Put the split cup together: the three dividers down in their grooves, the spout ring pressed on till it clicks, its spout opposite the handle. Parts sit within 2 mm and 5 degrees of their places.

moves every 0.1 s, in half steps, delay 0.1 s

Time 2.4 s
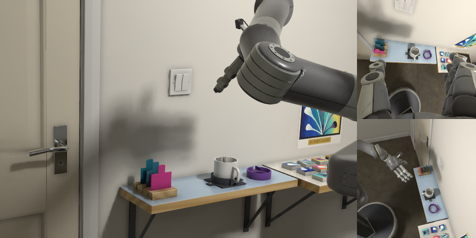C512 R549560681485573567583473548152t500408676i530590678m500590678r470590678e544540542

hold
Ri500503499r500503499
Ri500513494r500513494
Ri500520490r500520490
Ri500528483r500528483
Ri500522485r500522485
Ri500512491r500512491
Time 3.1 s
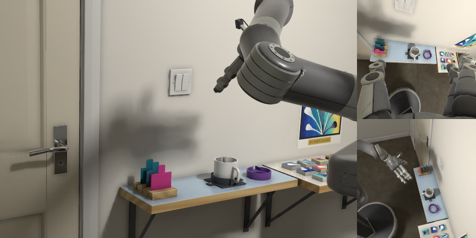C512 R549560681485573567583473548152t500407676i530615665m500590678r470615665e544540542

Ri500506495r500506495
Ri500503497r500503497
Rt500501500m500499500
R489510503t500509500i500502498m500491500r500502498
R472524510498500504500t500512500m500488500
R457536513t500511500m500489500
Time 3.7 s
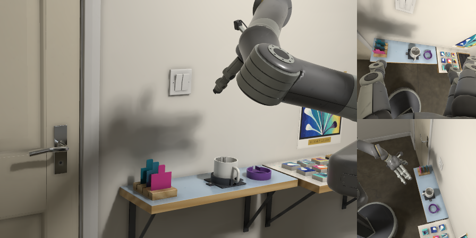C512 R547561682485573567584473548149t500412677i530621660m500584679r470621660e544541542

R449544516499498506500t500509499m500490499
R446546516499498506500t500507499m500489499
R449544516499500506500t500507500m500489500
R448546517499498506500t500507500m500488500
R448546517499498506500t500507500m500488500
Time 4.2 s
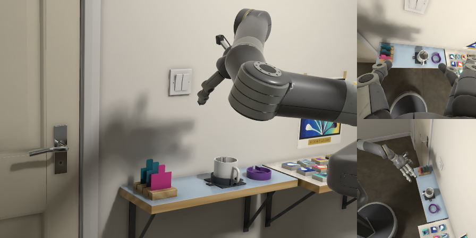C512 R533573686481573565585478549118t500425676i530622660m500567678r470622660e541550546

R448544517499498506500t500508500m500488500e488542518
R446544516499498506500t500508500m500488500
R446546516499498506500t500509500m500488500
R449544516499498506500t500509500m500488500
R449544516499498506500t500509500m500488500
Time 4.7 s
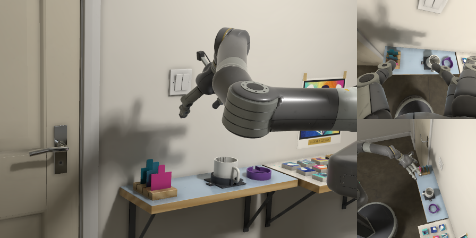C512 R518586691477573564585483550089t500436676i530622660m500549678r470622660e537560551

R446546516499500506500t500510500m500488500
R446546516499500506500t500510500m500488500e494540524
R447546515499498506500t500510500m500488500e495538522
R449544516499498506500t500511500m500495500e496536520
R449544516499498506500t500512500m500495500
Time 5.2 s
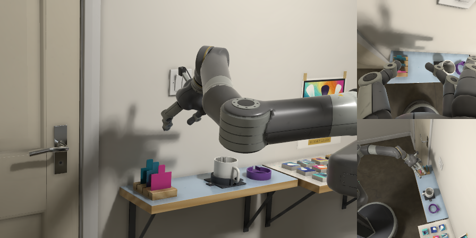C512 R503599696473573562585489551058t500449676i530622660m500531678r470622660e536570557

R446544516499498506500t500512500m500497500
R448546517499498506500t500512499
R448546517499498506500t500513499
R448544517499498506500t500505499i500502498m500492498r500502498e498534529
R454542514499500506500t500513496i500499501m500478492r500499501
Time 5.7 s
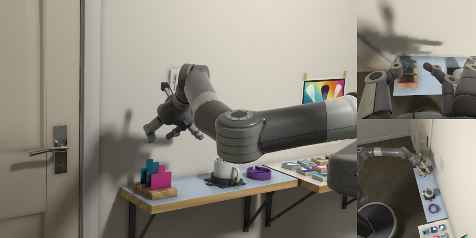C512 R488612701468573561585494552038t500466676i530622660m500527678r470622660e535578564

R465538511500500504500t500502500i500503497m500498500r500503497
R477534506500498504500t500510498i500501499m500492497r500501499
R490530502t500499502i500504496m500513504r500504496
R497520501i500505496r500505496
R500508500
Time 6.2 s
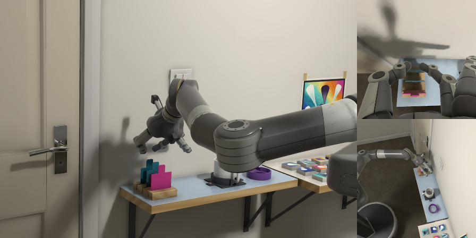C512 R481622703466572560585497552023t500473675i530620661m500520676r470621661e535584568

hold
Ri500501499r500501499
hold
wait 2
R499512497
R500526496
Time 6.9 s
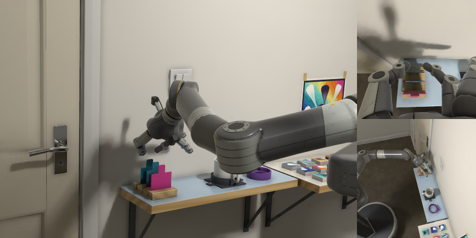C512 R481623703466572560585497552032t500471676i530625657m500527678r470625657e535585568

R500530496
R499528497e505508491
R499526497e501498494
R501522498e500496496
R500512500e499496497
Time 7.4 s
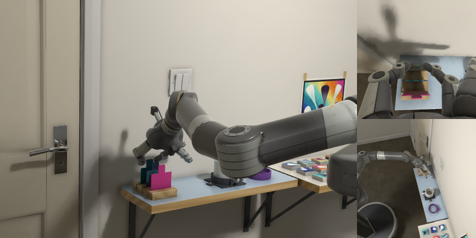C512 R481631702466572560585497552032t500471676i530625657m500527678r470625657e536587567

Re501500498
hold
hold
Rt500504500m500497500
Rt500505500m500490500
Rt500505500m500494500
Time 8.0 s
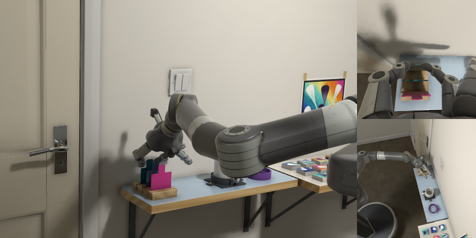C512 R480632702466572560585497552031t500472676i530625657m500526678r470625657e536587567

Rt500505500m500495500
Rt500501500m500499500
Rt500503499i500498502m500495498r500498502
Rt500505498i500494505m500490496r500494505
Rt500507497i500493506m500487495r500493506
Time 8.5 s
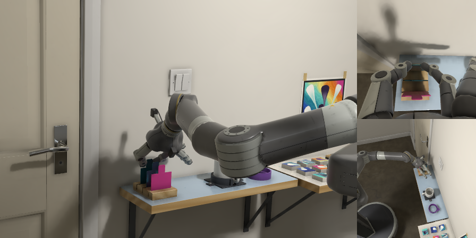C512 R480632702466572560585497552022t500476676i530625657m500521678r470625657e536587567

Ri500493506m500489496r500493506
Rt500507498i500492506m500489497r500492506
Ri500492506r500492506
Ri500492506r500492506
Ri500492505m500489496r500492505
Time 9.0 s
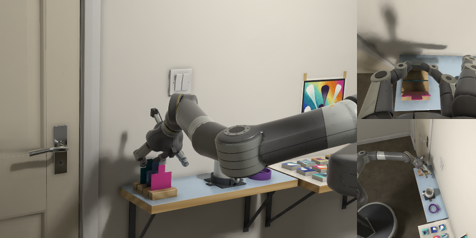C512 R480632702466572560585497552019t500477676i530613666m500519678r470613666e536587567

R502496501
R502472501
R500446500i500496502r500496502
R500420500i500495503r500495503
R502406501e489444499
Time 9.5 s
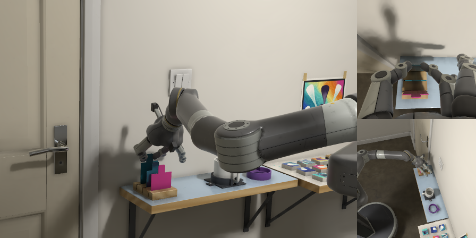C512 R481626702466572560585497552019t500477676i530605672m500519678r470605672e535583566

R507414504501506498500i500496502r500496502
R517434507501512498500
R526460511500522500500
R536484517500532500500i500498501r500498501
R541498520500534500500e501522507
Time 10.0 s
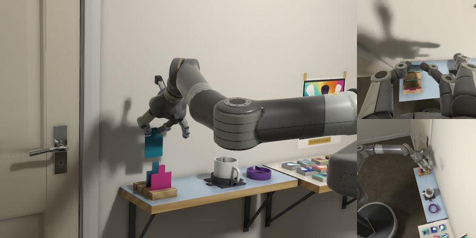C512 R484606703472572564590497544019t500477676i530599675m500519678r470599675e533571566

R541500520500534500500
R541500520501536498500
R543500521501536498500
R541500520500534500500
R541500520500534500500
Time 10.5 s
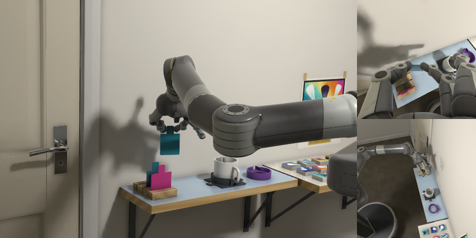C512 R497605709495572569599497511019t500477676i530597676m500519678r470597676e533576570

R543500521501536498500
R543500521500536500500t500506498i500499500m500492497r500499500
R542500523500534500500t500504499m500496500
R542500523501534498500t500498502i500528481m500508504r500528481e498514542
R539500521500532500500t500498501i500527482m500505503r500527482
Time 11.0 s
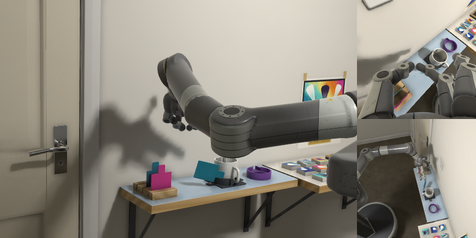C512 R509605714517572568597497478001t500484674i530596676m500508674r470596676e532578578

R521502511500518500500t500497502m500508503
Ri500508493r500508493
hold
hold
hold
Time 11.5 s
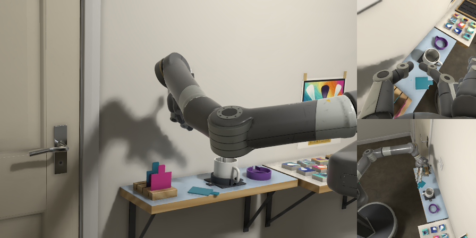C512 R515605717527571564593497464012t500481676i530624658m500516678r470624658e532580583

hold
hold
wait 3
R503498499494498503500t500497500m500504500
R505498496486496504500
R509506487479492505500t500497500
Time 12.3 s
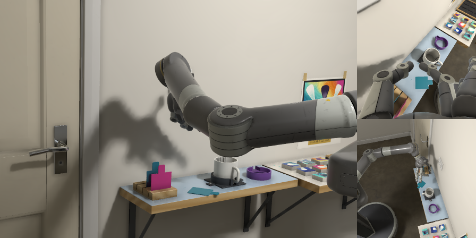C512 R515605717526573563593497464014t500480676i530624657m500517678r470624657e531578583

R510522478474490506500
R511546472473490508500
R514568469474490506500
R513582471477492506500e500502500
R511584474478494504500e501508503
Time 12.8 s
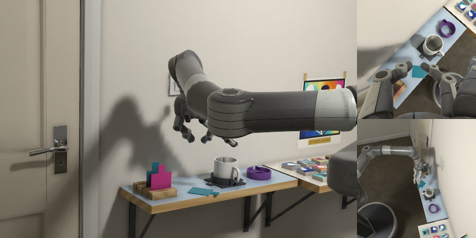C512 R517616710517587547596496474019t500478676i530624657m500520678r470624657e530568583

R512588477478494504500e500508513
R508586481479492505500
R507578488480492503500
R505564491480492503500
R502550496487496502500
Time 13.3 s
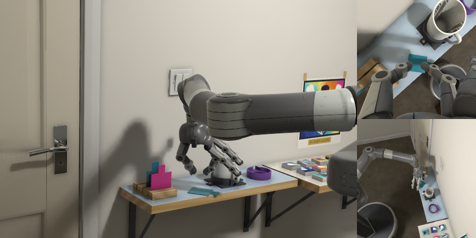C512 R520639704511595530598495481020t500478676i530624657m500520678r470624657e530571586

R501536498
R501520498
hold
hold
hold
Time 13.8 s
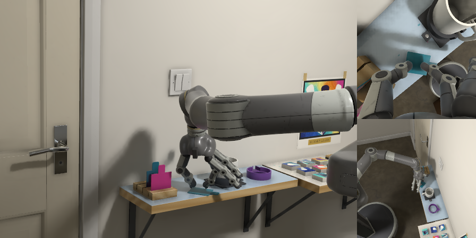C512 R520648703509596525598495483020t500478676i530624657m500520678r470624657e530572589

hold
R500506500
R500514500e502516501
R500516500
R499514502
R500514500
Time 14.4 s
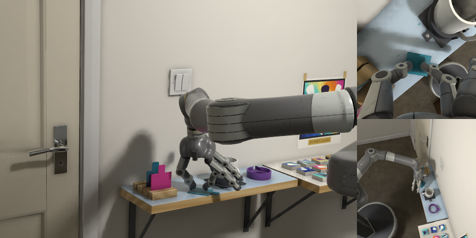C512 R520649703509596525599495483019t500478675i530624657m500520678r470624657e531575589

Rt500498501
hold
Rt500497502
Rt500496502
hold
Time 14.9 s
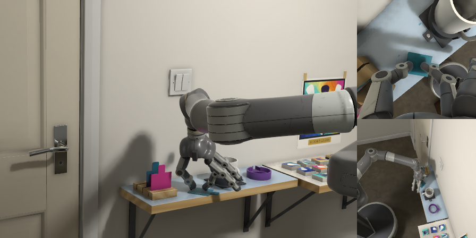C512 R520650703508596526599496483018t500479675i530624657m500520678r470624657e531575589

Rt500495502
hold
R501512498497502496500
R499512497497510496500t500494502
R497512494499516497500t500495503
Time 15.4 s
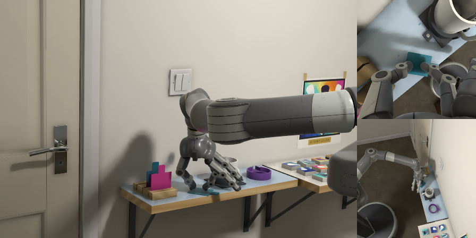C512 R520650703509596525598496483019t500479675i530624657m500520678r470624657e531575589

R496512491499520497500t500494503
R493514487498524499500t500494503
R493514487496526498500
R493514487497524496500t500493502
R492514489499524497500
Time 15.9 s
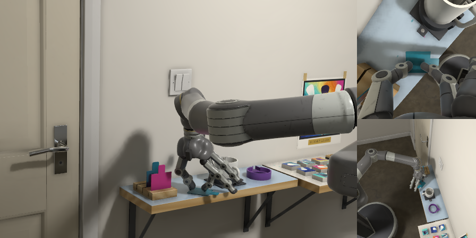C512 R519649701513596523593496463019t500478676i530624657m500520678r470624657e531576590

R493514487496524498500
R493514487496524498500e502516513
R492514489496524498500
R492514489496524498500
R495514488497524496500
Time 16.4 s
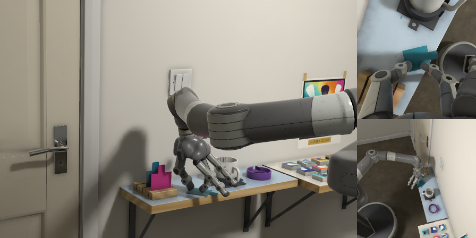C512 R517649699518597519582496443020t500477676i530624657m500520678r470624657e531578591

R494514490497520496500t500495502
R496514491496516498500
R497514494t500496502
Rt500497502
hold
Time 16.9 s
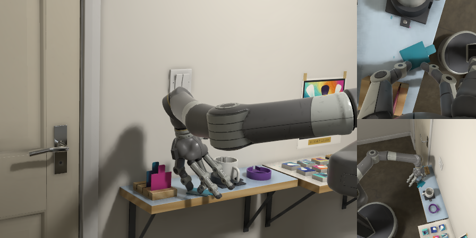C512 R516649697521596516571496430022t500476676i530624657m500520678r470624657e531579592

hold
R498502495498494499500t500492502m500506500
R502490492499486497500t500490501m500507500
R508486486503472495500t500490501
R514484478506456494500t500497499e503502440
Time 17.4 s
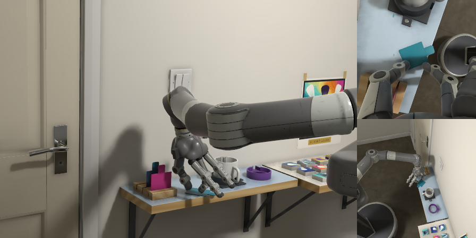C512 R516648696521596518577495436033t500469678i530624657m500526678r470624657e531578590

R522488468507448495500t500502498m500501500
R527490462509446496500t500504498
R530492461511446497500t500503499
R529492463511446497500
R527496467510444498500e522504425
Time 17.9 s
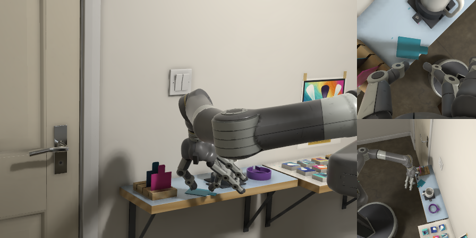C512 R523645687511593535598496481034t500470676i530624657m500527678r470624657e533578569

R524498472512444499500e523508435
R521502477511446501500e519502447
R516504483510446503500e514504465
R511510492510448503500e509510482
R505512498507450504500e503512499
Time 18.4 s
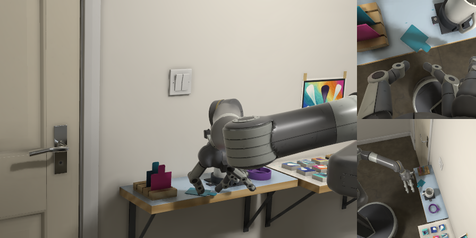C512 R528645681488589544594496534034t500470676i530624657m500527678r470624657e539578552

R504512502505460503500
R503510504505472503500
hold
hold
R500500500499500502500
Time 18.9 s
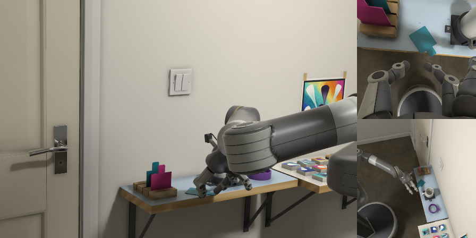C512 R528647681474587543582495558034t500470676i530624657m500527678r470624657e539581553

hold
R500500500500500500500
hold
hold
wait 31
R499498502497506496500t500501500m500499500
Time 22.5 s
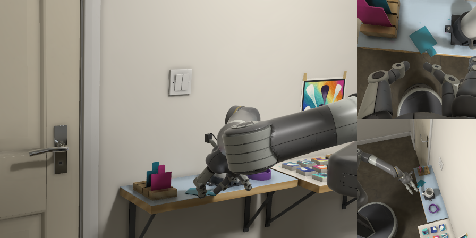C512 R528647681474587543582496558034t500470676i530624657m500527678r470624657e539581553

R498494504495514493500t500504499i500498502m500494499r500498502
R495490509491522491500t500503500i500501500m500497500r500501500
R496488516489526487500i500500501r500500501
R494484524487528486500t500505499i500497503m500494498r500497503
R491482529486528488500t500501500i500499500m500499500r500499500e479472552
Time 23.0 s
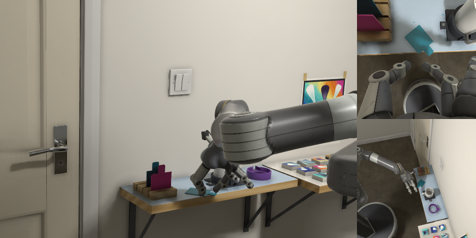C512 R527646683486591540589493545028t500473676i530625657m500524678r470625657e536576557

R491482534486528488500t500503499i500499500m500495499r500499500e480482558
R492482536486528488500t500500501i500503497m500501501r500503497
R491482538485526490500t500503499i500503497m500496499r500503498
R490484540486526492500t500500501i500503497m500502501r500503497
R493488539486528492500i500503497r500505496
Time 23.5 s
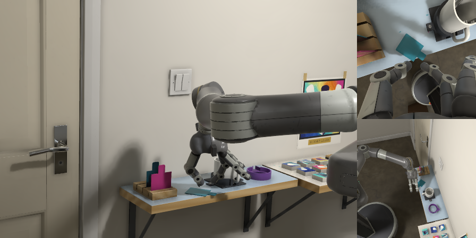C512 R526641692506596528597488521021t500476675i530619662m500520677r470620661e531569574

R492492536483528493500i500503497m500503501
R493496535483528493500i500503497
R495498531484528496500
R496504525484526496500
R497510519484526496500i500506495
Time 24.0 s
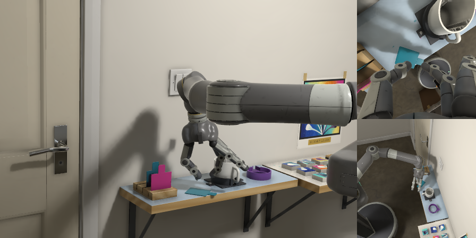C512 R524639701518598510598482495023t500475676i530616665m500522678r470625657e530564598

R498516512485522499500i500506495
R500520509489516499500
R501528503496508500500i500505496
R500532500i500505496
R500520500i500505496e501520498
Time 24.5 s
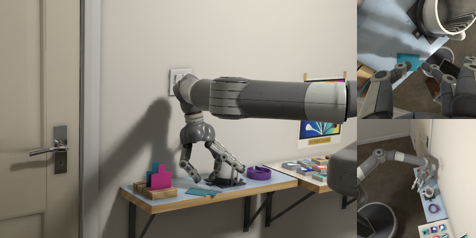C512 R524644704521598496596478480024t500475676i530619662m500522678r470625657e533565612

R500506500i500504496
hold
Ri500503497
Ri500503497
hold
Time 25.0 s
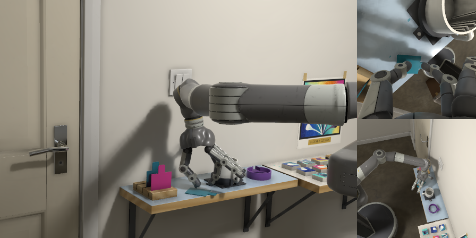C512 R524647704521598496596479480024t500475676i530621661m500522678r470625657e533568612

hold
R500504500i500503497
R500508500
R500512500
R500510500i500503497
R500506500
Ri500503497
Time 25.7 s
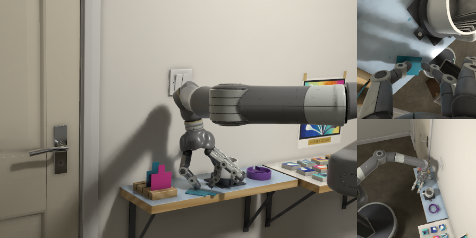C512 R524649704521598496596479480023t500476676i530619662m500522678r470625657e533569612

Rt500499500i500503497
Ri500503497
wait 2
R497502489t500498500
R493502478i500506495
R489502474
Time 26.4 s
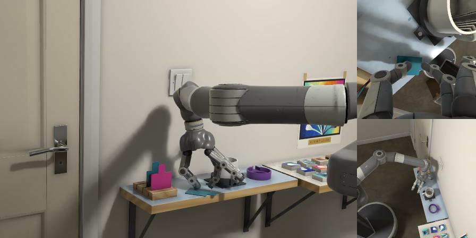C512 R523649704520598496596479480023t500476675i530616665m500522678r470625657e533569611

R491502475t500498501
R491502475i500505496
R491502475i500505496
R490502476i500505496
R491502479i500504496
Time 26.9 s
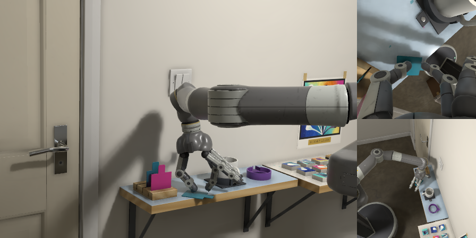C512 R521649697520598496596479480023t500476675i530621661m500522678r470625657e531568605

R496502486t500497501
R501500494t500494501m500504500
R503488495500494500500t500493501
R506478492499486502500t500493501
R519476476501470503500t500498500e496484448
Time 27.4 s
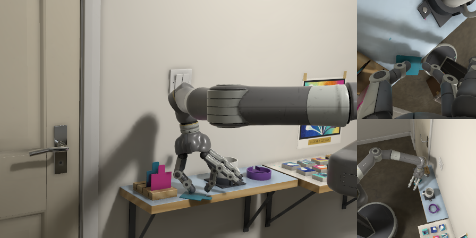C512 R520648693520598496596479482029t500472676i530624657m500525678r470625657e531567601

R532482458504454505500t500501500
R537486447503444506500
R543490446502442505500
R542494455502444505500
R534496466502444505500e509464446
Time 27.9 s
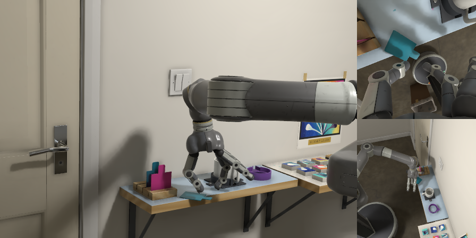C512 R528643682514599506596485524032t500471676i530624657m500526678r470625657e530559581

R522498480500444504500e507464470
R511498497499444506500e504466497
R500500516497444505500
R491504529497444505500
R483508536496444507500
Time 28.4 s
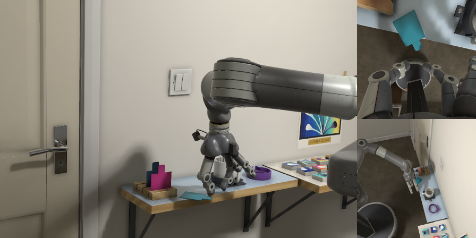C512 R533643678503599511573490567032t500471676i530624657m500526678r470625657e531549576

R482510538496448507500e499478556
R485510528497460505500e500490543
R491510518498472504500e500492530
R495504509501486503500e500496516
R499502502e501498503
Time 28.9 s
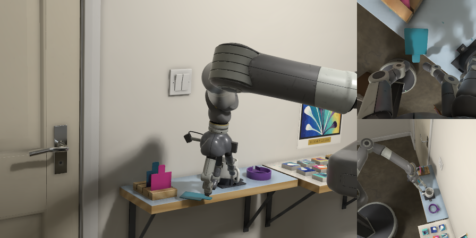C512 R528646687494600507533496594032t500471676i530624657m500526678r470625657e532543589

hold
hold
hold
hold
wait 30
R500510500
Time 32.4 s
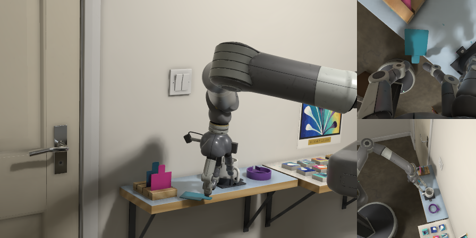C512 R528646687493599507532495595032t500471676i530624657m500526678r470625657e532543590

R501522498
R501526498
R500522500500502500500
R500520500
R500518500
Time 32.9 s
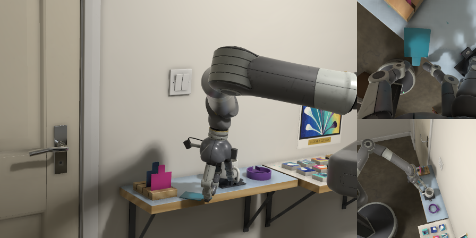C512 R528651687493599507533495594032t500471676i530624657m500526678r470625657e531546590

R500510500
R500504500
hold
hold
Rt500505500m500496500
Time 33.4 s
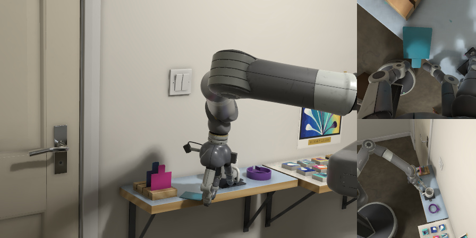C512 R528654687493599507533495594032t500471676i530624657m500526678r470625657e531547591

Rt500506499m500495500
hold
Rt500506500m500495500
Rm500495500
Rt500500499i500499501m500499500r500499501
Rt500499499i500498502m500499499r500497502
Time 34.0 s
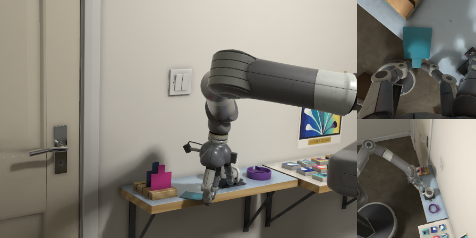C512 R528654687493599507533495594021t500477676i530624657m500521679r470625657e531547591

Ri500497503
Rr500497502
Rt500501500i500498502r500499501
Ri500498501
R500496500i500499500r500499501
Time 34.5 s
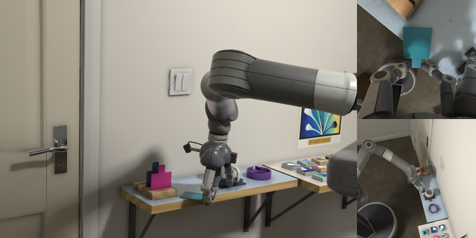C512 R528654687493599507533495594022t500476676i530622660m500521678r470621660e531547591

R499484502
R497472501i500501500
R495466502501500503500e503482495
R493466501i500499501e503484495
R489466503e504482497
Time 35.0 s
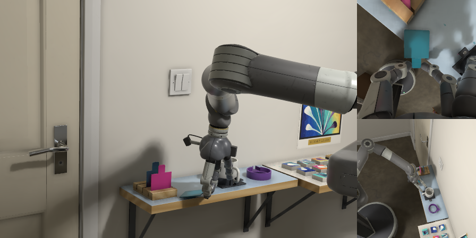C512 R527647687492599508533495594022t500476676i530621660m500521678r470620660e531544590

R488466505501500503500e504482497
R486468506
R483470507
R480472507501498503500
R480474507
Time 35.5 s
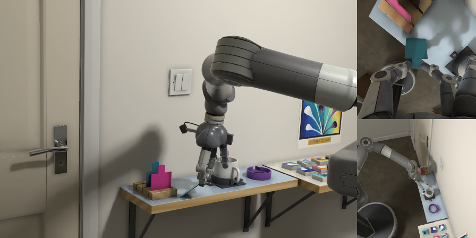C512 R524639689491599508533495594022t500476676i530620661m500521678r470620660e532540589

R477476508501500503500
R476478507
R473480508501500503500
R470482509
R472484510501500503500
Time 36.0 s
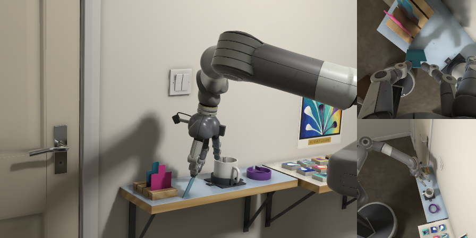C512 R516632691488599509533495594022t500476676i530620661m500521678r470620660e533537590

R475488509
R486494506e498508504
hold
hold
hold
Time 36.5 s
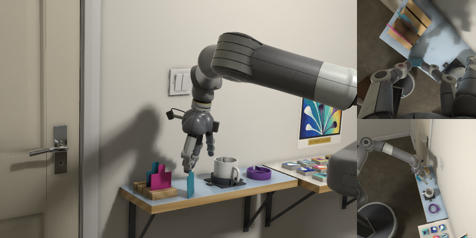C512 R512630693487599509533495594022t500476676i530620661m500521678r470620660e533537591

R500484500t500502499m500497499
R500468500t500505499i500497502m500493498r500497503
R501454498t500507498i500492506m500489497r500492506
R501446498t500507498i500492506m500491497
R500438500t500499501i500508494m500503502r500507494
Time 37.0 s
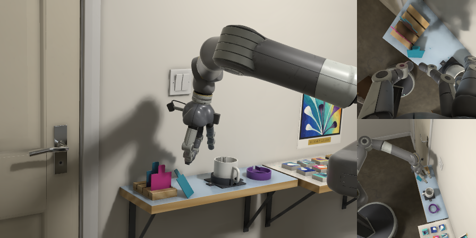C512 R512622693487599510533495594009t500481674i530615664m500513676r470616664e534533591

R499436502t500500501i500508494m500501501r500508493e510470498
R499446502t500496502i500510492m500506503r500510492e508478498
R500474500t500501500i500502498m500498500r500503498
Rt500499500i500502498m500502501r500503498
Rt500500501i500501499
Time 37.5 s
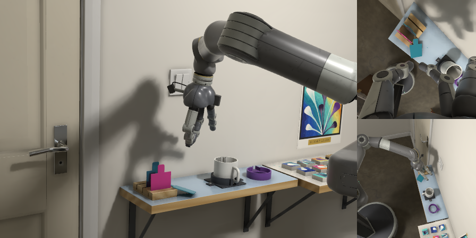C512 R512610693487599510533495594011t500481675i530623658m500515677r470625657e537526590

R500500500
hold
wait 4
R496494500504510509500t500496499m500506500
R488490501508522518500t500490499m500511500
R467496498513532527500t500491500
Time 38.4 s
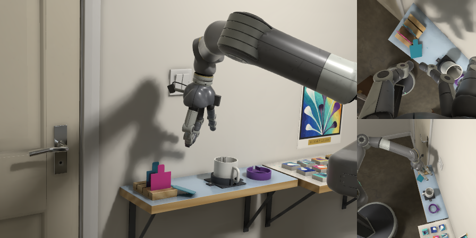C512 R511610693485598511536495593014t500480676i530625657m500517678r470625657e537526589

R444510499517538532500
R427532501521542534500t500497500e483586423
R419546502525544534500e483616421
R425554501529542531500e493634415
R439556499531540528500
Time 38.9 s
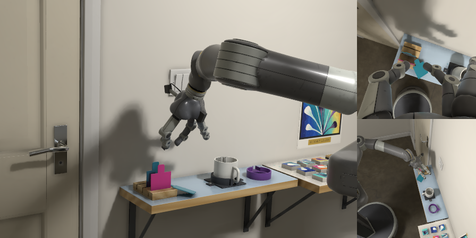C512 R495615694467587536568496573033t500471676i530625657m500527678r470625657e533543572

R461544497524532522500
R481528497519522515500
R496514500511512508500
hold
hold
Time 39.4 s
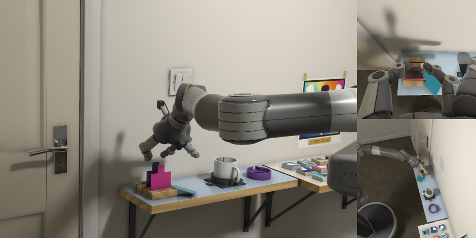C512 R486624694466572560585497552033t500471676i530625657m500527678r470625657e535567558

hold
hold
hold
hold
R500516500
R500534500
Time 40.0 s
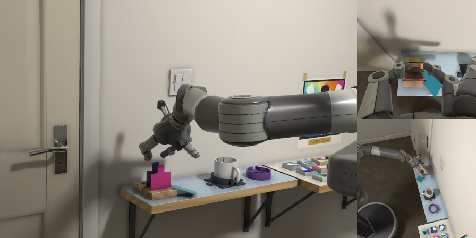C512 R486624694466572560585497552033t500471676i530625657m500527678r470625657e535568557

R499536502
R501530503
R502518501500502500500
hold
hold
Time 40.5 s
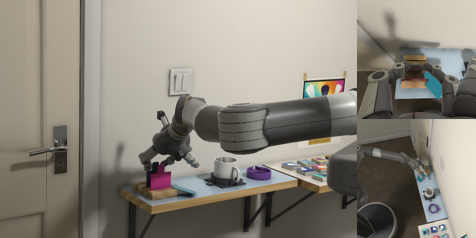C512 R486632695466572561586497552033t500471676i530625657m500527678r470625657e535572558

hold
Rt500508500m500493500
Rt500502500m500498500
Rt500504499i500496503m500494499r500497502
Rt500505500i500500499m500496500r500499500
Rt500504500i500501499r500501499
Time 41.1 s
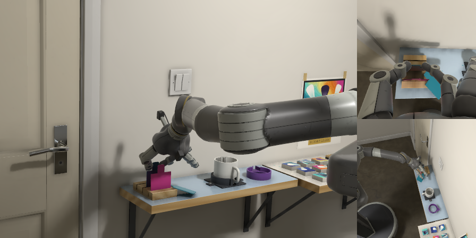C512 R486632694466572561586497552024t500475675i530622659m500523677r470623659e536572558

Rt500500501m500497501
Rt500501499i500501500m500497499r500501500
Rt500504498i500495504m500493497r500494505
Rt500507497i500493506m500490496r500493506
Ri500493506r500490508
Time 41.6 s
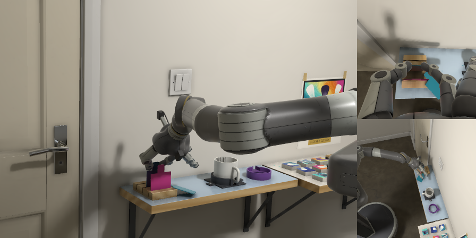C512 R486632694466572561586497552020t500477675i530622659m500520677r470621661e536572558

Rt500507498i500492506m500490497r500493505
Ri500492506r500495504
Ri500492506r500498501
Ri500492505
Ri500492505
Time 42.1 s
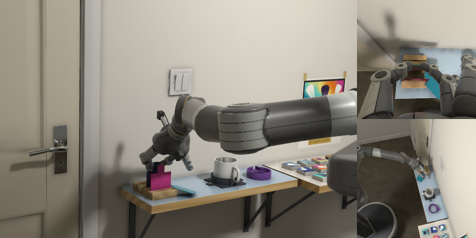C512 R486632694466572561585497552019t500477675i530611668m500520677r470608670e535572558

R500486500i500492505r500496503e501502498
R500460500i500492505r500494504
R501432498r500495503
R501410498i500497501r500501499
R505408503500502500500i500499500r500501499
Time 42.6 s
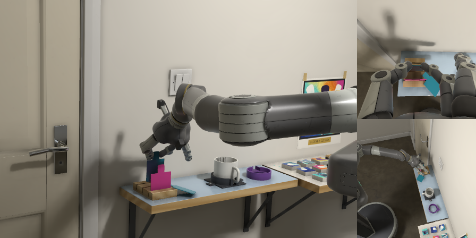C512 R486621694466572561585497552019t500477675i530600675m500520677r470603673e535567557

R511422508500508500500i500499500r500499500
R519448515501518498500i500497501r500497502e500488500
R528476520501528498500r500496502
R533494522500532500500i500497501
R539500525500534500500
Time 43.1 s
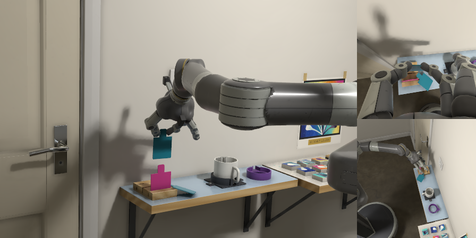C512 R491606698476572565593496537019t500477675i530596676m500520678r470601674e535559557

R540498526500536500500r500498501
R539500525500536500500e494534520
R538502527501536498500
R536500526501534498500
R538498527500534500500
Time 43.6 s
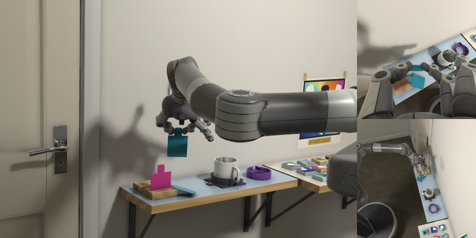C512 R503606705500572570600496504019t500477675i530595676m500520678r470599675e534566562

R540500526500534500500
R539502528500534500500
R538500527500536500500
R538498527500536500500
R538500527500534500500
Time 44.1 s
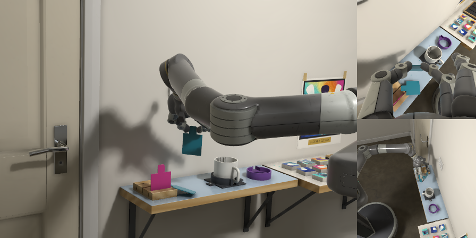C512 R514606712522572566596497471019t500477675i530595676m500520678r470599675e532571573

R538500527500534500500
R539500528498534499500
R539500528498534499500
R539500528500534500500
R539500528500534500500
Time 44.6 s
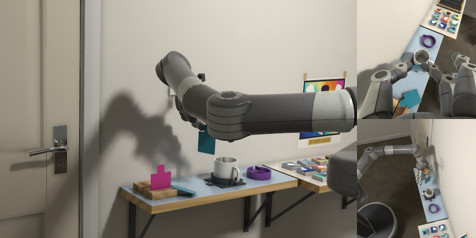C512 R526606719543572555581497441019t500477675i530595676m500520678r470599675e530571588

R539500528500534500500e504502568
R539498530500534500500
R537500529500532500500
R529504522500526500500
R518514512498516499500
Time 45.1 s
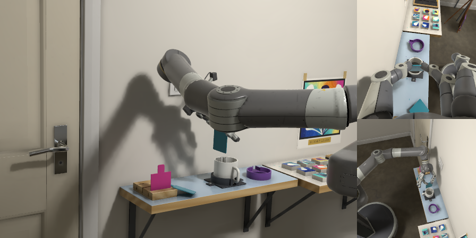C512 R536606726558572539558497418019t500477675i530595676m500520678r470599675e532570607

R509524505498508499500
R504532502
R502526501
R500512500
hold
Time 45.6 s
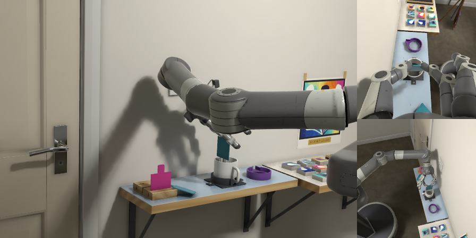C512 R538612727560572535553496415019t500477675i530595676m500520678r470599675e533573612

hold
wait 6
R499502502500502500500
R499506502
R499506502
R500506500
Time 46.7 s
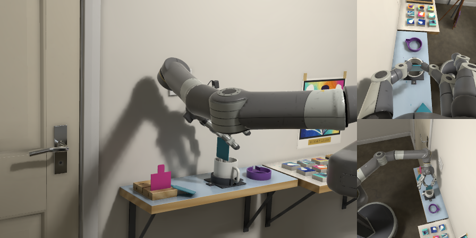C512 R538613728561572534552496415019t500477675i530595676m500520678r470599675e534573613

R500506500
R500508500
R500510500
R500510500
hold
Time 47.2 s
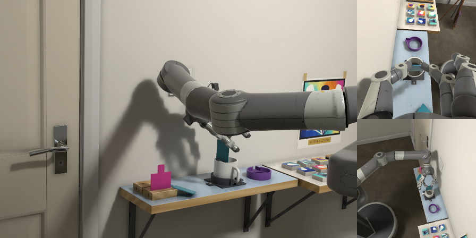C512 R538615728561572534552496415019t500477675i530595676m500520678r470599675e534574613

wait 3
R500500500m500489496r500499500
hold
hold
R500524500r500497501
R500548500
R502560501
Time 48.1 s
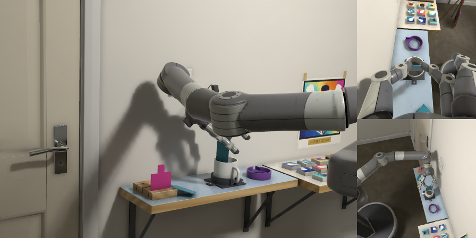C512 R538618728560572534552496415019t500477675i530595676m500520677r470597675e534576613

R502558501
R500544500e507528499
R500530500t500505499m500492497e506524501
R500514500t500502499m500497499
Rt500499500m500501500
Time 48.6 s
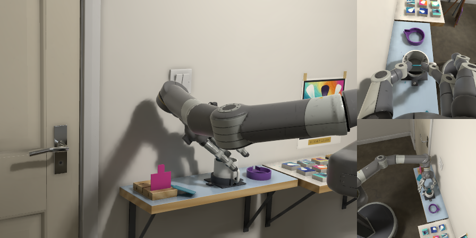C512 R538631728561572534552496415019t500477675i530595676m500520677r470595676e536583614

Rt500498500m500502500
Rt500497500m500503500
Rt500496500m500504500
hold
Ri500514493m500503500r500514492
Rt500498500i500520489r500517491
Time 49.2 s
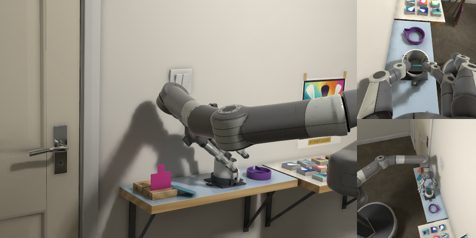C512 R538631728561572534552496415027t500473676i530595676m500524678r470595676e536584614

Ri500522486m500502500r500517490
Ri500515489r500514490
Ri500509493r500511492
Rr500508494
R500496500
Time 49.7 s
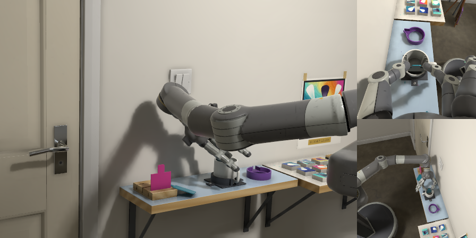C512 R538631728561572534552496415032t500471676i530620661m500527678r470617663e536584614

R500476500
R499458497500496500500i500501499r500502499
R490462488502476501500i500502498r500502498
R480478478500454500500r500502498
R463486460500444500500i500502498r500502498
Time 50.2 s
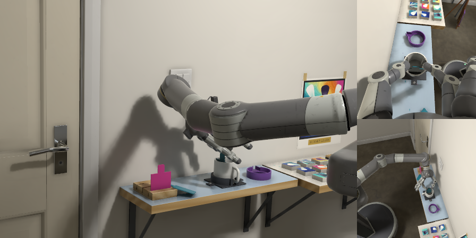C512 R537625727557572539559497419033t500471676i530622659m500527678r470623659e534581608

R449490448503442499500e496516380
R437494439503444499500e504512382
R431496434500448500500e509502394
R429496433500450500500
R429498433500452500500
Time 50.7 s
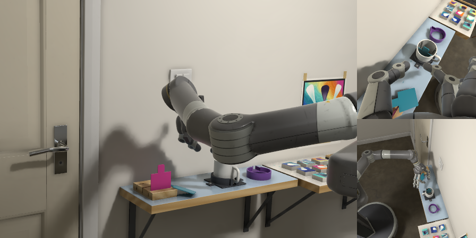C512 R521622713529572563592497461033t500471676i530624657m500527678r470624657e533583577

R428498434500452500500
R428498434500450500500e519488431
R432502436500448500500
R435504443500444500500
R448506454500444500500e512472461
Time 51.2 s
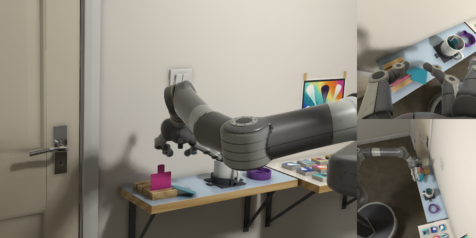C512 R501622695496572570600496509033t500471676i530624657m500527678r470624657e538579555

R463506467499448502500e508478472
R481508481499458502500
R491508491499470502500
R496502498499484502500
hold
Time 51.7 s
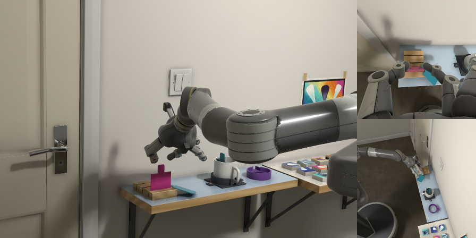C512 R491624687467571562586496550033t500471676i530624657m500527678r470624657e539574549

hold
hold
hold
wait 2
R498518504
R497534505
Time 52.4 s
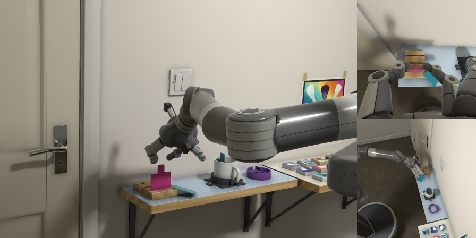C512 R491624687466572561585497552033t500471676i530624657m500527678r470624657e539574549

R497536505
R499530502
R503518499
hold
hold
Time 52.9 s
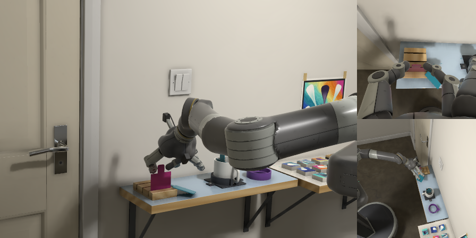C512 R490632688466572561585497552033t500471676i530624657m500527678r470624657e539578550

Rt500504500m500497500
Rt500507500m500493500
Rt500503499i500499502m500496499r500499501
Rt500502500i500501500m500498500r500501500
Rt500504500m500496500
Rm500497501
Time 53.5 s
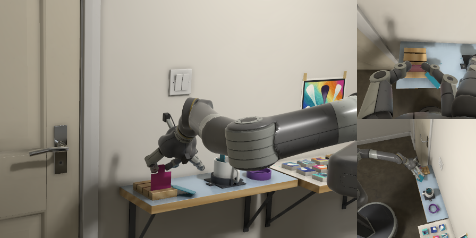C512 R490632688466572561585497552024t500475675i530625657m500522677r470625657e539578550

Rm500496500
Rt500501500m500497499
Rt500503498i500498501m500493497r500498501
Rt500506497i500494505m500489495r500494505
Rt500507497i500491507m500490496r500491507
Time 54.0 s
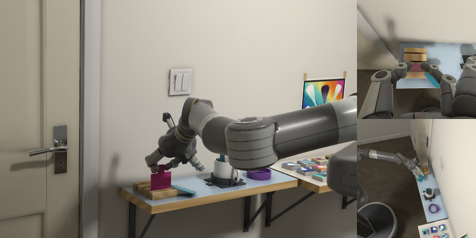C512 R490632688466572561585497552020t500477676i530621661m500520678r470621661e539578550

Rt500508498i500493506m500490497r500493506
Ri500495504r500495504
Ri500497502r500497502
Rt500507498
R500494500
R500472500i500498501m500489496r500498501e497486501
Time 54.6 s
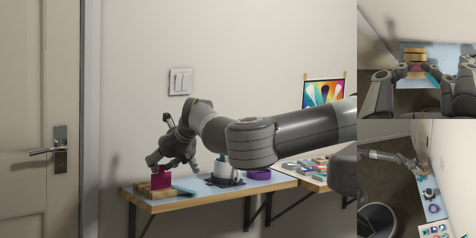C512 R490632688466572561585497552019t500478676i530609669m500520678r470609669e539578550

R500446500e496470500
R502422501i500497502r500497502e493448501
R503408504i500496502r500496502e493438501
R509418509501504498500e495444502
R516436513501512498500
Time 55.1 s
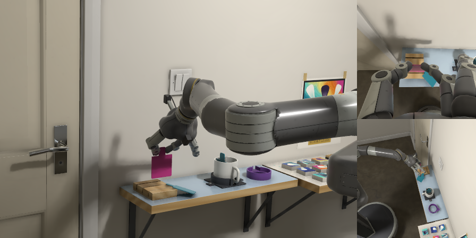C512 R490615688466571561585497552019t500478676i530606672m500520678r470606672e538568550

R524458519500522500500i500497502r500497502
R529476527500530500500i500496502r500496502e495512513
R533492531501536498500e493524517
R537498533503536499500e494524515
R538502531503534499500i500498501r500498501e493532521
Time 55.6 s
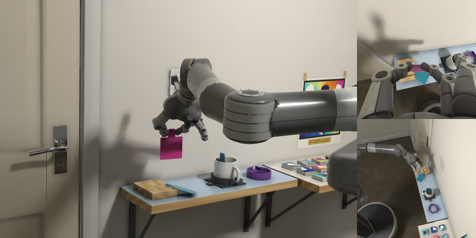C512 R498605694481572567595496531019t500478676i530599675m500520677r470599675e537565553

R538498531503536499500
R537500533502536501500
R538502534500536500500
R538500534501534498500
R537500533501534498500
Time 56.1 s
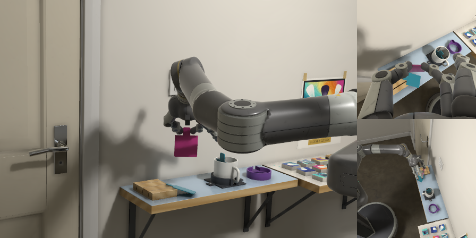C512 R509605703505571571600496497019t500478676i530598676m500520677r470598676e535572561

R537500533503536499500
R537500536503536499500
R537500536500534500500
R538500534500534500500
R538500534500534500500
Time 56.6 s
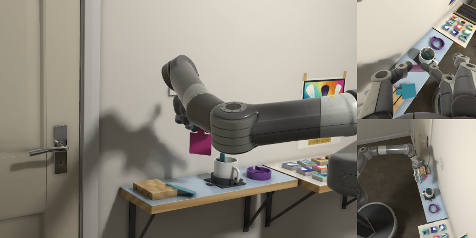C512 R520605712528570566593496464019t500478676i530598676m500520677r470598676e532575575

R537500536500536500500e496506566
R537500536503536499500
R539500537503534499500
R538500534500534500500
R538500534500534500500
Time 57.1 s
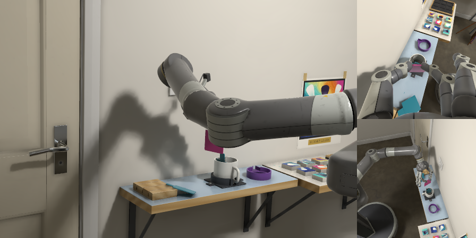C512 R531605722549569554576497435019t500478676i530598676m500520677r470598676e531576593

R537500536500532500500
R533502531500530500500
R523510521500520500500
R512522511500510500500
R504530502
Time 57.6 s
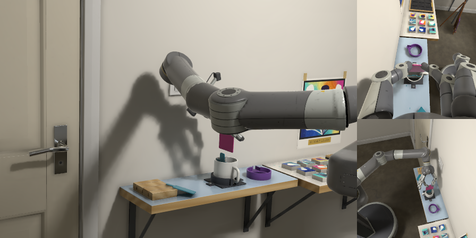C512 R541606730562569538554497416019t500478676i530598676m500520677r470598676e533573612

R500532500
R500520500
hold
hold
hold
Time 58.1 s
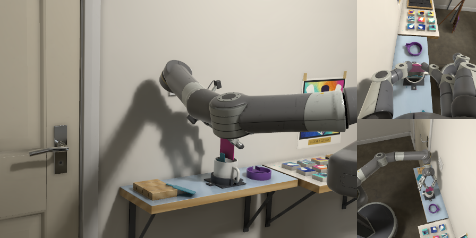C512 R541612730563568537553497415019t500478676i530598676m500520677r470598676e534576613

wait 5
R500502500
R501506503499500502500
R501508503
R502506501
R501508498
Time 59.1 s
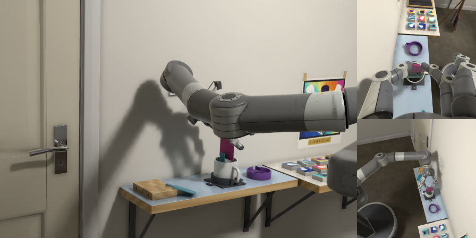C512 R541613730562569536553497415019t500478676i530598676m500520677r470598676e534576614

R498508499
R500510500
R502510501
hold
hold
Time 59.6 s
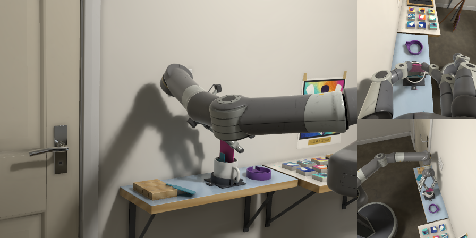C512 R542616730562569536553497415019t500478676i530598676m500520677r470598676e534577613

hold
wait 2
R500524500
R500548500e507532499
R500560500e509540500
R500558500e509534500
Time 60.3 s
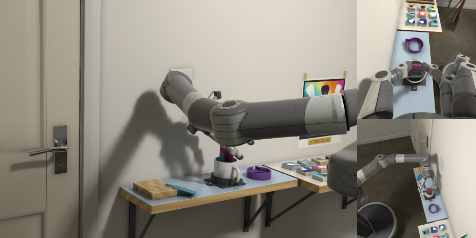C512 R542623730562569536553497415019t500478676i530598676m500520677r470598676e535581614

R500544500
R500530500t500505498m500492497r500499500
Rt500502499m500497499r500499500
R500504500t500499500m500501500r500501500
Rt500498500m500502500r500501500
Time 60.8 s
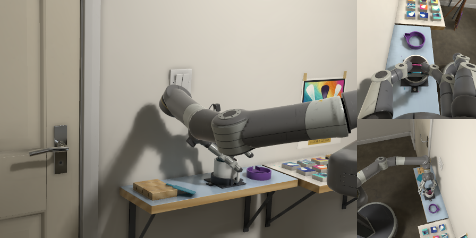C512 R541631730563569536553497415020t500477676i530598676m500521678r470596676e537587614

Rt500497500m500503500
Rt500495500m500504500
Rt500496500
Rt500497500i500513492r500513492
Rt500498500i500516490r500515491
Ri500516490m500501500r500516490
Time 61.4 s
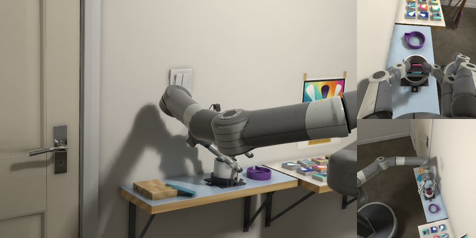C512 R541632730562569536553497415030t500472676i530600674m500526678r470600675e537587614

Ri500515489r500515489
Ri500512491r500512491
Ri500509493r500509493
R500494500t500495500m500505500
R501474498t500487500m500513500r500502498
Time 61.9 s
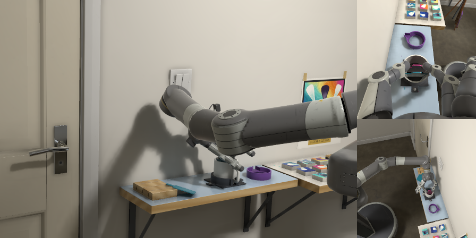C512 R541632730562569536553497415032t500471676i530623658m500527678r470623659e537587614

R499454497499494502500t500480500m500520500
R498454495496476507500m500516500
R498464492493456512500
R493468487490446515500i500500499e482470420
R487468482485442515500e484450428
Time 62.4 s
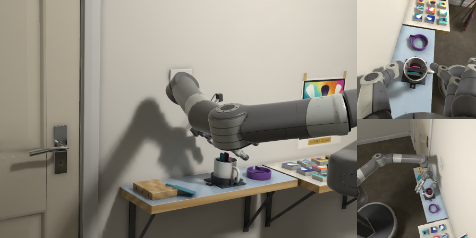C512 R541622729551574545568498426070t500453676i530624657m500546678r470625657e533581604

R482470479483442514500i500501499e486428441
R477472474484442512500i500503497e491418454
R472478471483442511500i500503497
R469484470480442507500i500505496
R465490468479440505500i500503497
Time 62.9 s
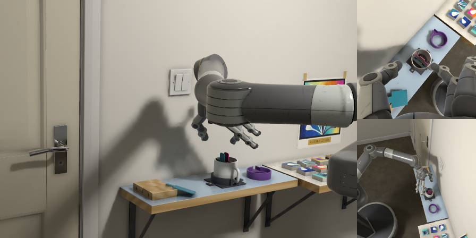C512 R534615723513585551597501474073t500451676i530621660m500547678r470625657e530561590

R463496467479440505500e511410513
R462502466478442502500i500504496e514422521
R460510465478442499500i500503497e516430534
R457518466477442497500
R457526466479440493500
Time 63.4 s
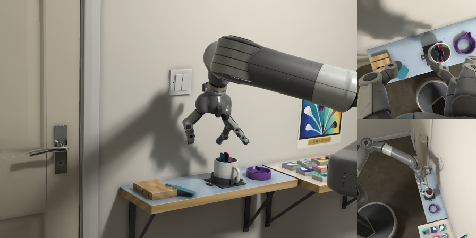C512 R523615713486594532595504531073t500451676i530620661m500547678r470625657e533537594

R458532468481440492500i500503497
R460538469480442491500
R463542471482442488500i500503497e507504551
R464546474484442487500i500503497e502520547
R466550475485442485500i500503497
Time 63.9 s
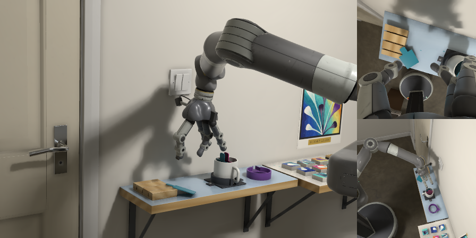C512 R511625704484599505563506577073t500451676i530618663m500547678r470625657e536531607

R473550479486442483500i500503497
R479548484489444483500i500504496
R483544489492446482500
R489532492495454484500i500506495
R493522496498468490500
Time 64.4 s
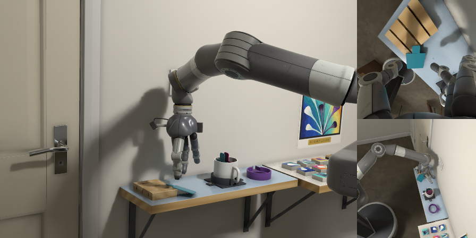C512 R504638698504599489515510598073t500451676i530615665m500547678r470625657e537540619

R496512498498482495500
Ri500505496
Ri500505496
Ri500505496
Ri500504496
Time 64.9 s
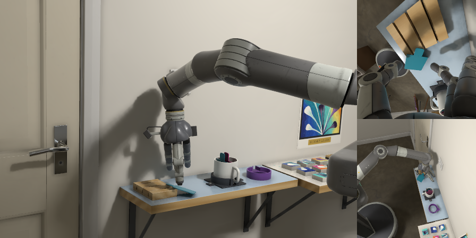C512 R504642698511599489499512599073t500451676i530620661m500547678r470625657e537543621

Ri500503497
hold
hold
R503512499e497512494
R505524496
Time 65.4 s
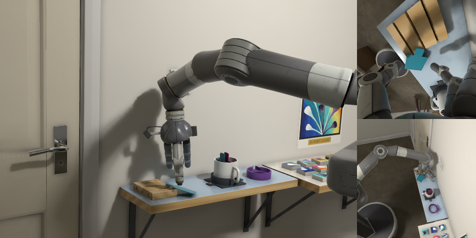C512 R504641698511599489499512599073t500451676i530624657m500547678r470625657e537543621

R505528496
R503522499
R503520499500502500500
R502518496
R501512498
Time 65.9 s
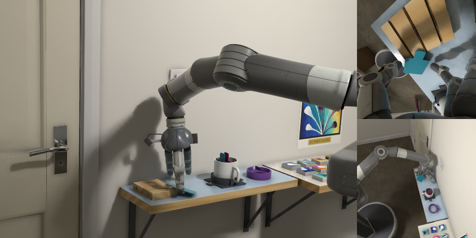C512 R504648697511599488500512599073t500451676i530624657m500547678r470625657e536547620

hold
hold
Rt500504500m500496500
Rt500502500m500499500
Rt500504500i500497503m500494500r500497503
Rt500504500i500493506m500494500r500493506
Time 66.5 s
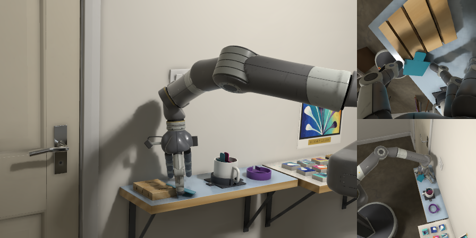C512 R505649697511599488500512599069t500453676i530624657m500545678r470625657e536548620

Rt500504500m500493500r500493506
Rt500505500i500493506m500494500r500493505
Rt500505499i500493506m500495499r500493505
Rt500505499m500495499r500493505
Ri500498501m500494499r500492505
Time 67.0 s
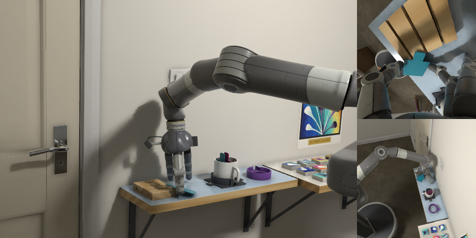C512 R505649697511599488500512599061t500456676i530615665m500540678r470614665e536548620

Rr500493504
Rt500504500i500499500r500495503
Ri500496503r500497502
Ri500494504e506484506
Re511470517
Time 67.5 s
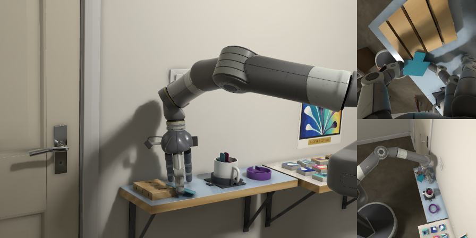C512 R505649697511599488500512599060t500457676i530611668m500540678r470606671e536548620

Re515466524
Re518464526
Re518468526
Ri500498501e520470527
Re520474527
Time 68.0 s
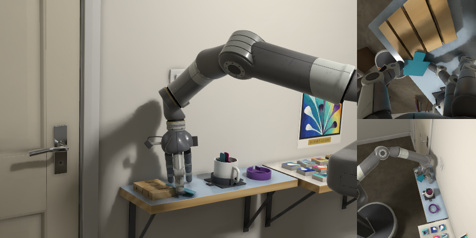C512 R505649697511599488500512599060t500457676i530608670m500540678r470605671e540539627

Re522474527
Re523476528
Re522480527
Re523482528
Re523484528
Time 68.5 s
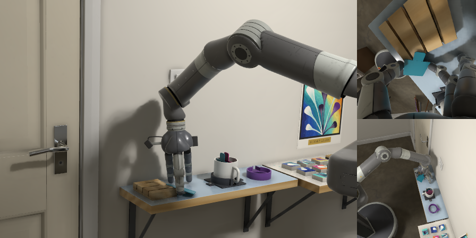C512 R505649697511599489500511599060t500457676i530606671m500540678r470605671e546532634

R500492500e523482524
R500478500e517480514
R500472500499500502500
R498472499503502504500
R496476498507506508500
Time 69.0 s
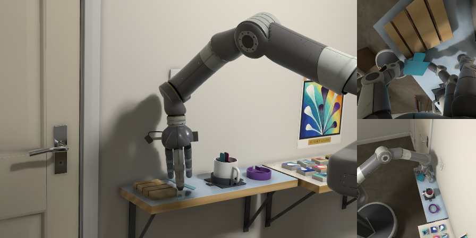C512 R504645697510599489500511599060t500457676i530606671m500540678r470605671e551527639

R493478496511510513500
R493478496516514517500
R490476497518516521500
R488476496517518523500
R488476496517518523500
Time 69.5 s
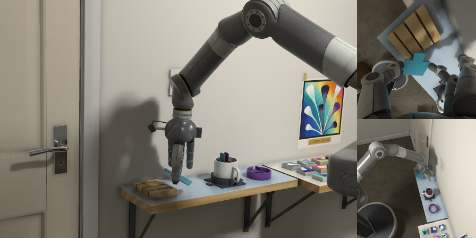C512 R502639696494600502511499599060t500457676i530606671m500540678r470605671e554514632

R488478496518516521500
R489482494518516521500
R489488494518518521500
R488492496519518524500
R488496496519516524500
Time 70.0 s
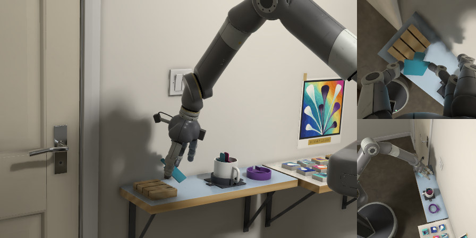C512 R498634696475594522529486595060t500457676i530606671m500540678r470605671e559502624

R488498496518516521500
R487498495518516521500
R488498493520518522500
R488498496520518522500
R488498496519516524500
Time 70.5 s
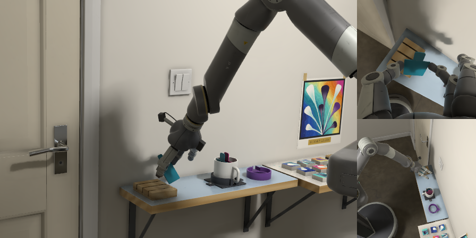C512 R494633695462582543548477585060t500457676i530606671m500540678r470605671e563497624

R488498498517516523500
R486498497517516523500
R485500494520516522500
R485500494520518522500
R487500495520518522500
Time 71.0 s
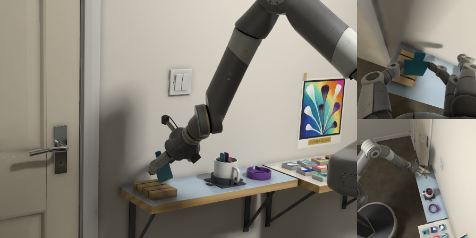C512 R491632695455564563566476571060t500457676i530606671m500540678r470605671e564500629

R486500497520516522500
R486506497520516522500
R486514497518516521500
R488518498516514520500
R491516500512512516500
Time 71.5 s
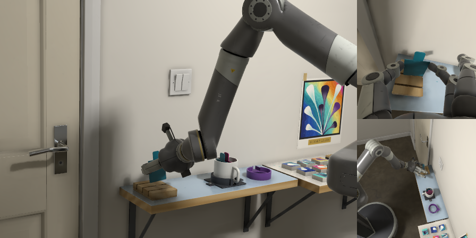C512 R487633694456542579580480556060t500457676i530606671m500540678r470605671e553511627

R495512497509508509500
hold
hold
hold
hold
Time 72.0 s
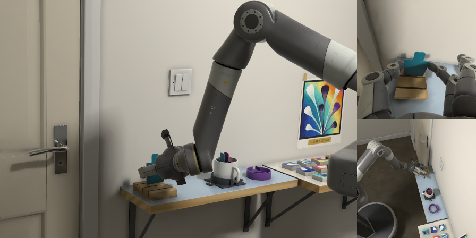C512 R486635694457536583584482551060t500457676i530606671m500540678r470605671e548518625

hold
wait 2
R502504501501502503500
R503506499502504505500
R501508498
R498508499
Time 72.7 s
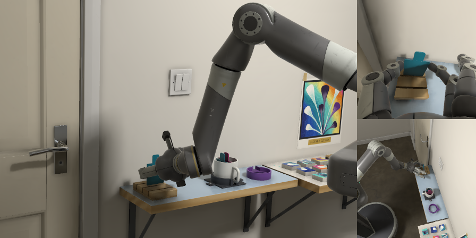C512 R486636694458534584585484549060t500457676i530606671m500540678r470605671e547519625

R500508500
R500508500
hold
hold
R502500501
hold
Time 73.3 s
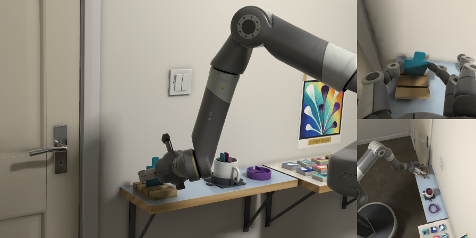C512 R486638694458534584585484549060t500457676i530606671m500540678r470605671e546521625

hold
hold
R500508500
R500514500
R500516500
R501516498
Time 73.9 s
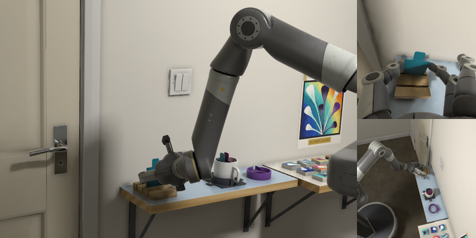C512 R486639694458534584585483549060t500457676i530606671m500540678r470605671e546522626

hold
R500502500t500503500m500496500
Rt500501500m500498500
Rt500499500m500501500
Rt500498500m500502500
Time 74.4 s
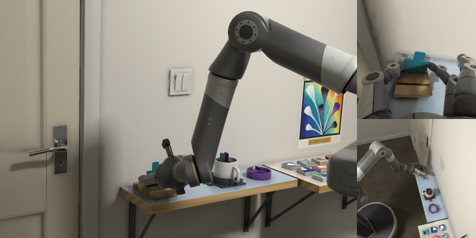C512 R486642694458534584585483549062t500456676i530606671m500541678r470605671e545524626

Rt500496500m500503500
Rt500495500m500504500
Rt500495500i500509494m500505500r500509494
Ri500514491r500514490
Ri500515489m500503500r500515490
Ri500510492r500511492
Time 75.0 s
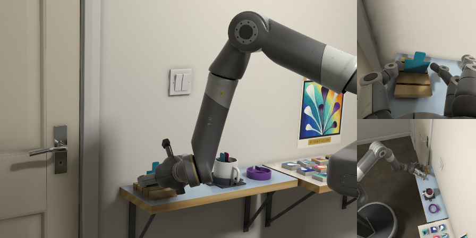C512 R486642694458534584585483549073t500451676i530616664m500547678r470615665e545524626

Ri500506495r500507495
Ri500504497r500503497
hold
Rr500503498
Rr500505496
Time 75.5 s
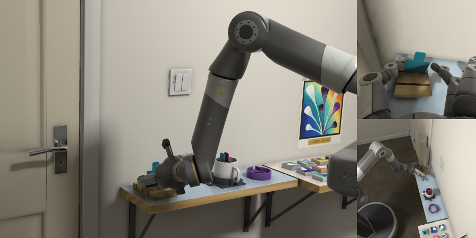C512 R486642694458534584585483549074t500450676i530624658m500548678r470621661e545524626

R500496500i500501499r500504496
R501482498497500501500r500501499
R503468495492500498500
R505464496482500495500i500502498r500503497
R504466497474502493500t500504500m500496500r500502498
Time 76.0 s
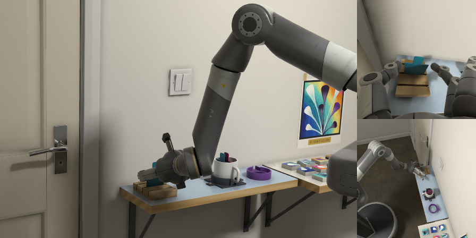C512 R486638693458536583585485550074t500450676i530623659m500548678r470623659e547520625

R502464501469502490500t500512500i500502498m500488500
R501462503467502489500t500512500m500488500
R498460508467500489500t500512500i500502498m500488500
R493462512468500492500t500512500m500488500
R494470511474500493500t500503499i500502498m500496499r500502498
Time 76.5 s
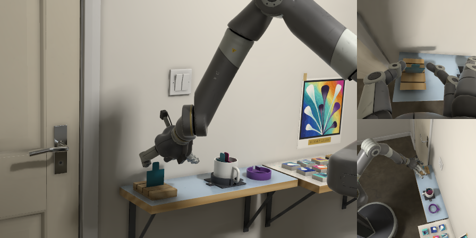C512 R487628693464563568585493552049t500462676i530622659m500535678r470622660e560502627

R494478506480500494500t500505499i500498501m500494499r500499501
R496488503t500501500i500503497m500499500r500503497
Rt500504499i500503498m500495499r500502498
Rt500502500i500506494m500498500r500504496
Ri500504496m500498500r500503497
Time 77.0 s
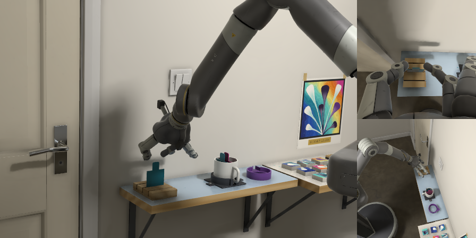C512 R486624694466572561585496552036t500468675i530621660m500527677r470621661e565497626

Rt500503500i500497502m500496500r500501499
Rt500500501i500502499m500500501r500504496
Rt500503499i500497502m500496499r500502498
Rt500501501i500503498m500502501r500505496
Rt500501500
hold
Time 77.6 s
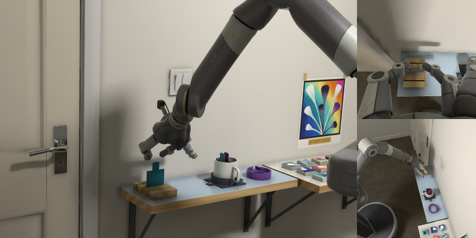C512 R486624694466572561585496552031t500471676i530624658m500525678r470620661e565497626

R500504500r500504496
R500518500
R503532499r500503497
R503534499r500503497
R502530501
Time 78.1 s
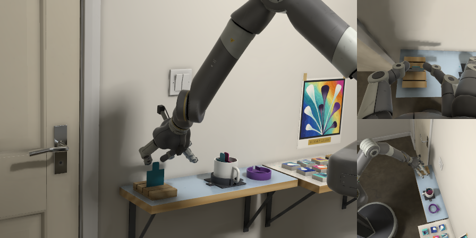C512 R486629694466572561585496552032t500471676i530624658m500526678r470621660e563499627

R500516500
hold
Rr500503497
Rt500504500m500495500r500504496
Rt500510500m500494500
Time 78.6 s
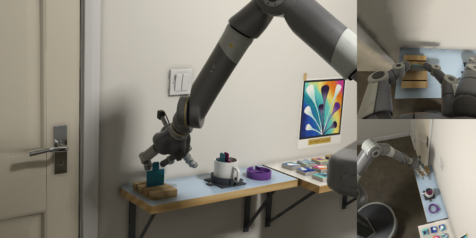C512 R486632694466572561585496552032t500471676i530624658m500526678r470620661e562501629

Rt500505500
Rt500505500m500494500
Rt500501500m500497499
Rt500504499i500499500m500493498r500503497
Rt500507498i500495504m500490496r500499501
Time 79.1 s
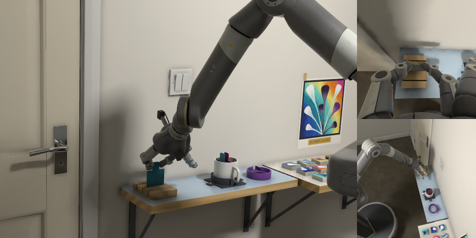C512 R486632694466572561585496552021t500476676i530624658m500521679r470620661e562501629

Rt500508497i500492507m500488495r500495504
Rt500509497i500493506m500488496r500493505
Ri500494504r500493505
Ri500495504r500493505
Ri500497502r500492505
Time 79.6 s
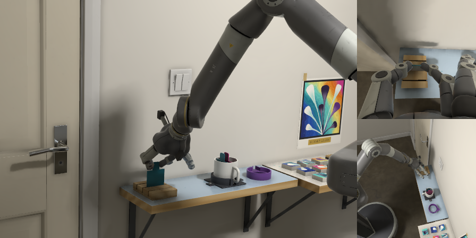C512 R486632694466572561585496552019t500478676i530610669m500520678r470612667e562501629

hold
R500496500
R500474500i500498501r500495502
R500446500e524466485
R502420501i500497502r500495503e536454479
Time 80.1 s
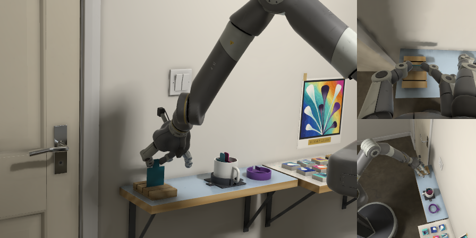C512 R486628694466572561585496552019t500478676i530607671m500520678r470602673e563500628

R505408503498502499500i500496502r500494503e541448474
R511416506498506499500e539456478
R517434511500512500500i500498501r500498501
R526460519500522500500i500497501r500498501
R532478524500532500500
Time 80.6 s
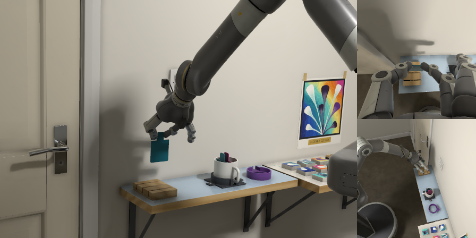C512 R489607696470572563588497547019t500478676i530603673m500520678r470596676e573488622

R538490527500536500500
R541496529501536498500i500496502r500499500
R545500531501536498500i500495502
R545502531500536500500
R543502530500534500500
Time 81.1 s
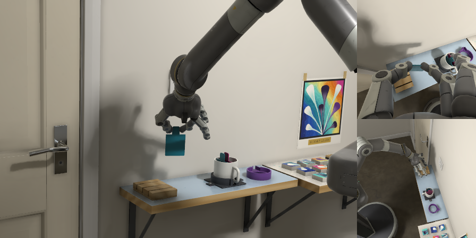C512 R501605704492572569599497515019t500478676i530596676m500520678r470594677e572489622

R543498530501534498500
R543500530501536498500
R543502530500536500500
R542500532500536500500
R544498533501536498500
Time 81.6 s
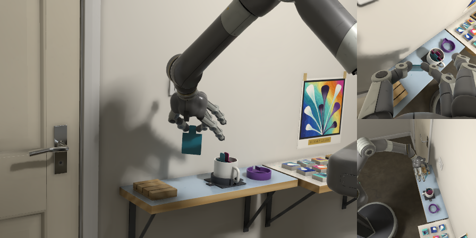C512 R514605712515572568598497481019t500478676i530595676m500520678r470594676e569492624

R544500533501536498500
R545502531500534500500
R547500532500534500500
R546498534500536500500
R542500532498536499500
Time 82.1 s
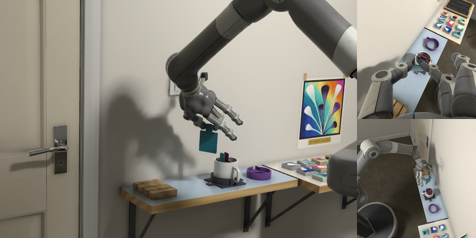C512 R527605721537572559586497449019t500478676i530595676m500520678r470594676e566498630

R542502532499534497500e498530538
R544500533501534498500e505530546
R546500534500536500500e510532549
R542500532500534500500e511534547
R538502527500528500500e512532545
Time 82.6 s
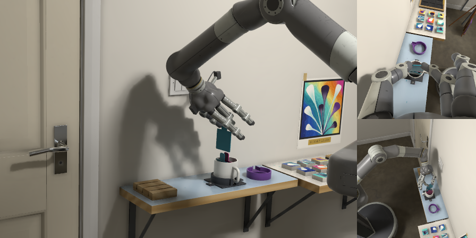C512 R539605728553572544567497425019t500478676i530595676m500520678r470594676e566506641

R526510519500520500500e509526534
R515520510501512498500e505524525
R505530503e504522522
R502532501e507518520
R502520501
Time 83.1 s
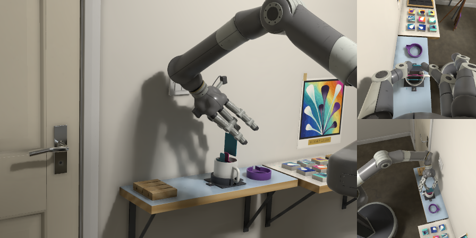C512 R545610732560572535553497415019t500478676i530595676m500520678r470594676e569514650

hold
hold
hold
hold
hold
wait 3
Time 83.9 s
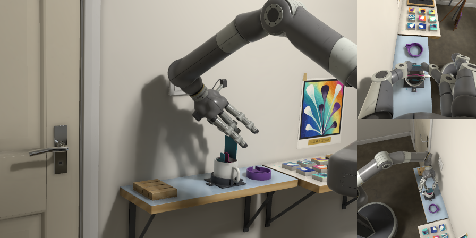C512 R545612732560572535553497415019t500478676i530595676m500520678r470594676e569515651

R500502500499502502500
R500506500e505506512
R502508501500502500500e509508514
R502508501e507508513
R499508497e506506510
R501508498e506506510
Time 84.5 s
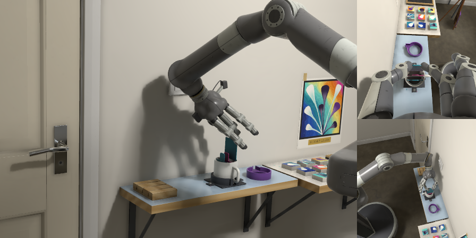C512 R545613733560572534552497415019t500478676i530595676m500520678r470594676e570516654

R500510500e507508513
R500510500e505508512
R500506500e503506506
hold
hold
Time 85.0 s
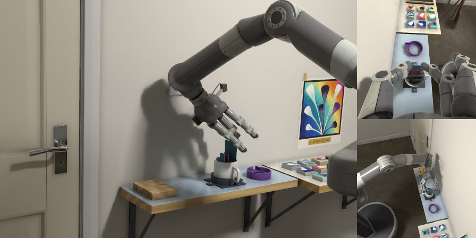C512 R545616732560572534552497415019t500478676i530595676m500520678r470594676e572518656

hold
hold
R500486500
R502476501
R502482501
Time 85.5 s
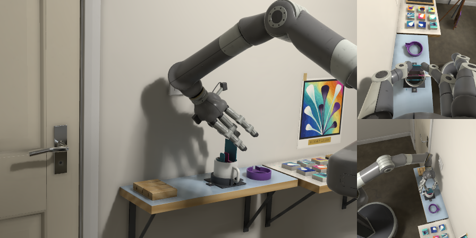C512 R545614733560572534552497415019t500478676i530595676m500520678r470594676e572518656

hold
R500500500
hold
hold
hold
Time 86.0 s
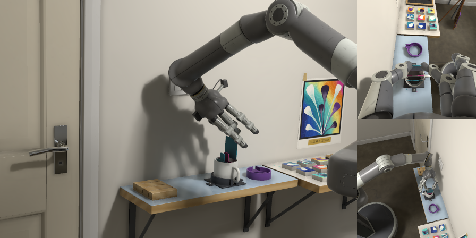C512 R545612732560572534552497415019t500478676i530595676m500520678r470594676e573516656

hold
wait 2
R500500500502502496500
R498500499506502492500
R498500499507502490500
R500500500506504492500
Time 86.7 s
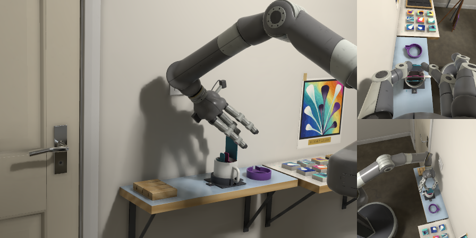C512 R545612732563569535551497414019t500478676i530595676m500520678r470594676e571518655

R500500500505504491500
R500500500506502489500
R498500499506502492500
R498500499506502494500
R500500500503502495500
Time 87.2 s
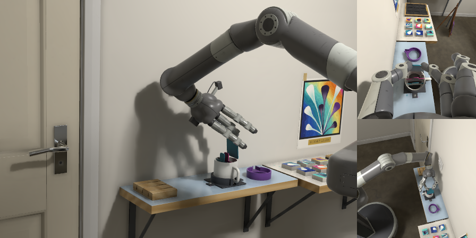C512 R545612732569562537548498413019t500478676i530595676m500520678r470594676e566522654

hold
R500500500
hold
hold
hold
hold
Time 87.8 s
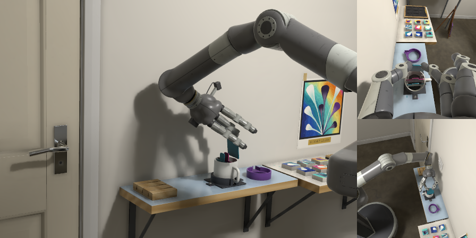C512 R545612732571560537548498412019t500478676i530595676m500520678r470594676e565524654

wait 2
R500500500502498496500
R500500500504498493500
R501502498506498492500
R500502500506498492500
R502502501505498491500
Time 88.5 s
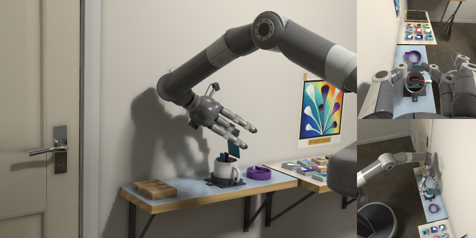C512 R545612732573556540549498413019t500478676i530595676m500520678r470594676e564525653

R500500500505498491500
hold
hold
hold
hold
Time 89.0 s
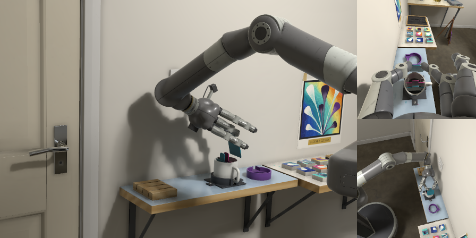C512 R545612732575551542550498413019t500478676i530595676m500520678r470594676e561527652

hold
hold
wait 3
R502500501505500496500
R502500501506500492500
R500500500507500490500
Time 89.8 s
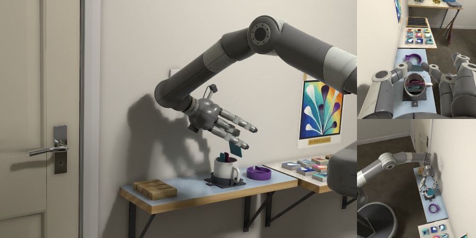C512 R546612733576549543550499413019t500478676i530595676m500520678r470594676e561528651

R500498500507500490500
R500500500507500490500
R502500501507498490500
R500500500506498489500
R500498500506500489500
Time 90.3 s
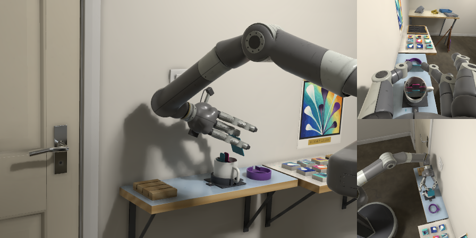C512 R546612733580539546550500414019t500478676i530595676m500520678r470594676e557532650

R501500503507500490500
R501500503507500490500
R500500500507500490500
R500500500507500490500
R502500501507500490500
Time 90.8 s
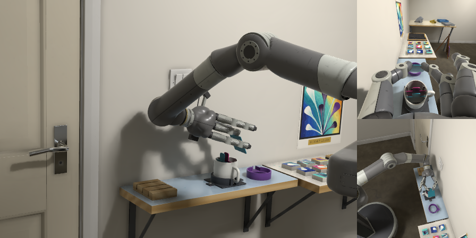C512 R546612733583528548550501413019t500478676i530595676m500520678r470594676e554538648

R502498501507500490500
R502500501507498490500
R500500500506498489500
R502508501504500493500
R502516501505500496500
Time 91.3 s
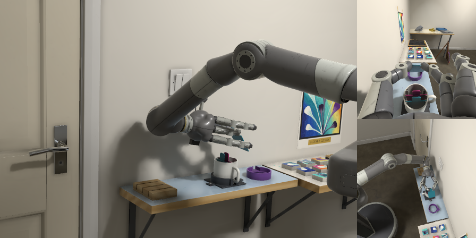C512 R546611734585518550551501414019t500478676i530595676m500520678r470594676e551544647

R500512500
hold
hold
hold
hold
hold
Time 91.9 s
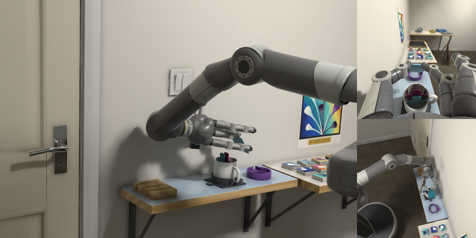C512 R546613734585515551551502414019t500478676i530595676m500520678r470594676e550547647

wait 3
R502500501502500496500
R501498503504500493500
R501498503505500491500
R502500501507500490500
R502500501507500490500
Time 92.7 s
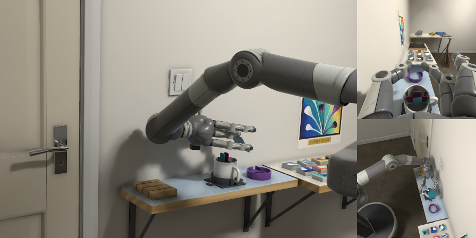C512 R546613734585511551551502414019t500478676i530595676m500520678r470594676e549550646

R502500501506500489500
R502500501506500489500
R502498501506500492500
R502498501506500492500
R501498503507498490500
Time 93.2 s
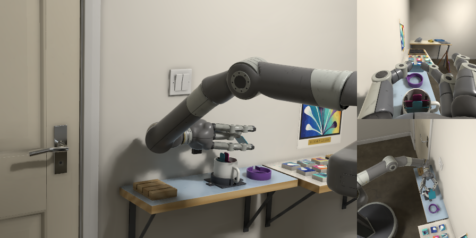C512 R547613734586500551551502414019t500478676i530595676m500520678r470594676e548556645

R501500503507498490500
R502500501506500489500
R504498502506500489500
R504500502506500492500
R502498501506500492500
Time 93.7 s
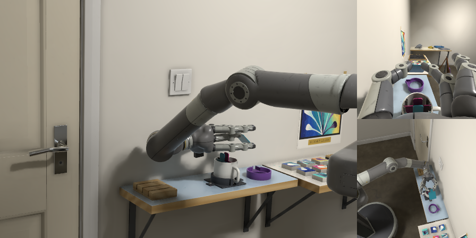C512 R547612735585489551552503414019t500478676i530595676m500520678r470594676e547563645

R502500501506500489500
R501502503505500491500
R501506503506500494500
R502506501
hold
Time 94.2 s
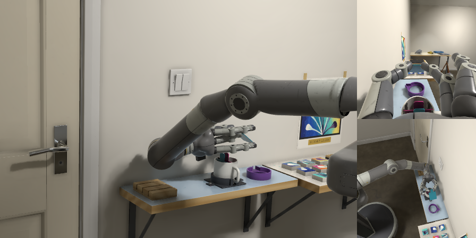C512 R547612735584480550552503415019t500478676i530595676m500520678r470594676e548570644

hold
hold
hold
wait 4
R498498499494500506500
R497496496490500515500
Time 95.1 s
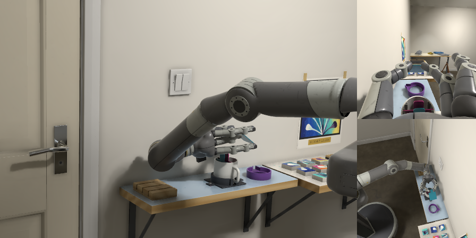C512 R548613735584479550552503415019t500478676i530595676m500520678r470594676e548570644

R497494496485500519500e504432509
R497494496482500525500
R497494496481500526500
R496494495481500526500
R497492496480500528500
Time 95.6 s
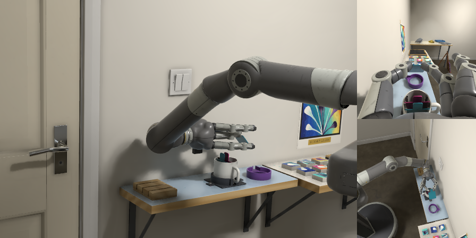C512 R547612735586503552552502414019t500478676i530595676m500520678r470594676e549553646

R497492496480502528500
R497494496480502528500
R497494496480500528500
R497492496480500528500
R499494497479500527500
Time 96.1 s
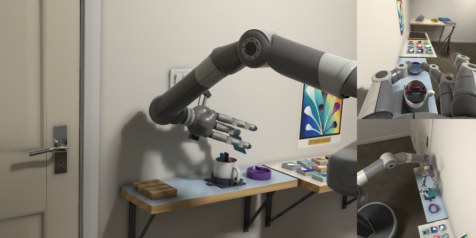C512 R546611733581534548551500414019t500478676i530595676m500520678r470594676e556534649

R499494497479500527500
R499494497480502528500
R501498498481502526500
R502502501482500525500
R499502502487500520500
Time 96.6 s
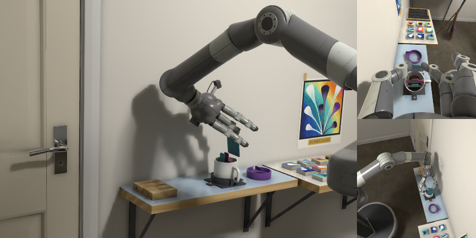C512 R545611732569561539551497414019t500478676i530595676m500520678r470594676e566520653

R500502500490500515500
hold
hold
hold
hold
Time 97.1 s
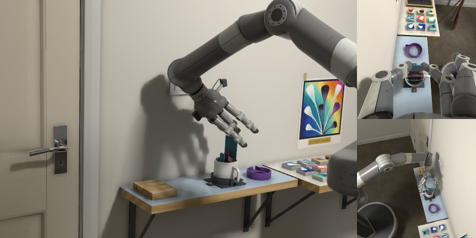C512 R545612732561571534552497415019t500478676i530595676m500520678r470594676e572516655

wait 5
R500502500
R500506500
R500508500
R500508500
R500508500
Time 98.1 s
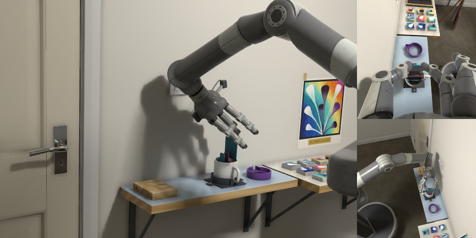C512 R545613732561571534552497415019t500478676i530595676m500520678r470594676e572517655

R500510500
R500510500e505506507
R500508500
hold
R498502499
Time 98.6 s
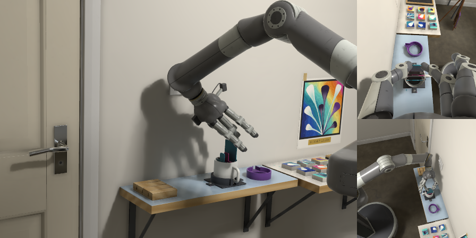C512 R545615733561571534552497415019t500478676i530595676m500520678r470594676e572518656

hold
hold
hold
R499522497
R499546497
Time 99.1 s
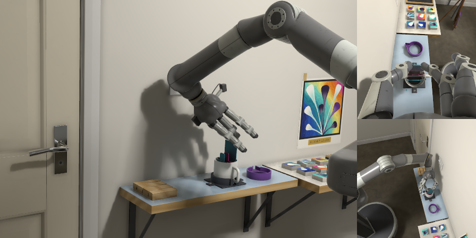C512 R545616732561571534552497415019t500478676i530595676m500520678r470594676e572519656

R500558500
R499556502
R500546500
R501530498t500507498m500491498
R500514500t500502499m500497499
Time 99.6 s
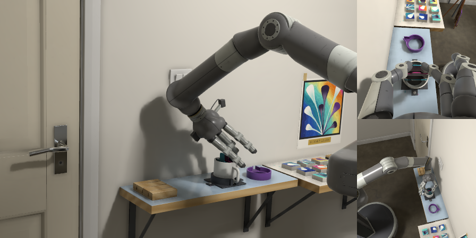C512 R545629732561571534552496414019t500478676i530595676m500520678r470594676e569527659

Rt500499500m500501500
R501502498499500502500t500497500m500502500
Rt500496500m500503500
Rt500496500m500504500
Rt500495500i500514493m500505500r500515492
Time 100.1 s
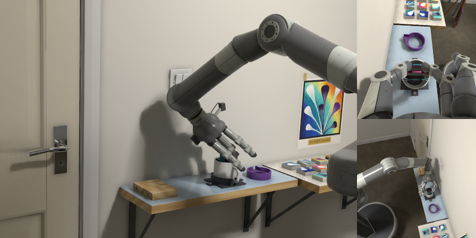C512 R545631732561572534552497415024t500475676i530595676m500523679r470594676e569527659

Ri500520489r500517491
Ri500522486m500502499r500517490
Ri500515489r500516489
Rt500498500i500511491r500513490
Rr500510492
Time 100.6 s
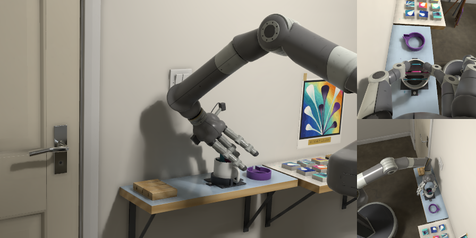C512 R545631732561572534552497415032t500472676i530617663m500527678r470614665e569527659

Rt500497500i500504497
Ri500502498
hold
R499496502t500498501r500501499
R499478502
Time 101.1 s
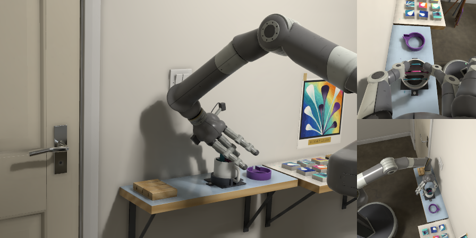C512 R545631732561572534552497415033t500471675i530624658m500527678r470624658e569527659

R502460501500496500500t500492501m500505500
R512458504497482505500t500486500m500514500
R524466511493464510500t500480500m500521500
R542478523489454512500t500475499m500526500
R558488531486450513500t500477500m500523500
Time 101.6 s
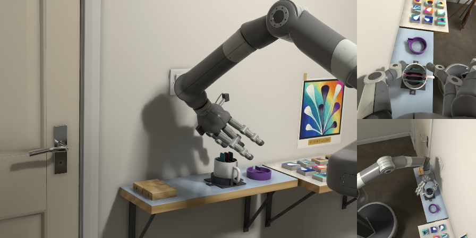C512 R547623734553575541564497423057t500459676i530624657m500539678r470625657e576515658

R570502540484448512500e618440518
R577514543484446512500t500492500m500507500
R576532545483448511500
R569546541484450509500
R556560535485452508500
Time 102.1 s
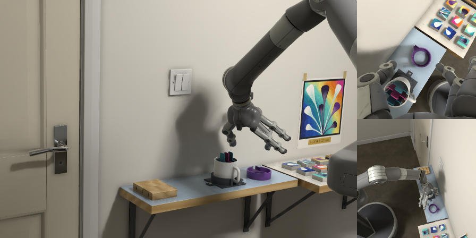C512 R565626744522585548593496464101t500437676i530624657m500561678r470625657e606502662

R543566525486454506500
R525558516487466502500
R511544508492478502500
R503524504496488503500
hold
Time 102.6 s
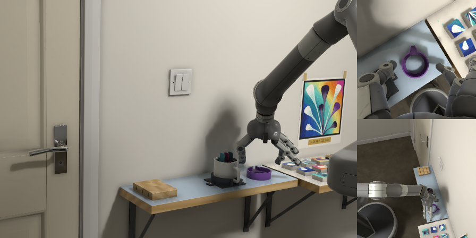C512 R575641750503591541600497500101t500437676i530624657m500562678r470625657e624510671

hold
R500502500
hold
hold
hold
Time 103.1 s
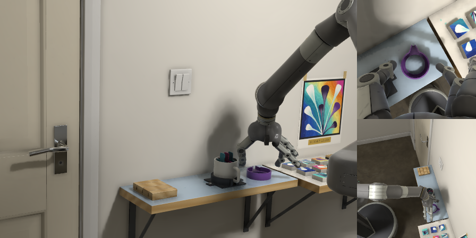C512 R575642750501591541600498502101t500437676i530624657m500562678r470625657e625510672

R498518499500502500500
R498534499500504500500
R497536501
R497530501e496522512
R501518498
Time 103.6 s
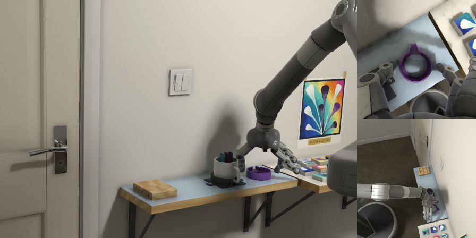C512 R574649750502591541600498500101t500437676i530624657m500562678r470625657e622514673

hold
hold
hold
Rt500510500m500492500
Rt500513500m500488500
Rm500488500
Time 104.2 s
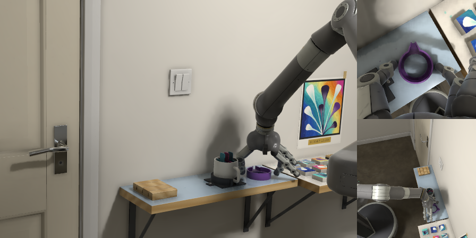C512 R575650750502591541600498500094t500441676i530624657m500558678r470625657e622516674

Rm500488500
Rt500497500i500500501m500492499r500499501
Rt500511499i500497503m500472495r500494505
Rt500526496i500493506m500455488r500493506
Rt500534494i500493506m500452486r500492506
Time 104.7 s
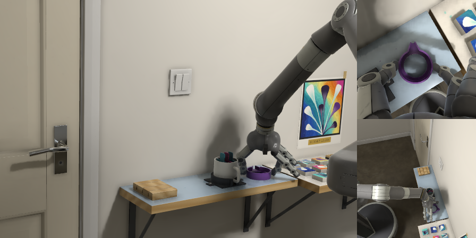C512 R575650750502591541600498500080t500444676i530623658m500548678r470622659e622515674

Rt500539491i500492506m500449483r500492506
Rt500538492i500492506r500492506
Ri500492506m500448483r500492505
Rt500536493i500492505r500492505
Ri500492505r500492505
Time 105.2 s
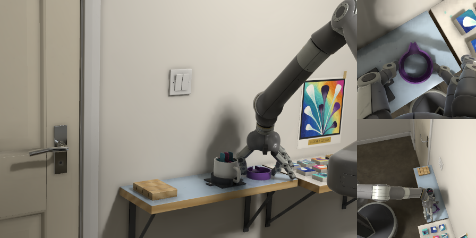C512 R575650750502591541600498500078t500446676i530611667m500548677r470609668e622516674

R500488500i500492505r500492505
R498464499i500492505r500492505
R497438496i500492504r500493504
R496418495
R491410495498496499500
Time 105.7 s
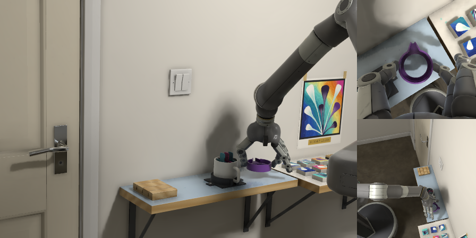C512 R574640750502591541600498500078t500446676i530599675m500548677r470598675e624511672

R484408491498490499500i500497501
R475410484500486500500
R461416475500484500500
R448432465498482499500
R437454457498478499500e501482485
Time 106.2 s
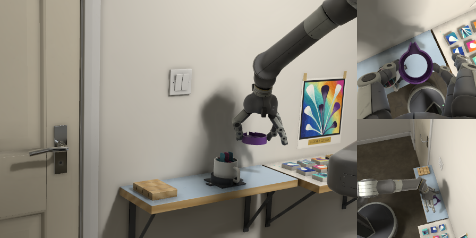C512 R567616745497591541599498511078t500446676i530595676m500548677r470597676e628498662

R427480454500476500500
R426506451500476500500
R430526453497476501500
R445538464499476502500
R465536477500478500500
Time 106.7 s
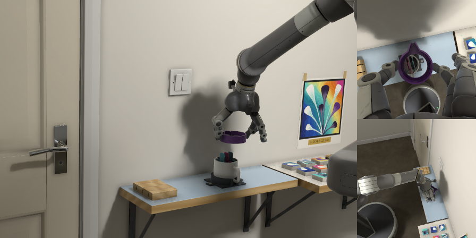C512 R547616733488591539594498534078t500446676i530595676m500547677r470597676e624496661

R483526489500486500500
R493516496499492502500
R501516498
R503514499
hold
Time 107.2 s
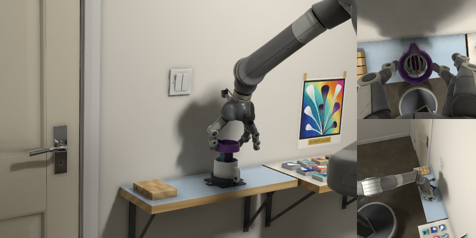C512 R544622730484592537590498543078t500446676i530595676m500547677r470597676e623500664

hold
hold
hold
hold
R499514502502502501500
R501528503
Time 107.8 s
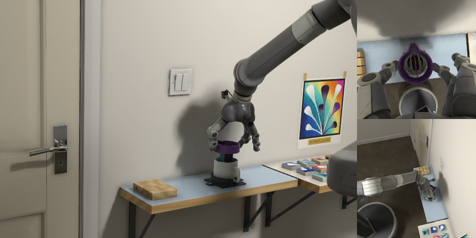C512 R544623730484591537591498542078t500446676i530595676m500547677r470597676e623500664

R499532502502502501500t500537492
R502528501
R501522498
R500518500
hold
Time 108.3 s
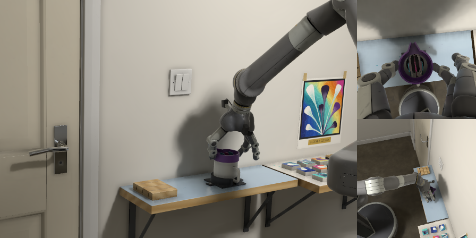C512 R544630731484591539591498541078t500446676i530595676m500548677r470597676e620503666

R500502500
hold
hold
R500508500
R500516500
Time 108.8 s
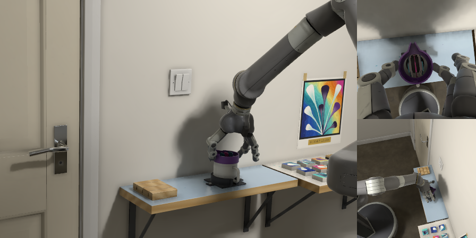C512 R544631731484591539591498541078t500446676i530595676m500547677r470597676e619504667

R500518500e502514510
R500524500e501516512
R502524501t500536493m500446482e495514509
hold
R502522501
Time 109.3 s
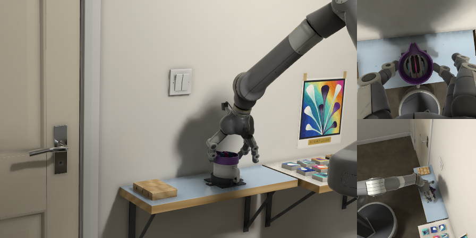C512 R543632731484590539591498541078t500446676i530595676m500548677r470597676e619505668

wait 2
R502510501
R502498501
R500492500
R500486500
hold
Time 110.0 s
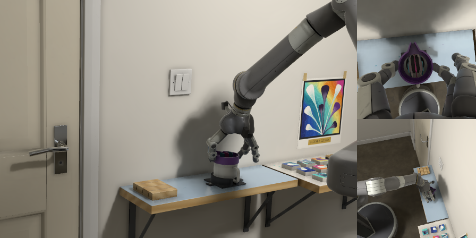C512 R544632731484591539591498541078t500446676i530595676m500547677r470597676e620504667

hold
hold
R500498500
hold
hold
hold
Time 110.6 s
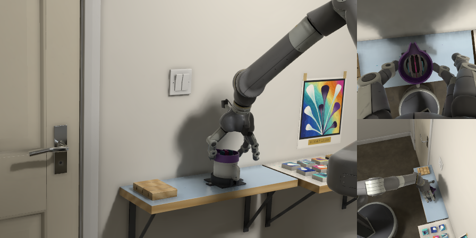C512 R544630731484591539591498541078t500446676i530595676m500547677r470597676e620504667

R500504500
R500510500t500528495m500459489
R500508500t500510499m500485498
Rt500499500m500501500
Rt500498500m500502500
Rt500497501m500502500
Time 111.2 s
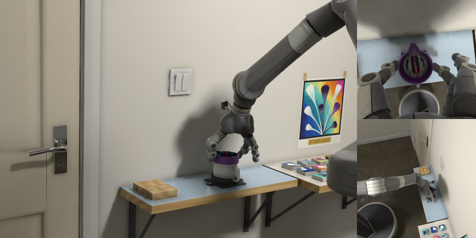C512 R544632731484591539591498541081t500445676i530595676m500549678r470597676e620504667

Rt500496501m500503500
Rt500488500i500514493m500515500r500513492
Rt500488500i500520489m500513500r500517490
Rt500491499i500522486m500509500r500516490
Rt500497499i500515489r500516489
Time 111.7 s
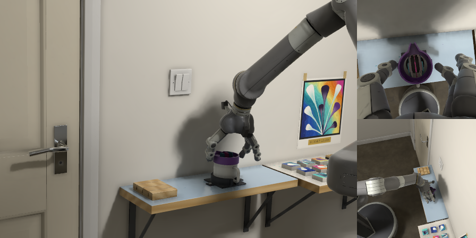C512 R544632731484591539591498541098t500437677i530602673m500558678r470603673e620504667

Rt500501499i500511492r500512491
Rt500503500i500507495r500509493
hold
hold
Rr500501499
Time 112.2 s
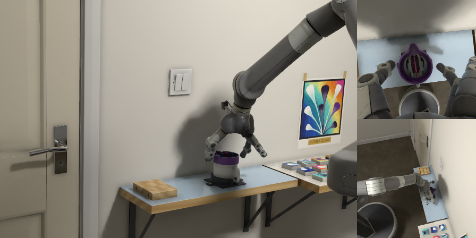C512 R544632731484591539591498541107t500433676i530624657m500563678r470624658e620504667

Ri500501499
Ri500502498
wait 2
R500476500
R501452498i500503497
R508432489
R515426476
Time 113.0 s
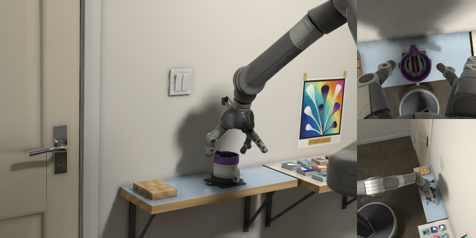C512 R544626731484591539591498541106t500434676i530623659m500563678r470624657e621501665

R526432460
R534444450
R531460455
R521474468
R510488485
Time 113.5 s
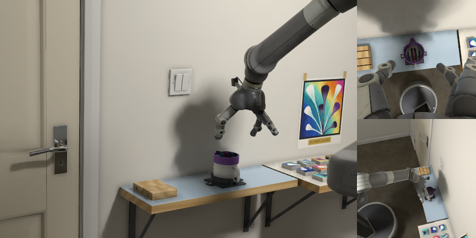C512 R551610720484591539591498541106t500434676i530622659m500563678r470624657e628487651

hold
R500500500
hold
hold
hold
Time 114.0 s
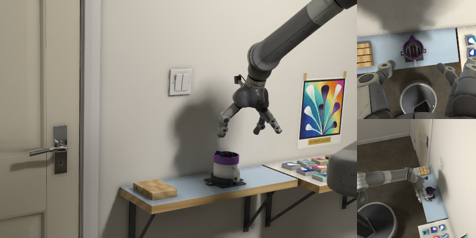C512 R552608718484591539591498541106t500434676i530622659m500563678r470624657e629485649

hold
hold
hold
hold
hold
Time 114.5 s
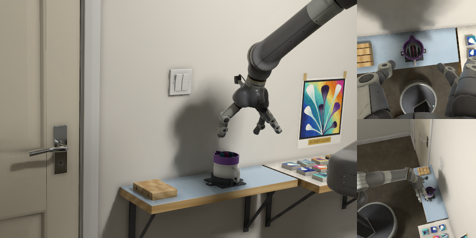C512 R552608718484591539591498541106t500434676i530622659m500563678r470624657e629485649

done
